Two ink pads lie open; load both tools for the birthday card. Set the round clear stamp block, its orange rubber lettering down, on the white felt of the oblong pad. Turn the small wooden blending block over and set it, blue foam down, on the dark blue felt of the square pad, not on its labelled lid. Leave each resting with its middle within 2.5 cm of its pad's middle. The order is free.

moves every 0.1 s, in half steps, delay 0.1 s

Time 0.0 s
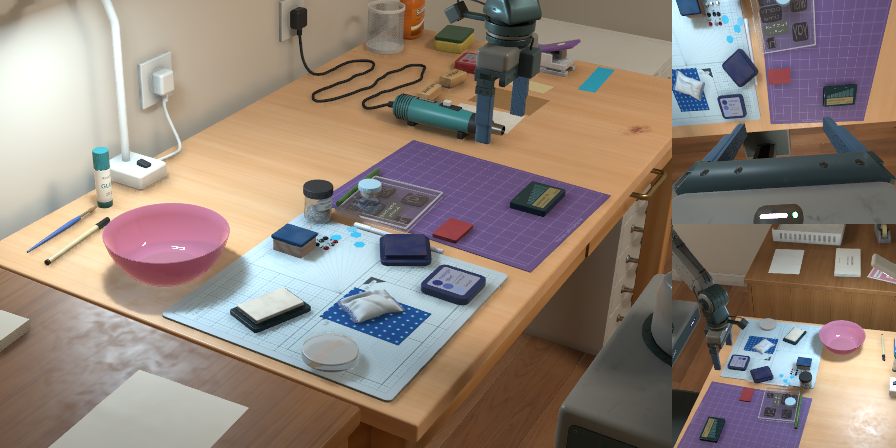C528 R558659623500600499553500585110e595557557

hold
R486504498499498498500
R462510495498492496496
R438514493496482493500
R428516491495472489500
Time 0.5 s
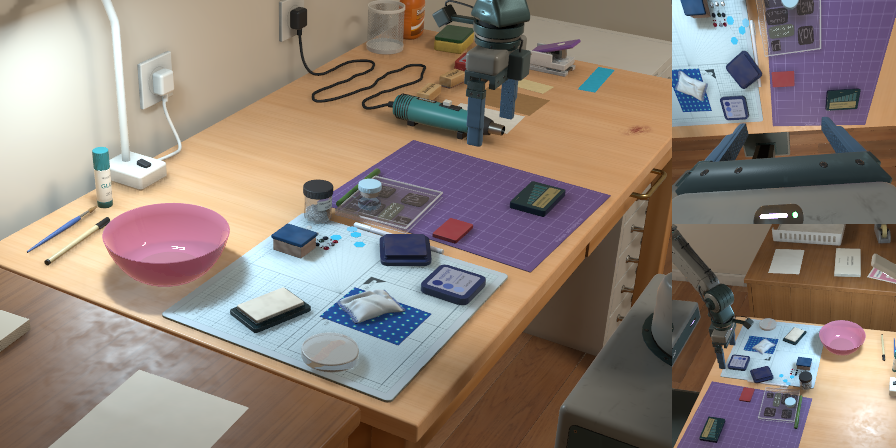C528 R552660622502600498549500587106e593557558

R428518489494466487500
R428518491495464485495
R428518491496464484500
R428518491496464484500
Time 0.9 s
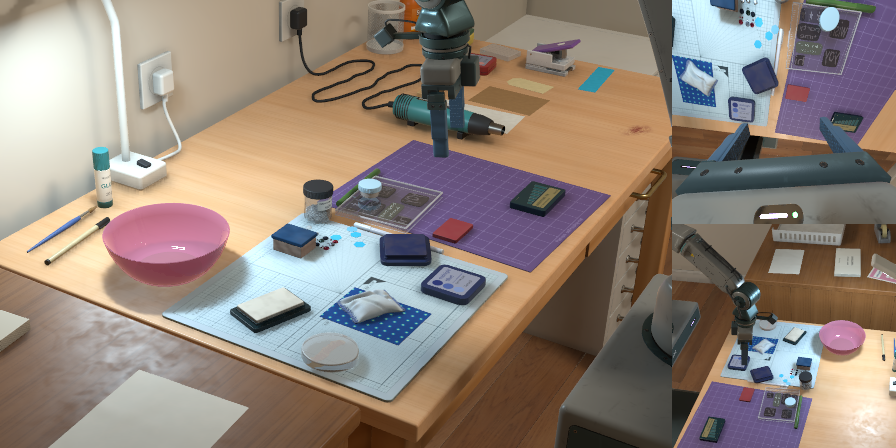C528 R537664621513599496526500596101e583562565

R431518492496464484500
R432518494499464485495
R434520493501462484500
R436520492503462483497
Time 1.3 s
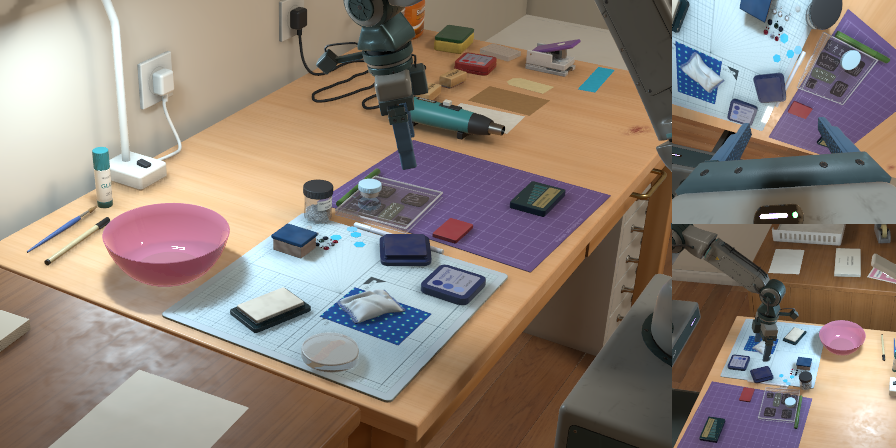C528 R523668619525597500500500600096e571570570

R436520492503464483500
R438520493504464485500
R442520495504464487500
R444520495506464486495
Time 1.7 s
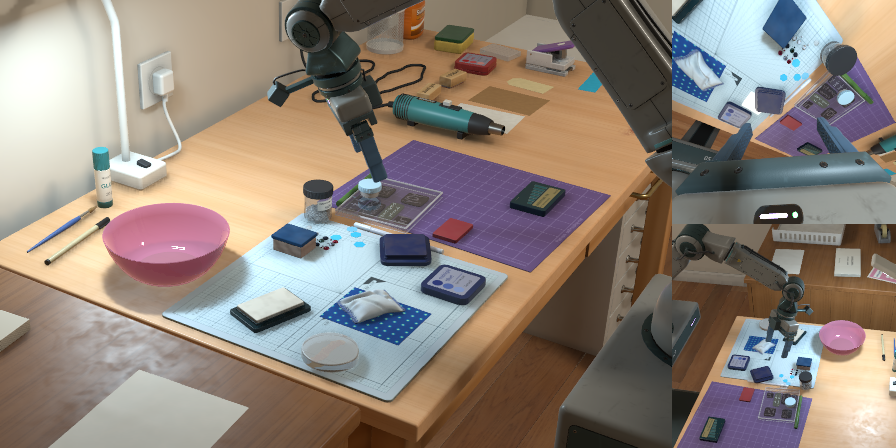C528 R508673617536592511470500596093e556580571

R446520495506464486500
R450520494508464485500
R453520496509464487500
R458520496511464486497
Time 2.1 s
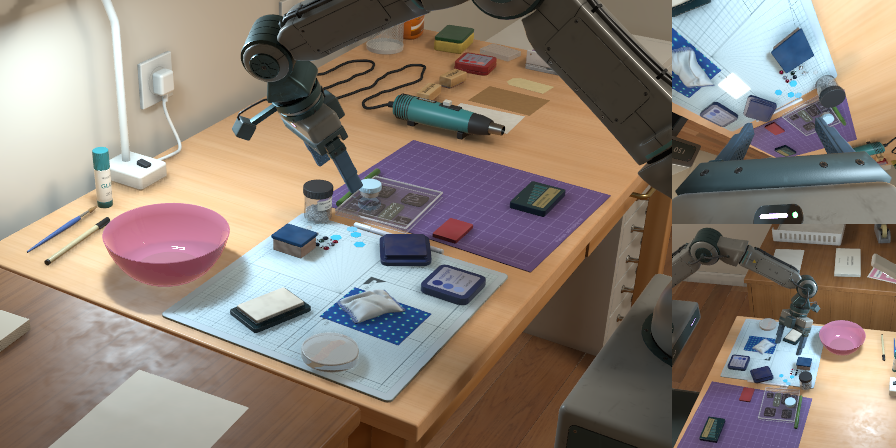C528 R498677616541587526447500585088e546588568

R462520499511462486500
R465520497512462488500
R470520497513464489500
R475520499512466492500
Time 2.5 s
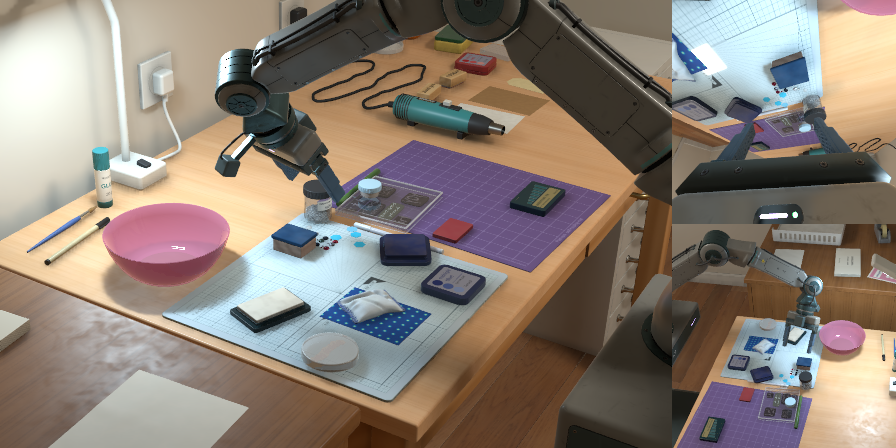C528 R491680616540581542428500570085e541592565

R482520500512470492500
R487518500510476493500
R490518498505484497500
R496512500502492499500
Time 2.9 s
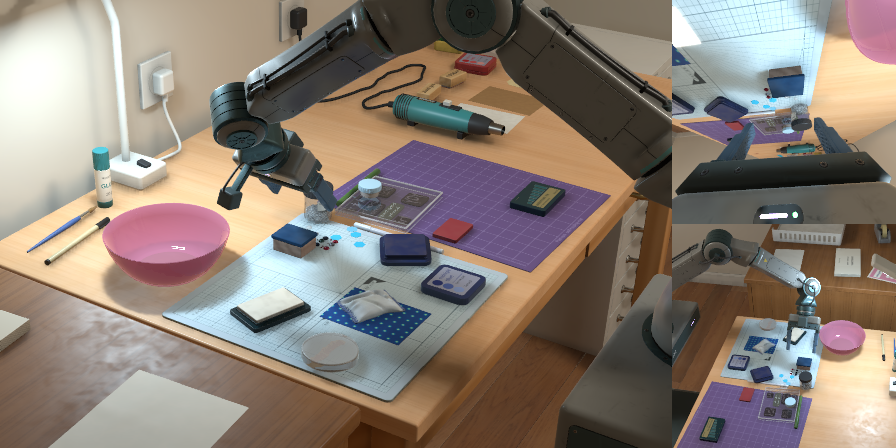C528 R487685616535576555416500554085e538594561

R501506502
hold
hold
R500504500
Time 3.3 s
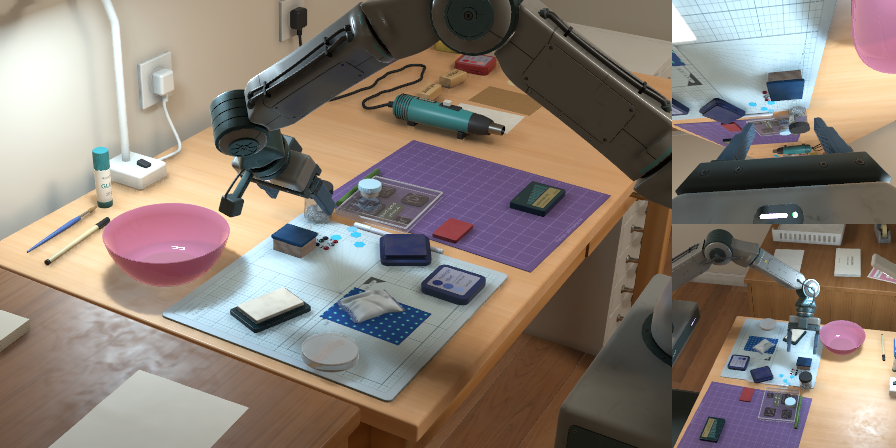C528 R487686616534576556415500552085e537594560

R496518500
R493536499500500500496
R491552500
R491558500
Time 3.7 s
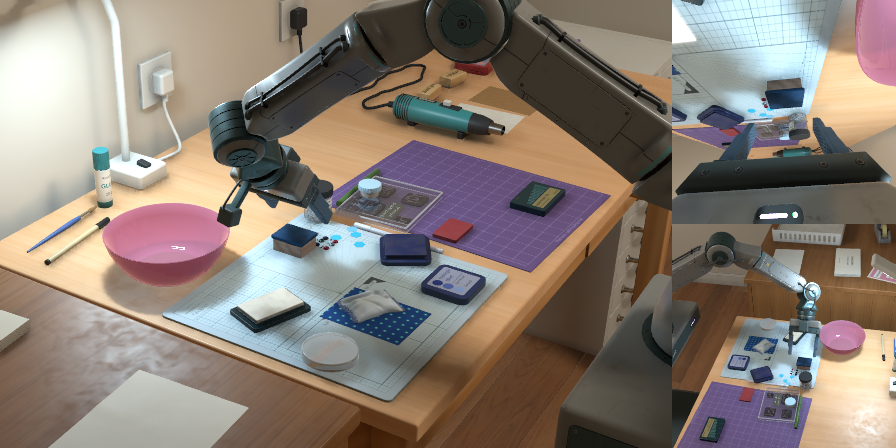C528 R486693616534576556415500552081e535598561

R494552501
R497540499
R500522500
R500512500
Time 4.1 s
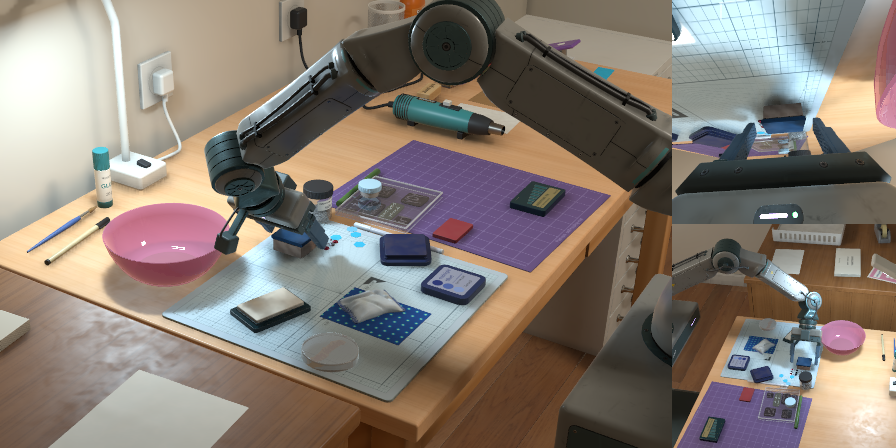C528 R485701616534575556415500552081e532603561

hold
hold
hold
R500500500500500500460
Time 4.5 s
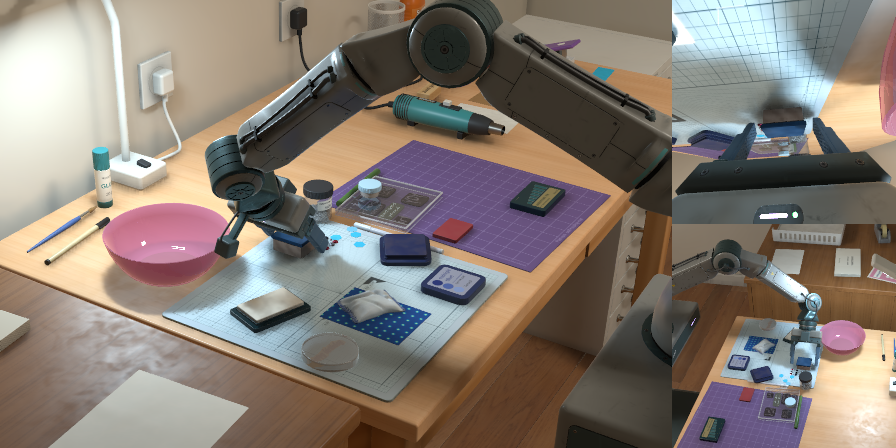C528 R485702616534576556415500552081e532604561

R500500500500500500460
R500500500500500500460
R500500500500500500490
R500492500498500501490
R501478497493500504490
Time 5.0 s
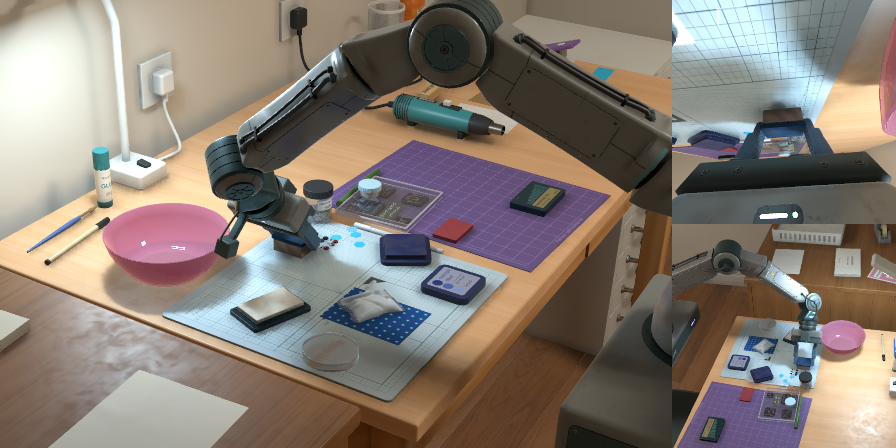C528 R485702616534576556415500552054e532604561

R502470495487500509500
R502472495477500516500
R504480494469500518500
R503484492467500519500
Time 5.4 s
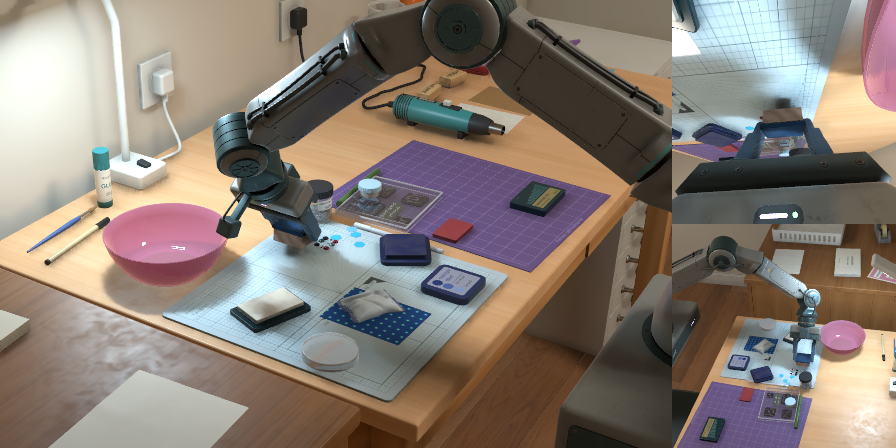C528 R485697615528584546415500552054e539596566

R502486490468500521500
R501486488470500520500
R504488489469500518500
R503492487467500519500
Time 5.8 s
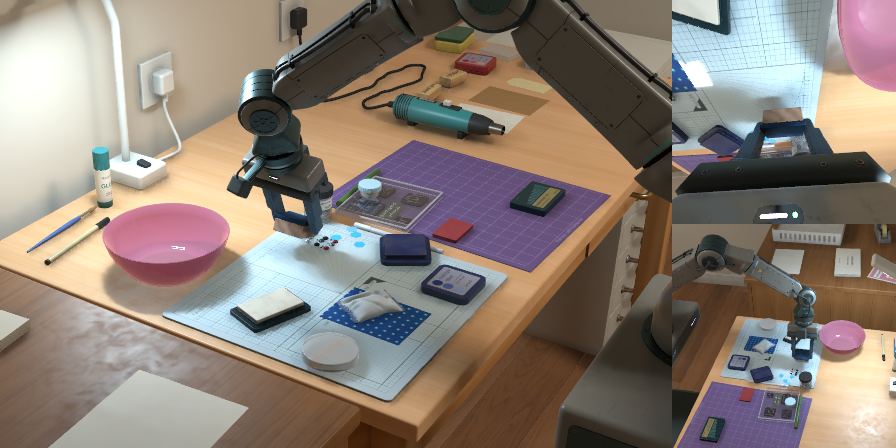C528 R485694613515596525415500552054e548591575

R503494487468500521500
R503496487468500521500
R502498486468500521500
R504502487467500519500
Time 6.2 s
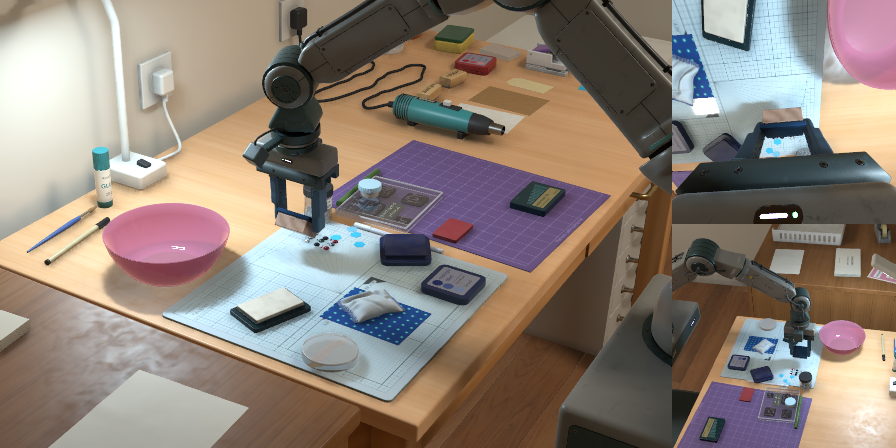C528 R486693610503600505415500552054e555589582

R504504487467500519500
R503504487468500521500
R503506487468500521500
R504508487467500519500
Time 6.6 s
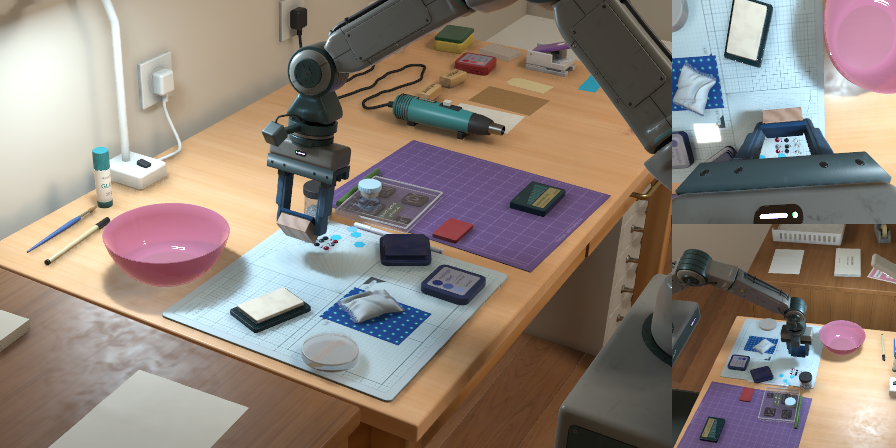C528 R486693607489598482415500552054e564591592

R503510487467500519500
R502512490468500521500
R503514492470500520500
R503514492470500517500
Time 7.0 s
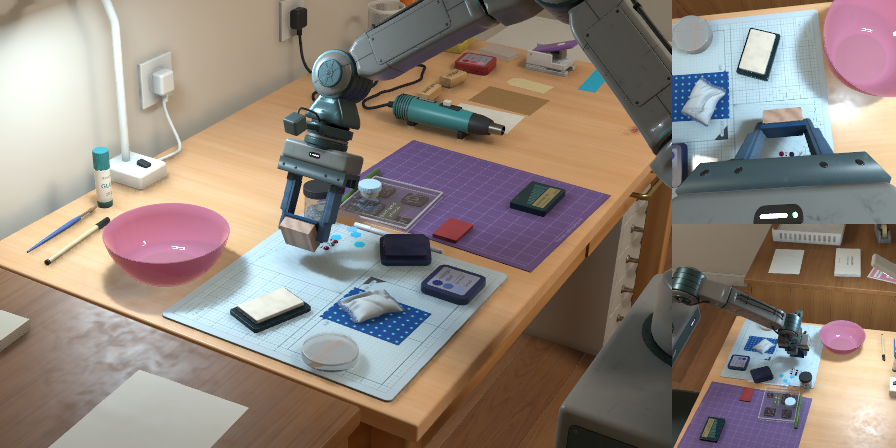C528 R487695605476588460415500552054e573599603

R501514493474500515500
R500514496478500513500
R501516497483500511500
R503522496490500507500
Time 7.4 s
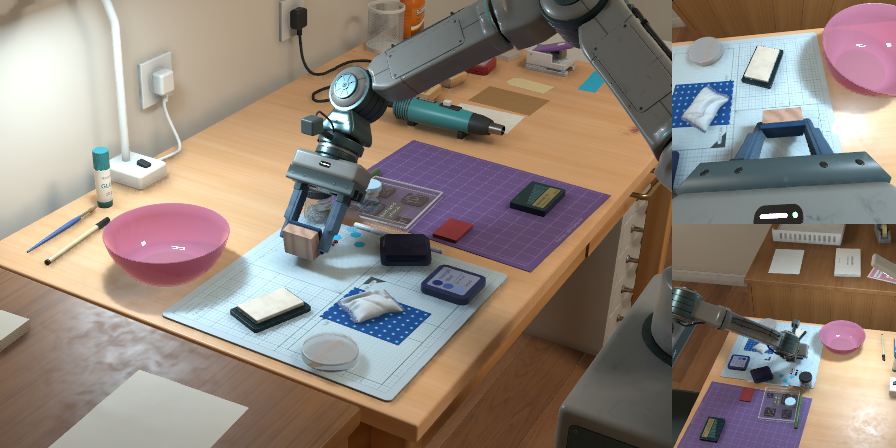C528 R487698603466576445415500552054e579610612

R501520497496500504500
R501514497
hold
R500502500
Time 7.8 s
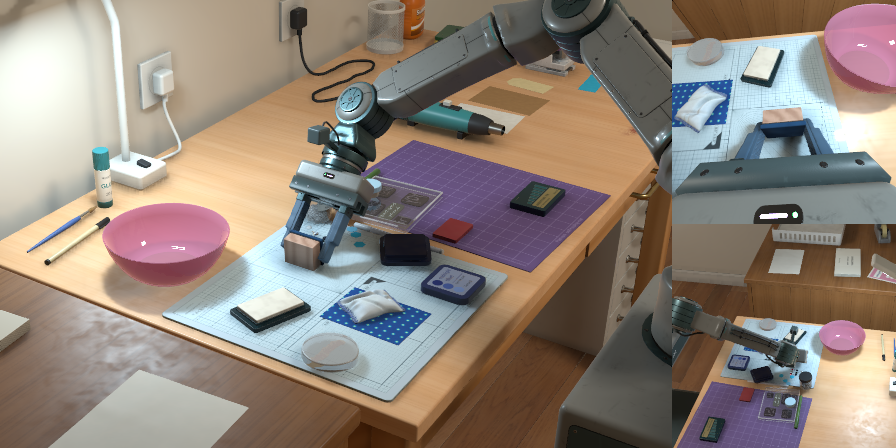C528 R487702603463572441415500552054e581615614

hold
hold
R500502500500500500523
hold
hold
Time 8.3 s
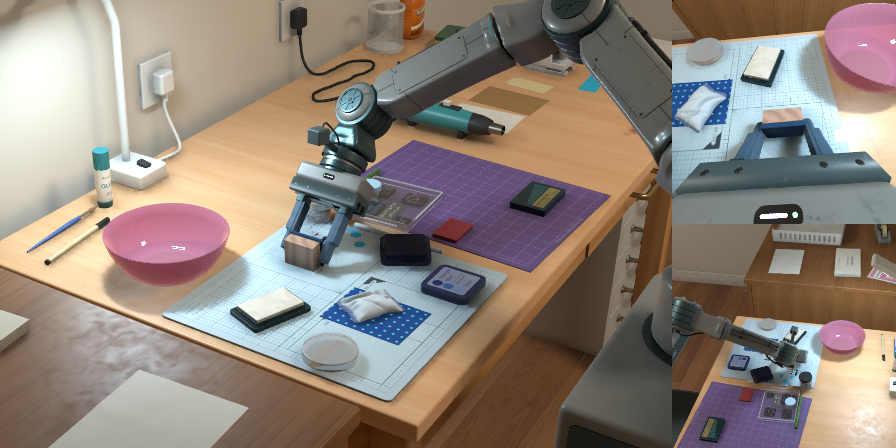C528 R487702603464572440415500552076e581615614

hold
R500498500505500497500
R499498498512500492500
R498498496521500488500
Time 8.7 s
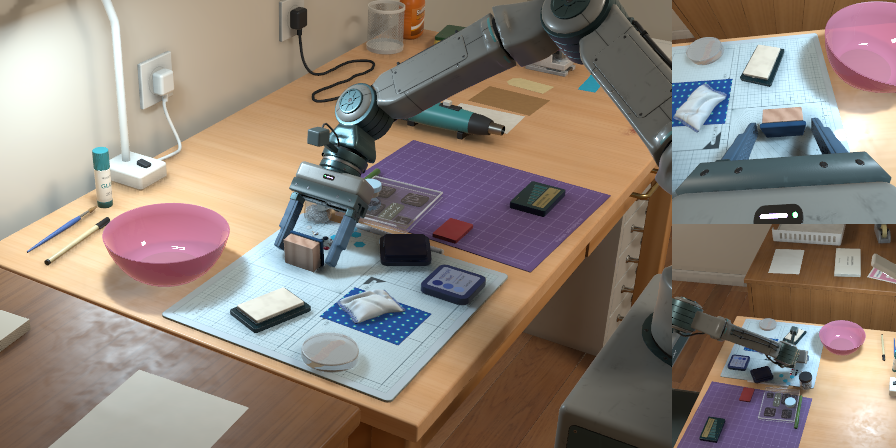C528 R487702603464573441415500552077e580614614

R498500496528500484500
R499500498530500480500
R499498498532500479500
R498498501532500479500
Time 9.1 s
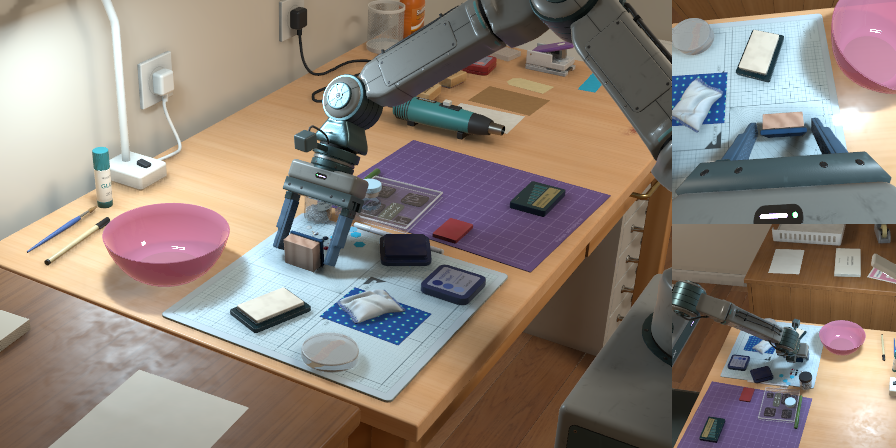C528 R487702602473585455415500552077e574604607

R499498498532500479500
R499500498533500481500
R499500498533500481500
R500500500532500479500
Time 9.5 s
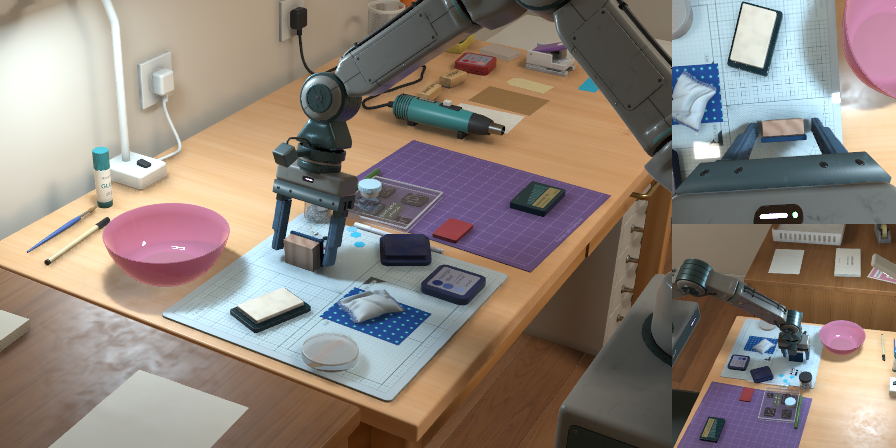C528 R487702602486596477415500552077e564595594

R500500500532500479500
R500498500532500479500
R501498497532500479500
R499500498533500481500
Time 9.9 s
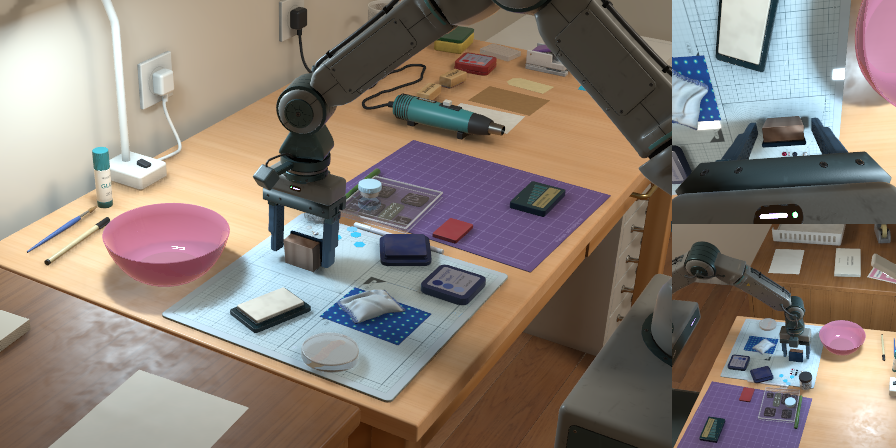C528 R487702602502600503415500552077e552590578

R499500498533500481500
R500500500532500479500
R500500500532500479500
R500500500532500479500
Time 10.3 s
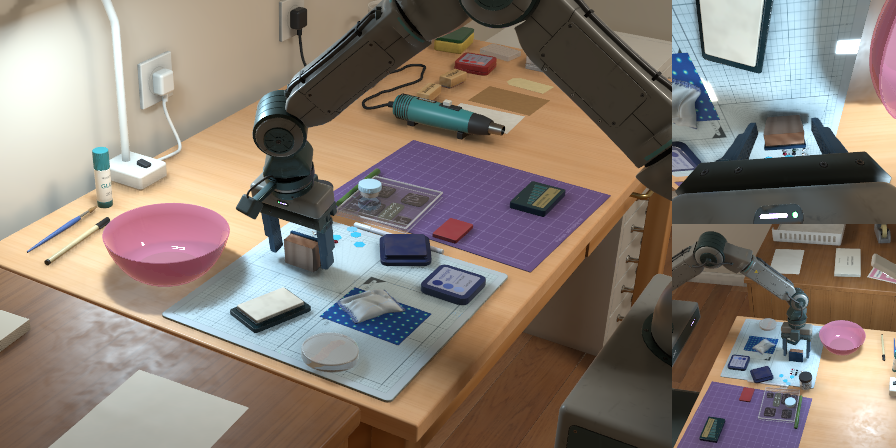C528 R487702602516595526415500552077e542591566

R499500498532500479500
R499500498532500479500e459530453
R499500498535500480500
R502500499531500482500
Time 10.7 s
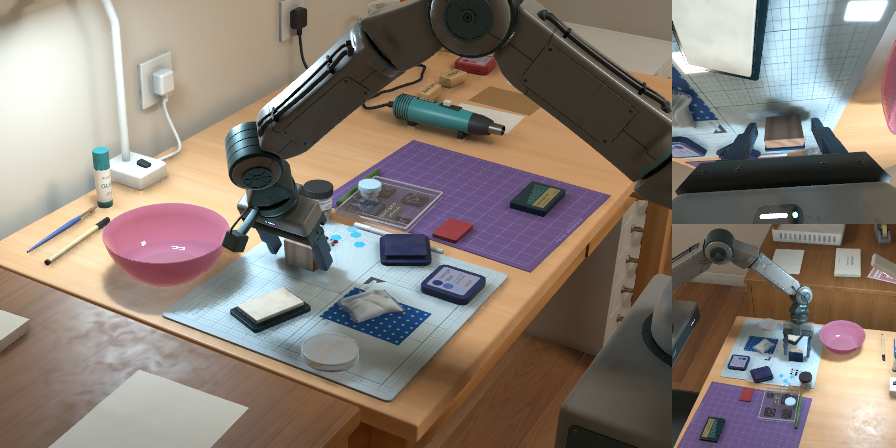C528 R487702602527585544415500552077e536595558

R499500498528500484500
R500500500521500488500
R499500498512500492500
hold
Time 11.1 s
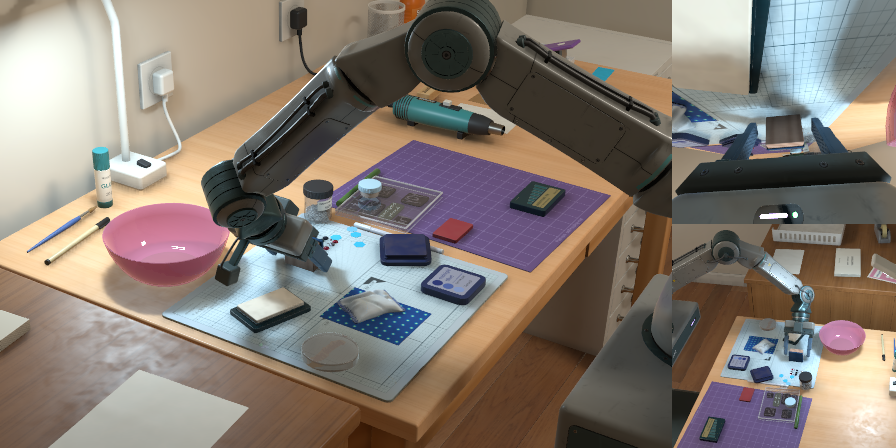C528 R487702602536571560415500552077e529601550

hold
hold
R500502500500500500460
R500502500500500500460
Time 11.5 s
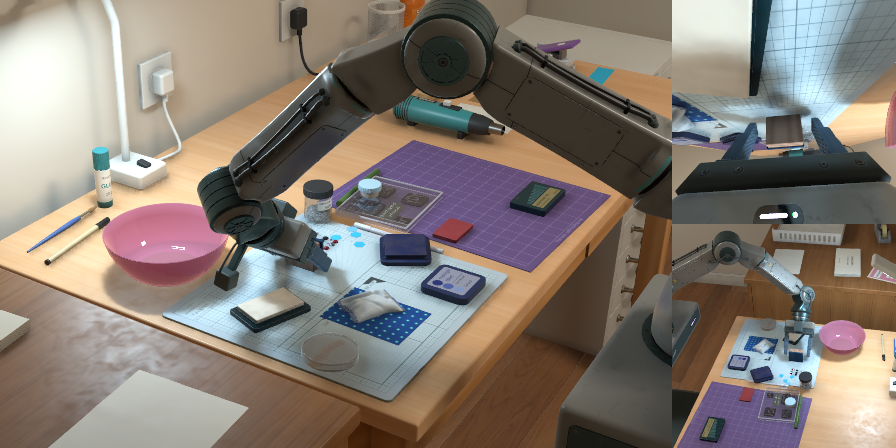C528 R487701602537570561415500552072e529602549

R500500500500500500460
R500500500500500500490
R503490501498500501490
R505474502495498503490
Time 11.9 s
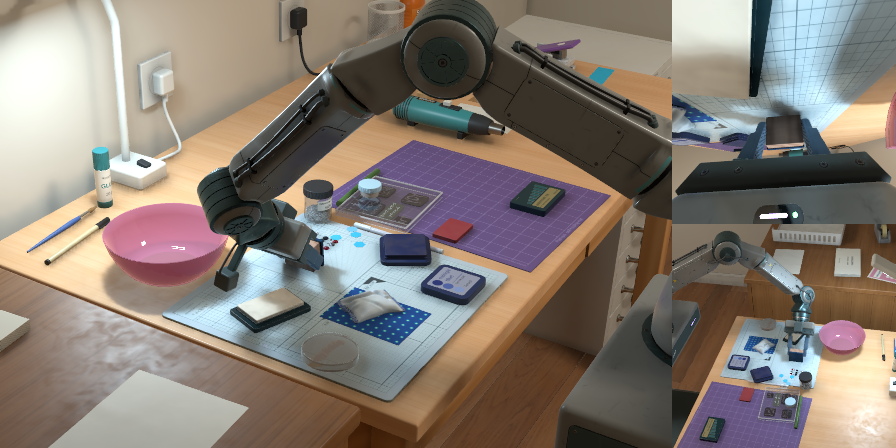C528 R487702602538570561415500552049e529602549

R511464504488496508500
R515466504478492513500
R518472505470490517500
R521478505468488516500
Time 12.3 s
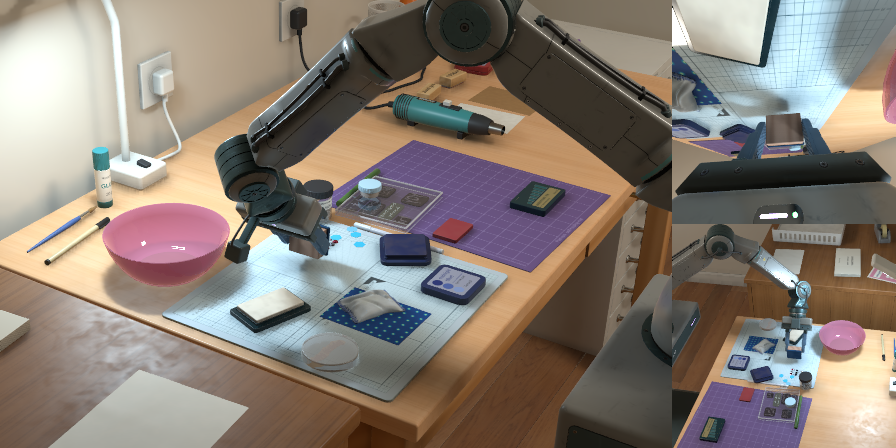C528 R489695602530579554412500548050e535594552

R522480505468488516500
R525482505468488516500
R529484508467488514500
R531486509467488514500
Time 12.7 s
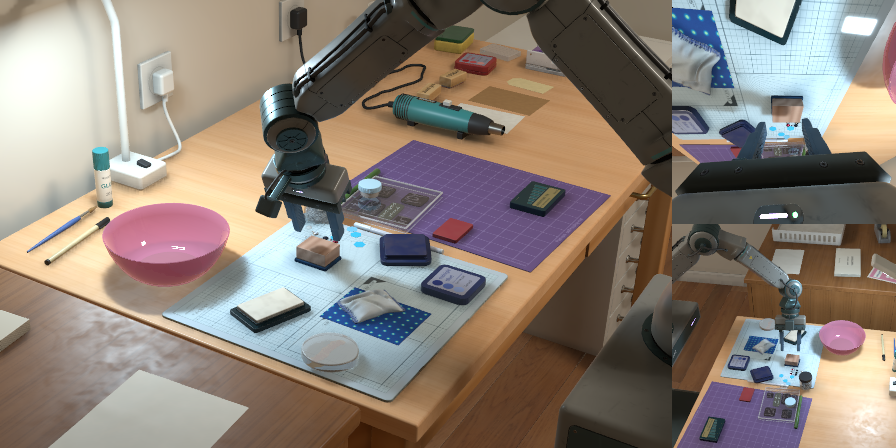C528 R494691603516592536409500541050e548582560

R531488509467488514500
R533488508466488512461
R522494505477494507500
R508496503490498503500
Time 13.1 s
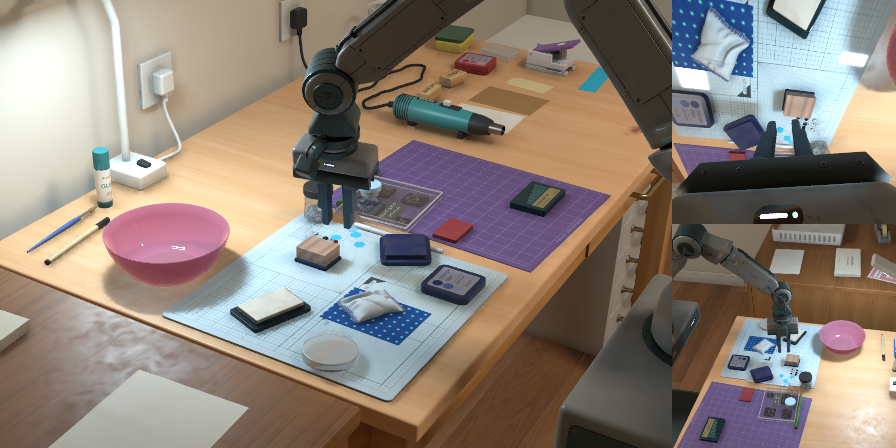C528 R501689606505599514406500533000e563576572

hold
hold
R498500501500502500527
R489502501496506502500
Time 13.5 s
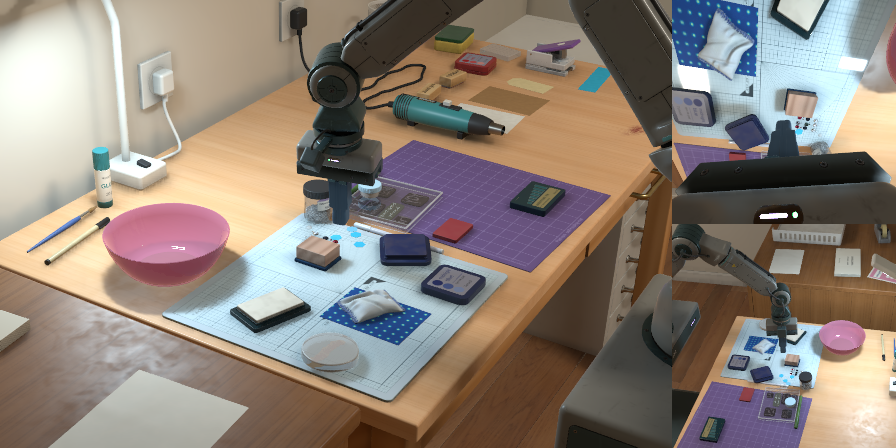C528 R501689605505599513405500533000e563576573

R479504504493512504540
R470506508489520505540
R468510507486526507533
R476510505487524506500
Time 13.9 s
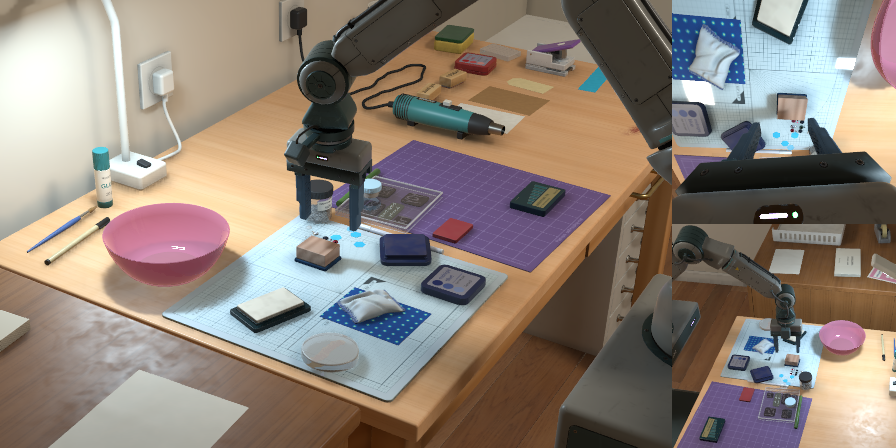C528 R495690606502600505411500545086e561580577

R487510504489518505500
R493506499495510503500
R496504500
R498502501498502501500
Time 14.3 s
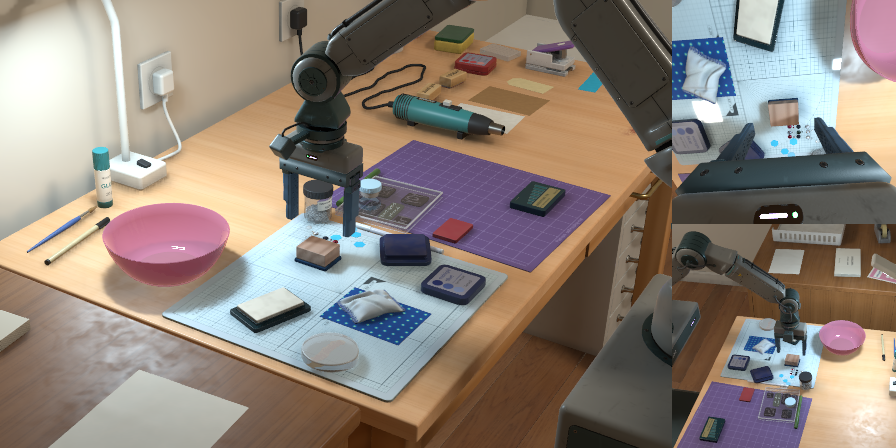C528 R493691607501600500415500553086e560583579

hold
hold
hold
R500520496500500500497
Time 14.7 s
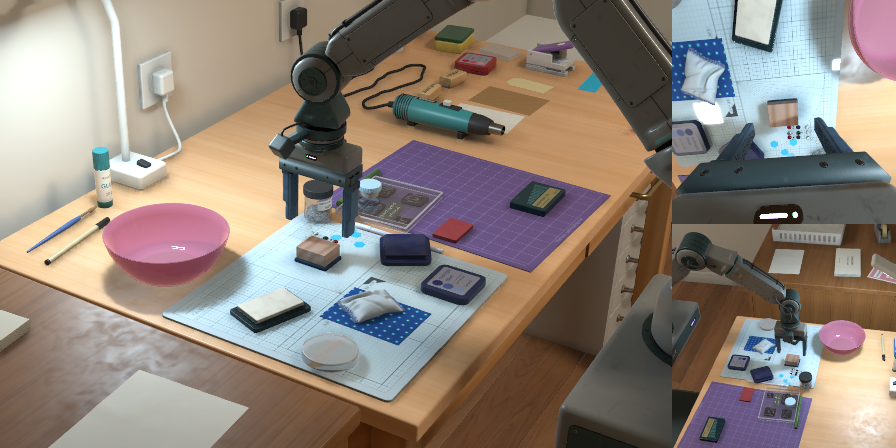C528 R493692607500600499415500553086e560583579

R500542496500502500500
R500552496
R499544498
R500528500
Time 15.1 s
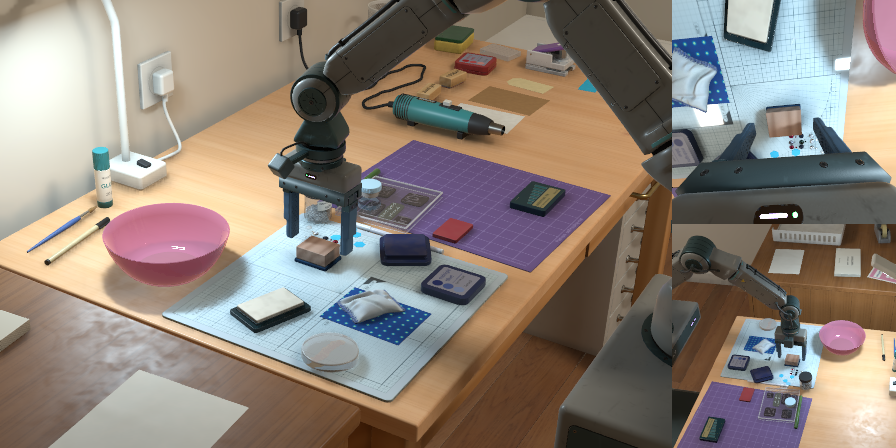C528 R493700606500600499416501554083e558586581

R500514500
R500504500503500501497
hold
R500500500500500500500
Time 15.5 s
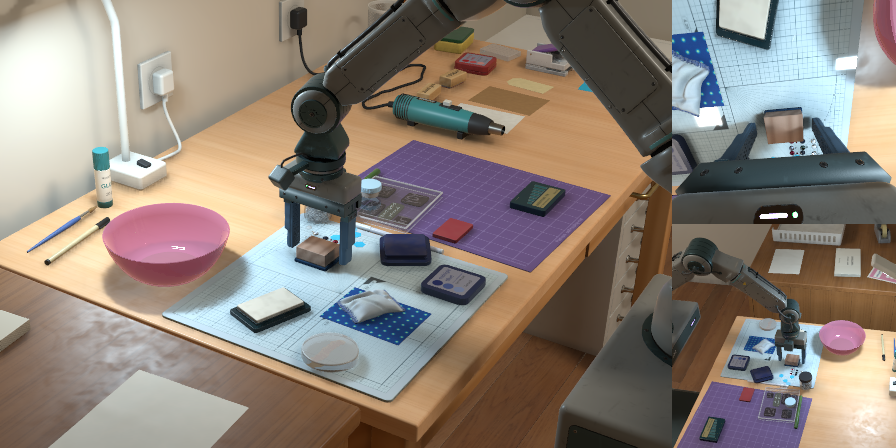C528 R493702606500600501416500554080e556588581

hold
hold
hold
R500498500500500500460
R500498500500500500460
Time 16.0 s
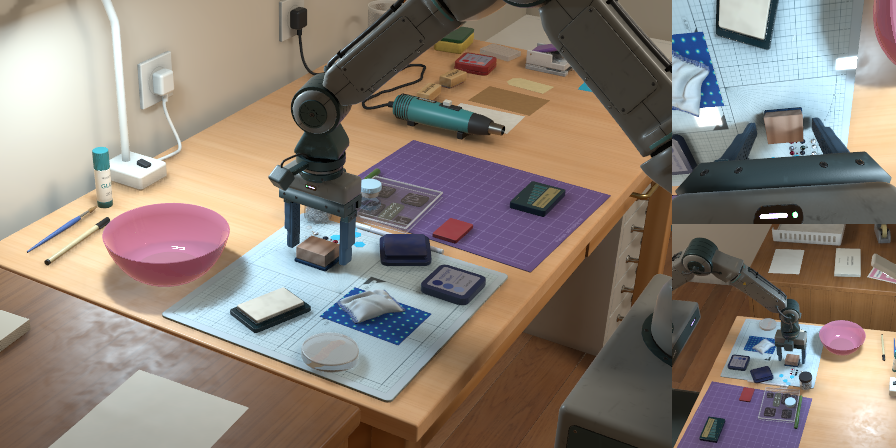C528 R493703606500600500416500554080e556588581

R500500500500500500460
R500500500500500500490
R502498499500502500490
R504482500500504500490
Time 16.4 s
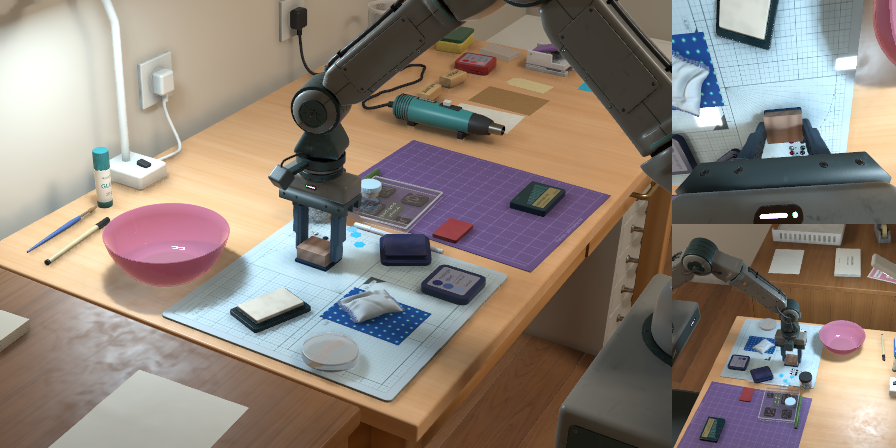C528 R493702606500600500416500554049e556588581

R510464502500508500500
R517458503500518500500
R524462504500530500500
R532468506500536500500
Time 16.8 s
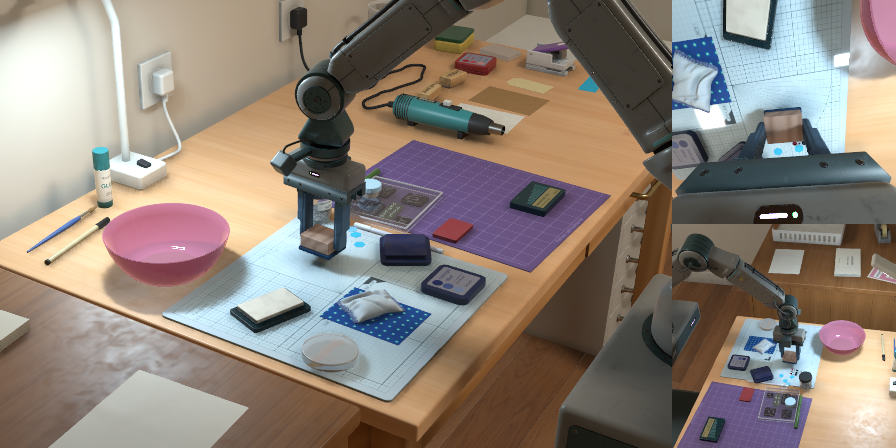C528 R496696606500600500422500562049e560582578

R539472507500536500500
R544478507500536500500
R546482508497536499500
R549488509497536499500
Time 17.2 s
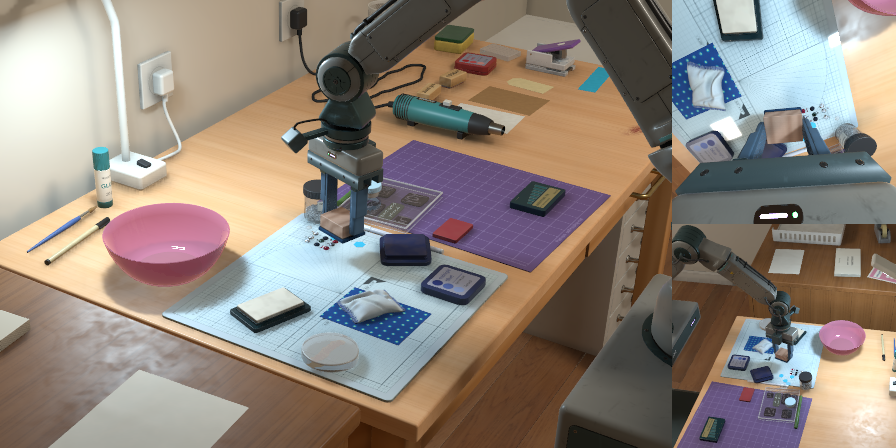C528 R502691607500600501438499578049e564577576

R550492511500536500500
R549496509500536500500
R548500507500536500500
R546504508499536498500
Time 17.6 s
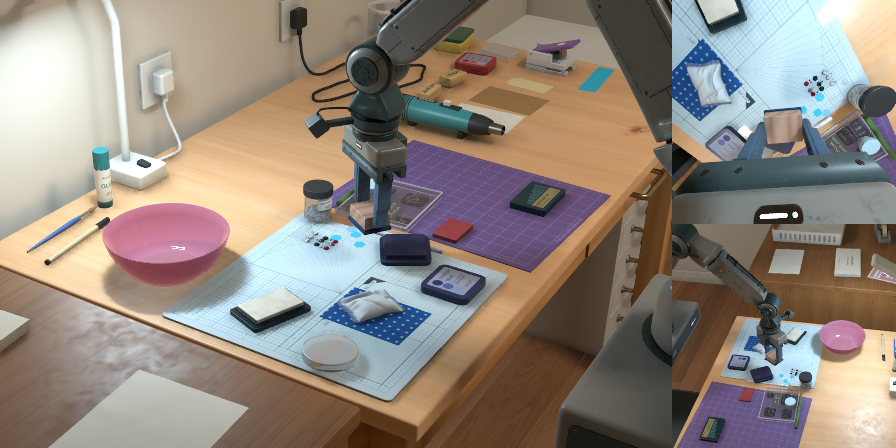C528 R514689609500600500464500593049e570572573

R544508507499536498500
R537510506500534500500
R530512505500532500500
R521516503500526500500
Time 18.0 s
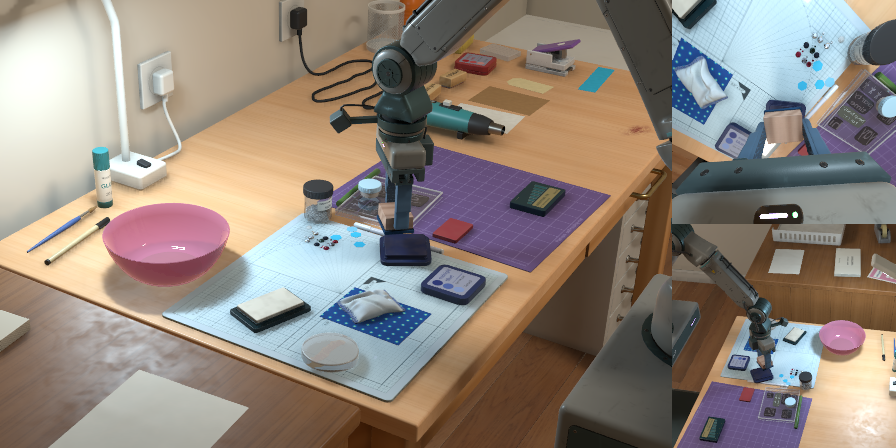C528 R522690611500600500486500599049e572570572

R515518504500518500500
R510514502500510500500
R504510500
hold
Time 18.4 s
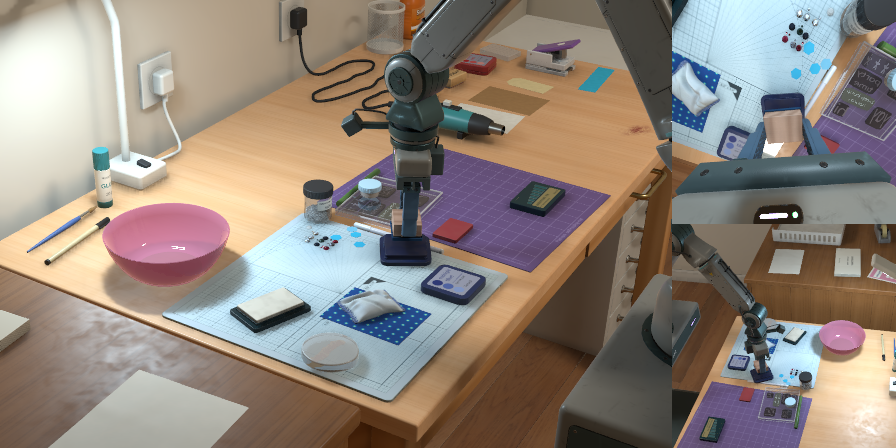C528 R525694611500600500501500600049e572571573

hold
hold
R498502501504500496500
R498506501507502492500
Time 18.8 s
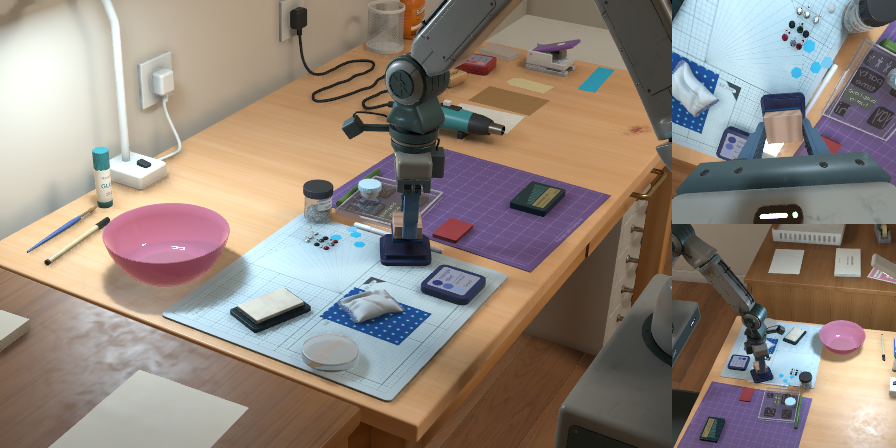C528 R525694611500600500500500600049e572571573

R499508498511502490500
R500510500509502491500
R499512498508500494500
R500514500
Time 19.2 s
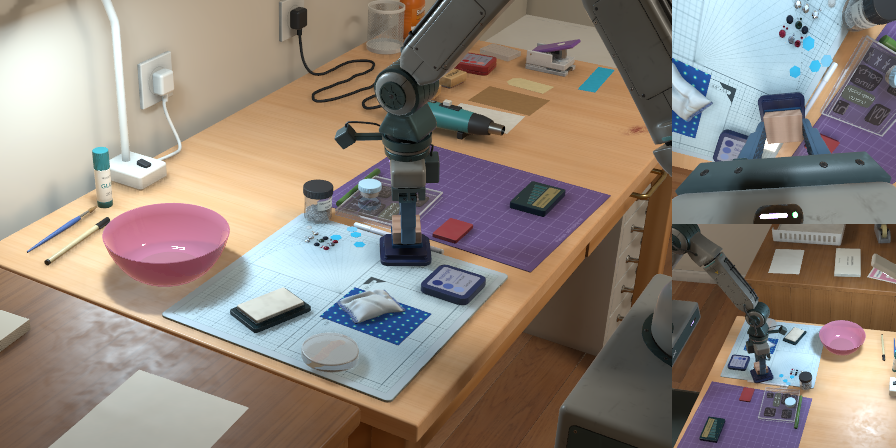C528 R525696611507600506502494600049e567572570

R502512499
hold
R500504500
hold
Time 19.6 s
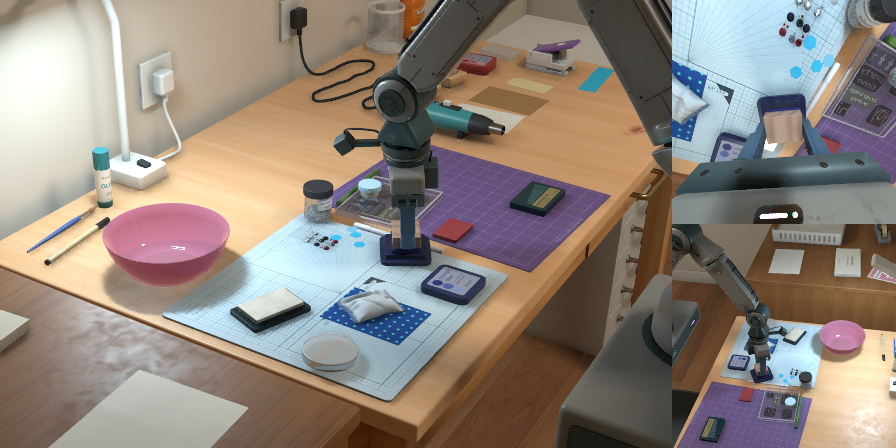C528 R525698611507599508501492600049e565573569

hold
R500504500501500497524
hold
R500502500500500500500
hold
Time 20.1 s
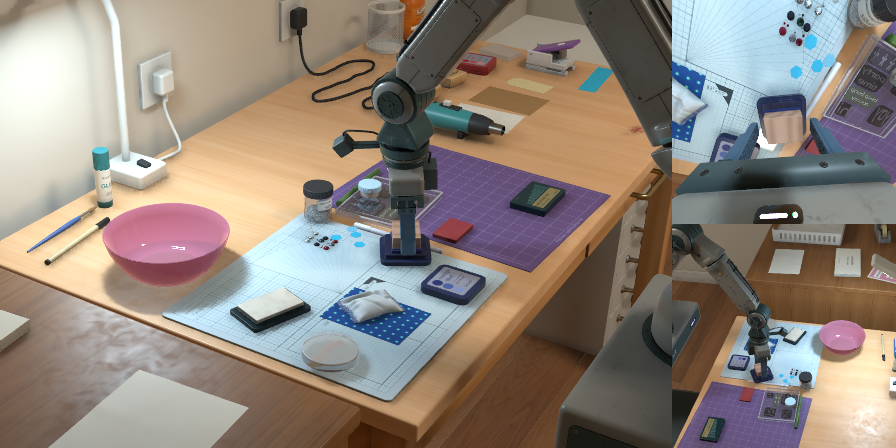C528 R525698611508599508501492600073e565573569

R498486496
R496466491
R488448472500508500500
R480440445497522504500
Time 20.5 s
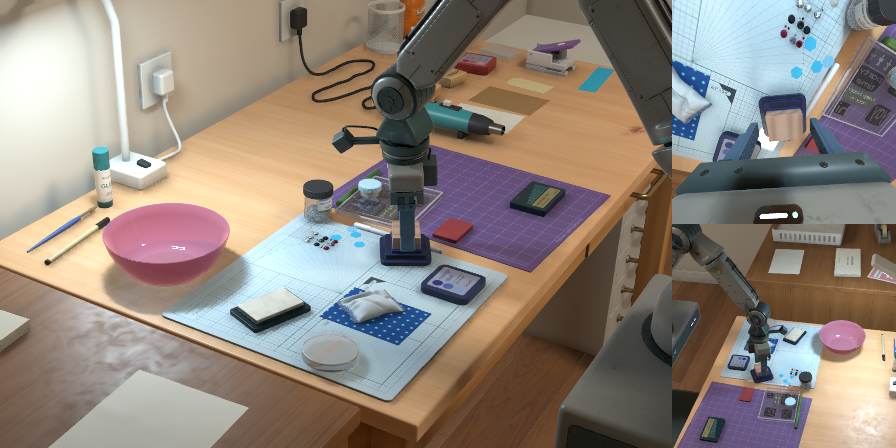C528 R525695611508599508501492600073e566572568

R466448419496530504508
R462464405496528504500
R458482398497524504514
R457492396497522504500
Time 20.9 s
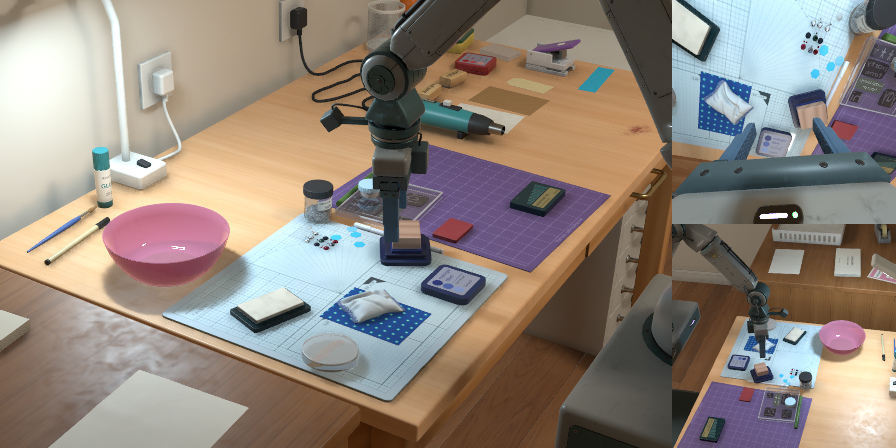C528 R519685596506600505519494598081e569566558

R459498395497522504507
R457504396496520504500
R458508398497520504507
R458516398497520504500
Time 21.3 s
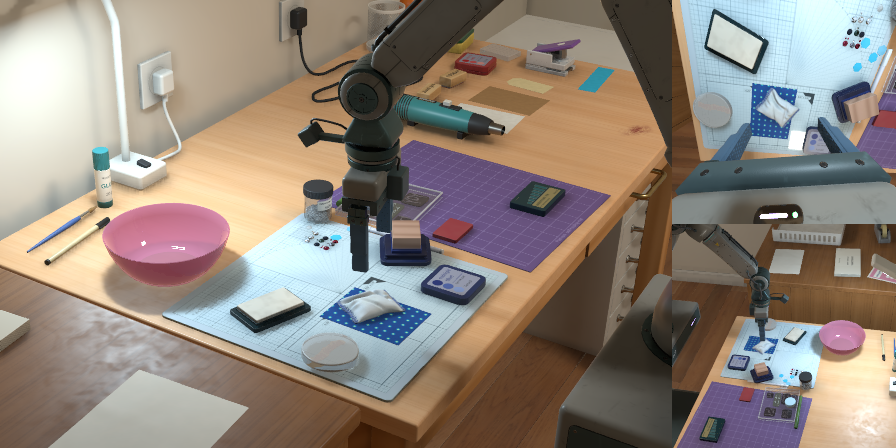C528 R510684574504600502534496594095e567564549

R459522400497520504500
R462530405497522504500
R468536422497520504500
R477540445497516504500
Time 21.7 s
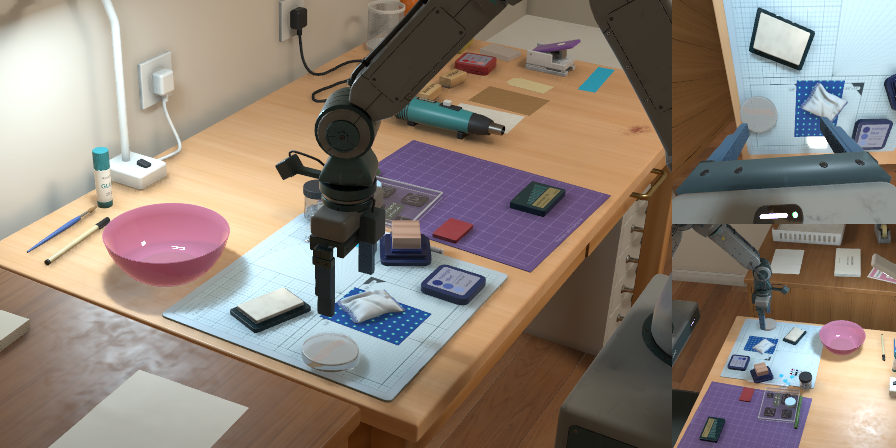C528 R501689553502600501548498588102e560566541

R488534468499510503500
R496522487
R498510496
hold
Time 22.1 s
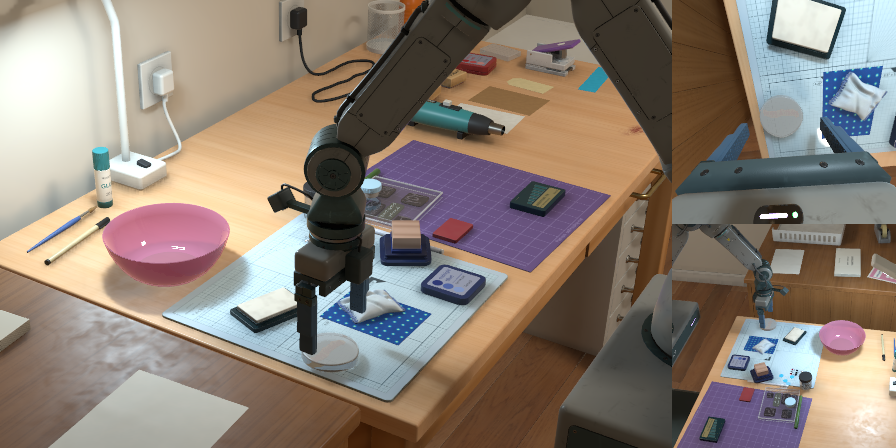C528 R498695545501600500555499583102e555570537

hold
hold
R497516499500504500500
R495532498500510500497
R495540498500510500500
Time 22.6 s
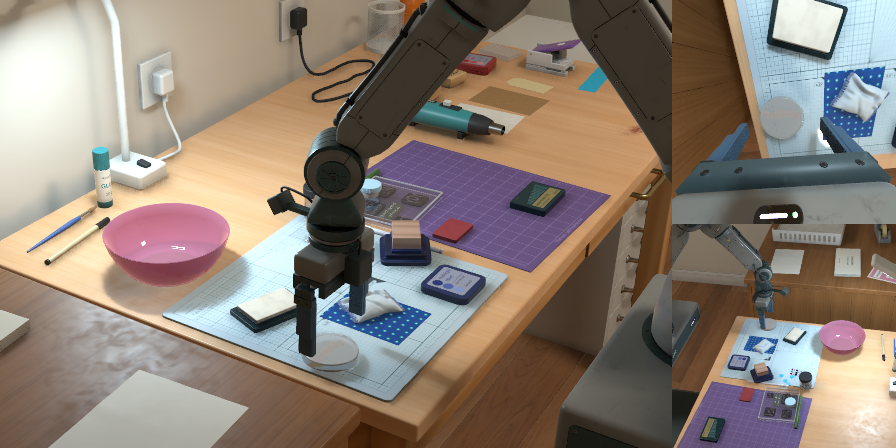C528 R498697545500600500556500583102e554570537

R497534499498506501500
R500524500498504501500
R500512500
R500504500
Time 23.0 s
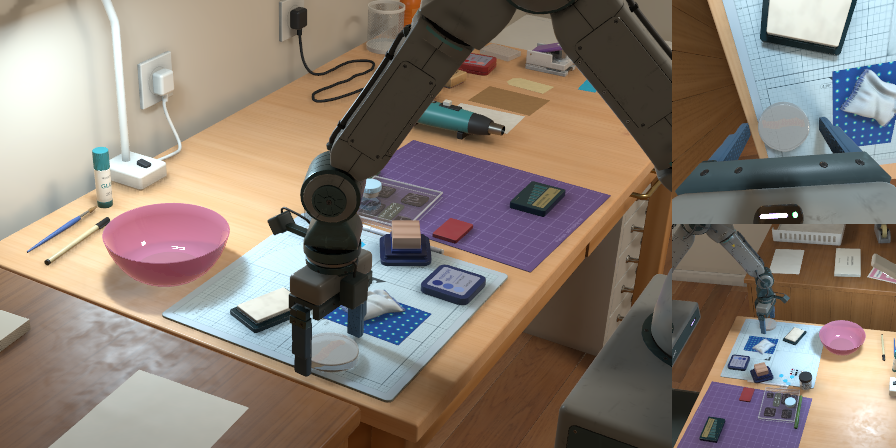C528 R497704545500600500561500580099e549574538

hold
hold
R500500500500500500460
R500500500500500500460
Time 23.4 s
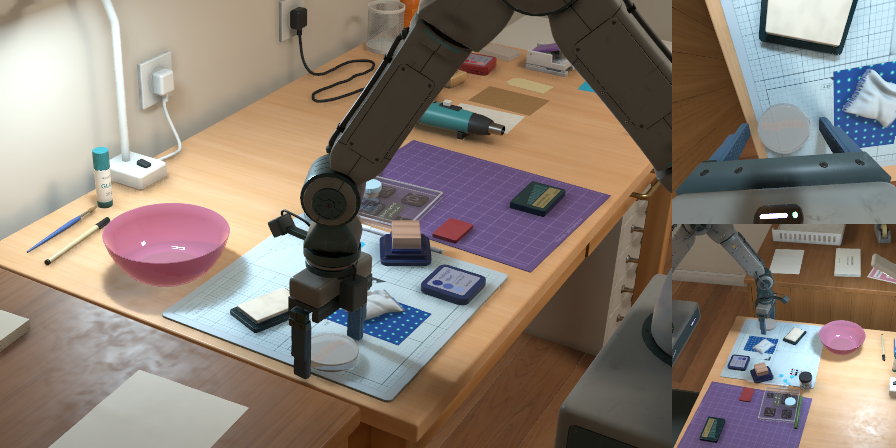C528 R497704545500600500561500579092e549575538

R500500500500500500460
R500500500500500500490
R499490503500500500490
R496472506500502500490
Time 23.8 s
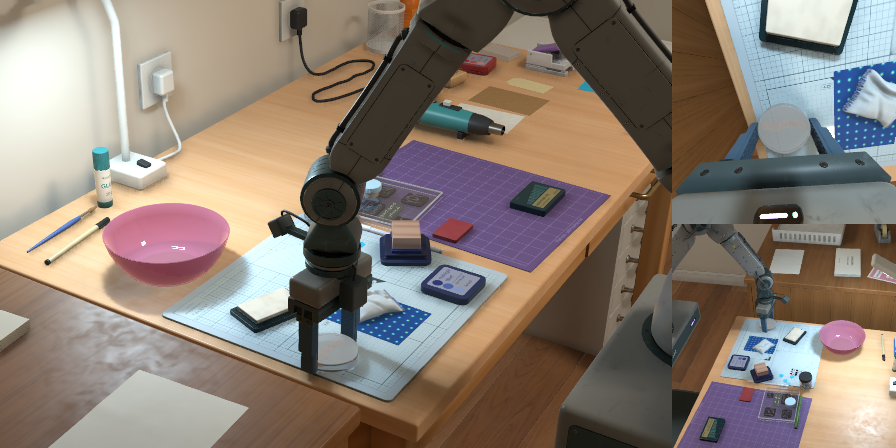C528 R497704545500600500561500579071e549575538

R484454521500506500500
R469446545500512500500
R454452565500516500500
R448468575500518500500
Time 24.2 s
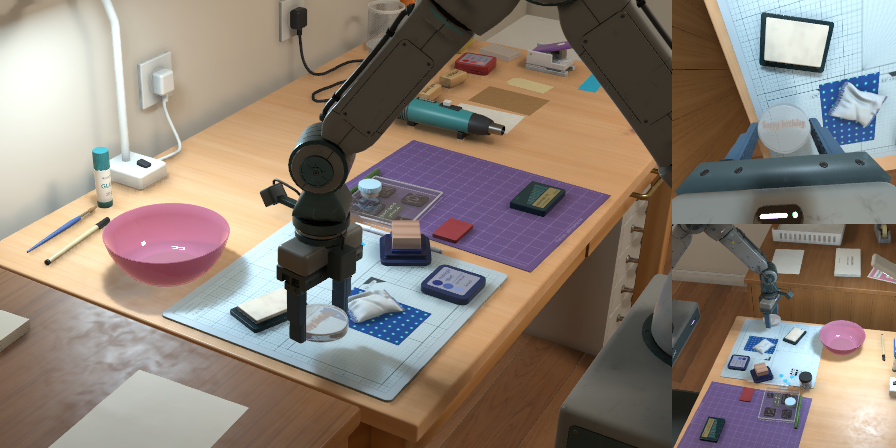C528 R492695551500600500565500576071e552572539

R444486577500516500500
R444500575500516500500
R453512563500516500500
R466520548501514502500
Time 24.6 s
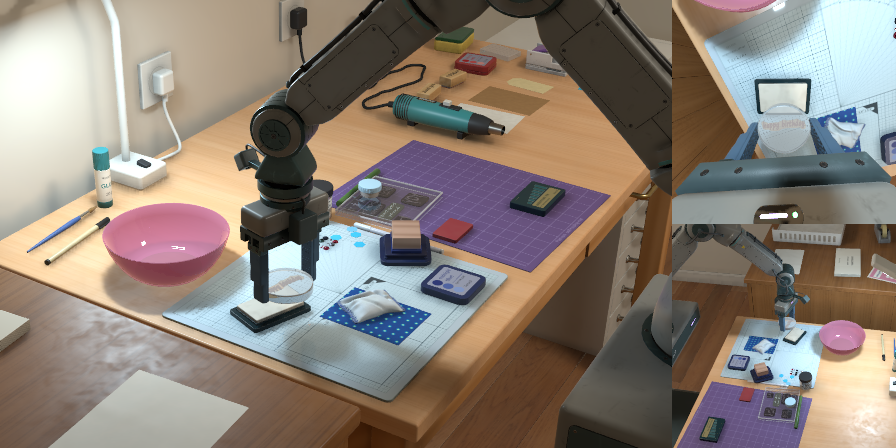C528 R480693568501600499575500566071e545580547

R480522528501508502500
R491516513
R497508504
hold
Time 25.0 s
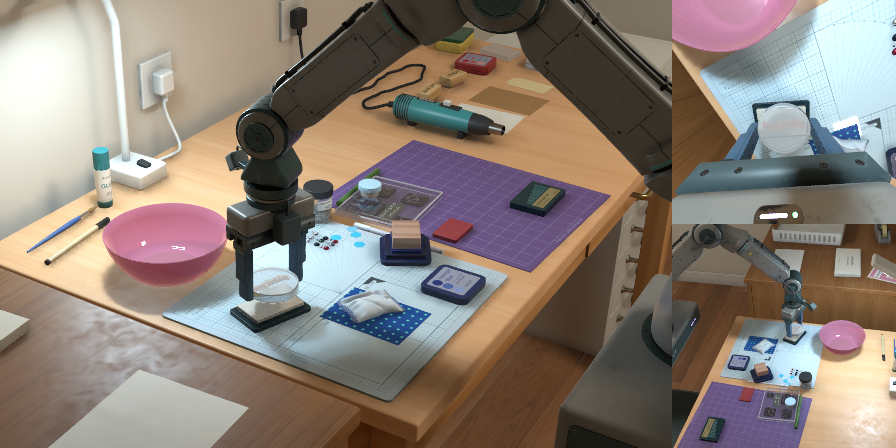C528 R477697572500600500577500563071e542583549

hold
hold
R497506499
R496516497
R496518497
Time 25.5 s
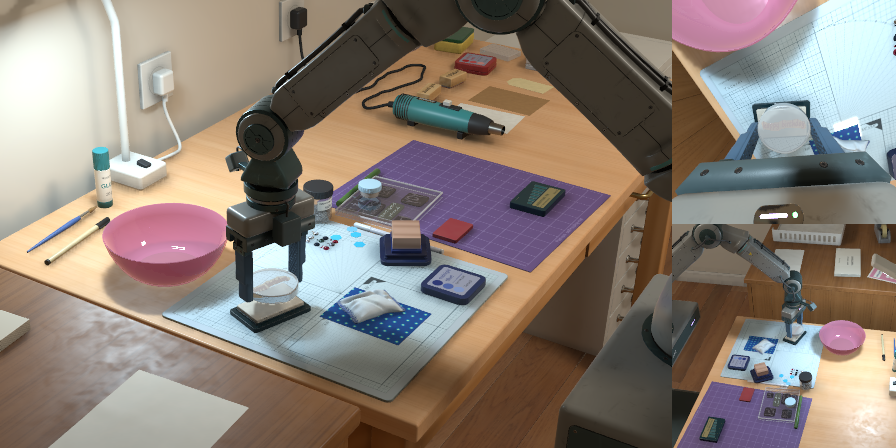C528 R477697572500600500577500563071e542583549

R497514499
R498510501
R501508502
hold
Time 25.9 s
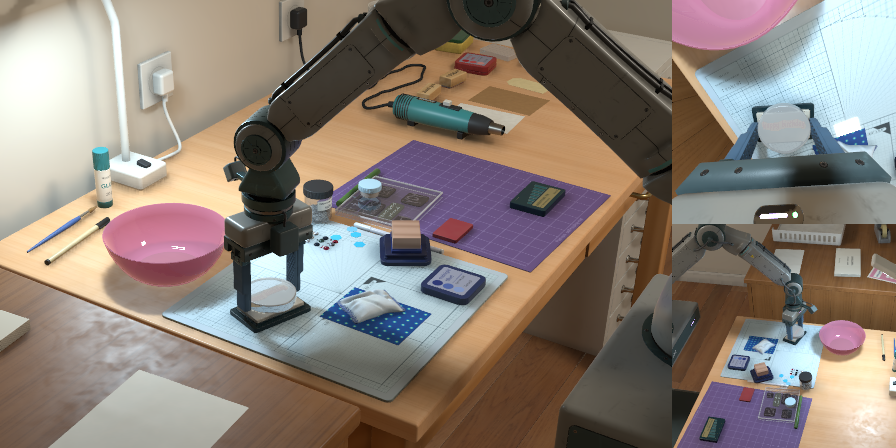C528 R476701572500600500577500563071e540585549

hold
R500500500
hold
R500500500502502499523
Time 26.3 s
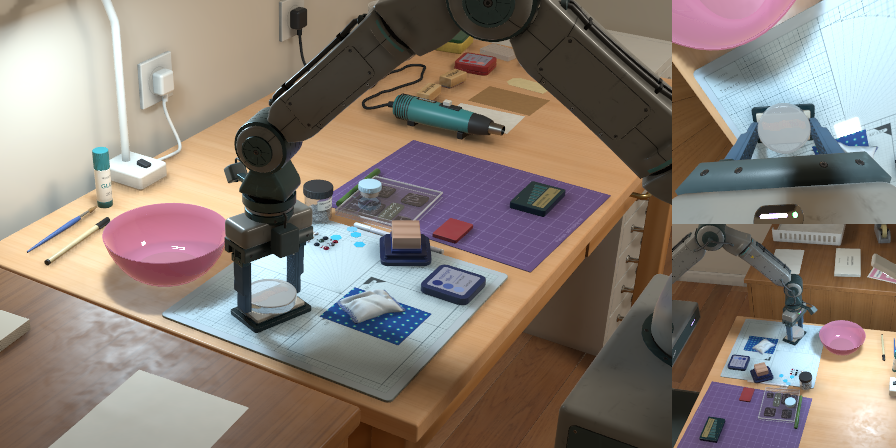C528 R477701572500600500577500563071e540585549

hold
R500500500500500500500
hold
R500496500
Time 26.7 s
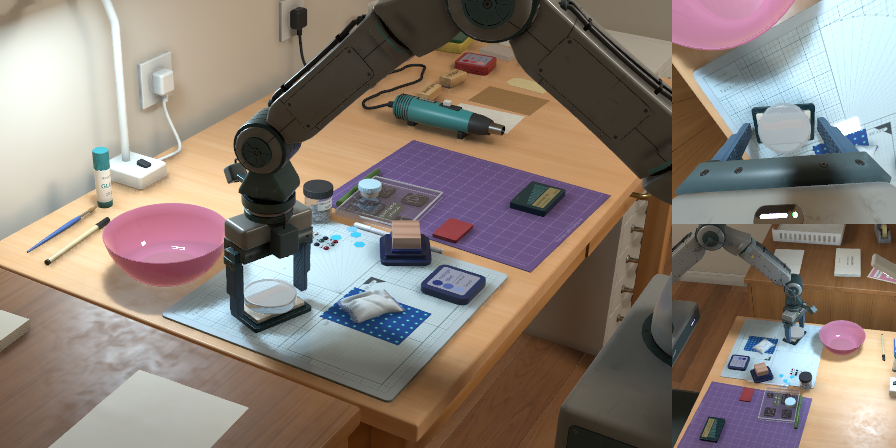C528 R477701572500600500578500563094e540586549

R502478499
R504456498
R513430496
R523414493
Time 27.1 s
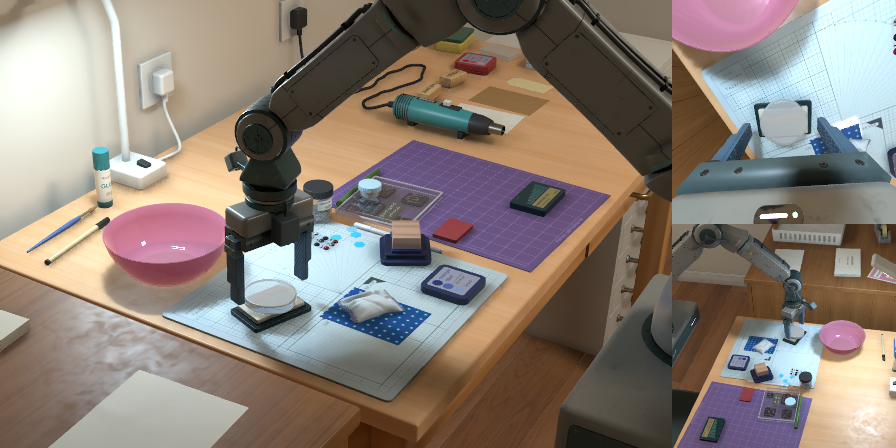C528 R477695571500600500578500563094e542583548

R533412490
R535424489
R530446489
R525466492
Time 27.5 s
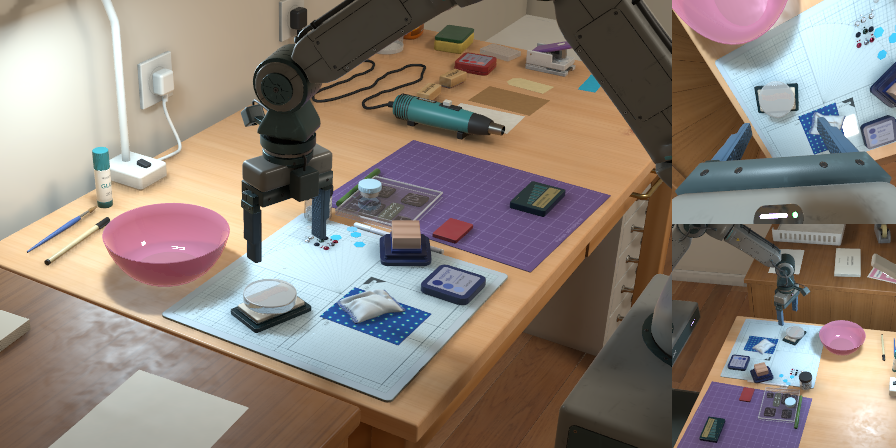C528 R483678569500600500578500563094e553573545

R513484496
hold
hold
R500500500
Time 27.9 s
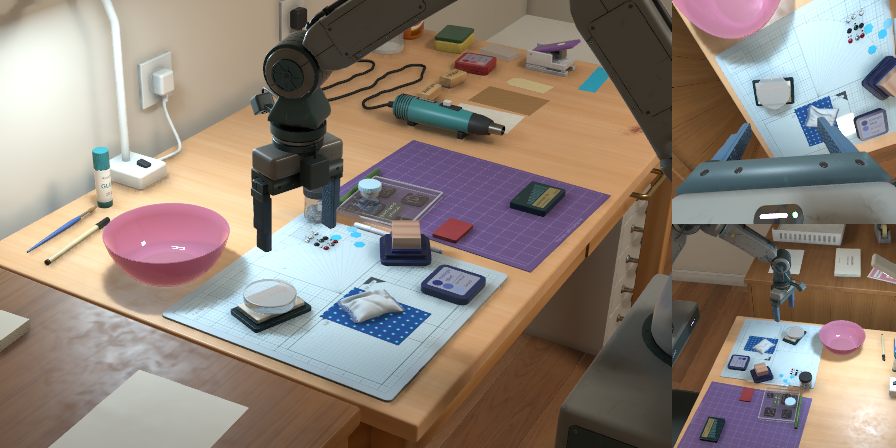C528 R486675568500600500578500563094e557569544

hold
hold
hold
hold
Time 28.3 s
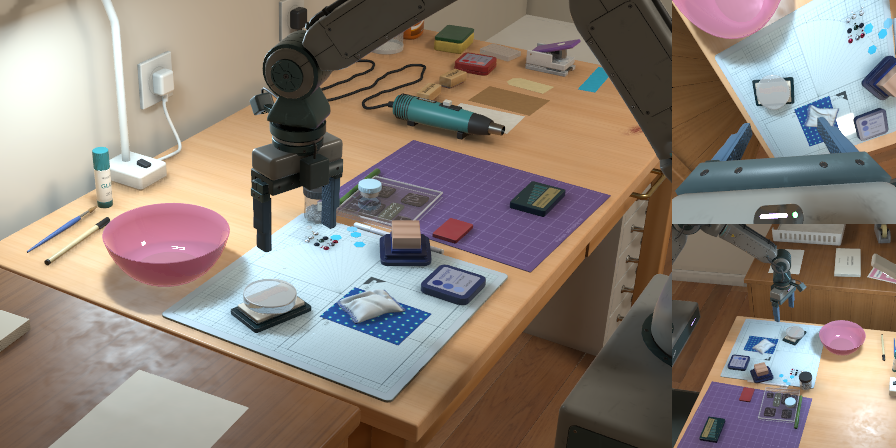C528 R486675568500600500578500563094e557569544

hold
hold
hold
hold
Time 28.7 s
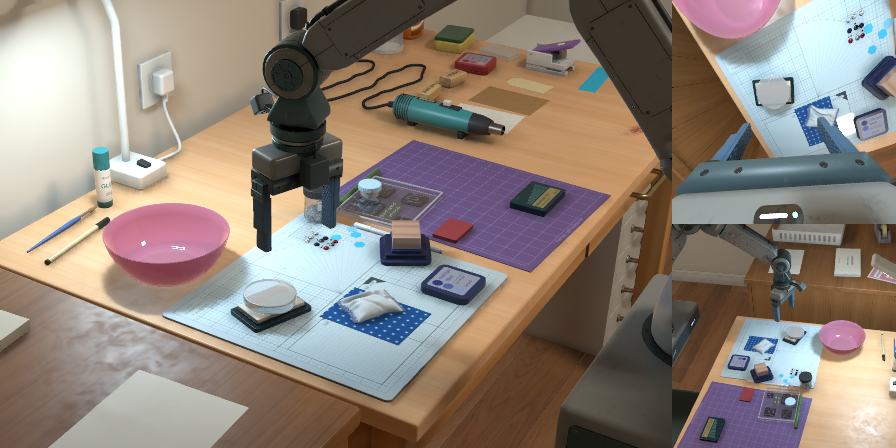C528 R486675568500600500578500563094e557569544

done
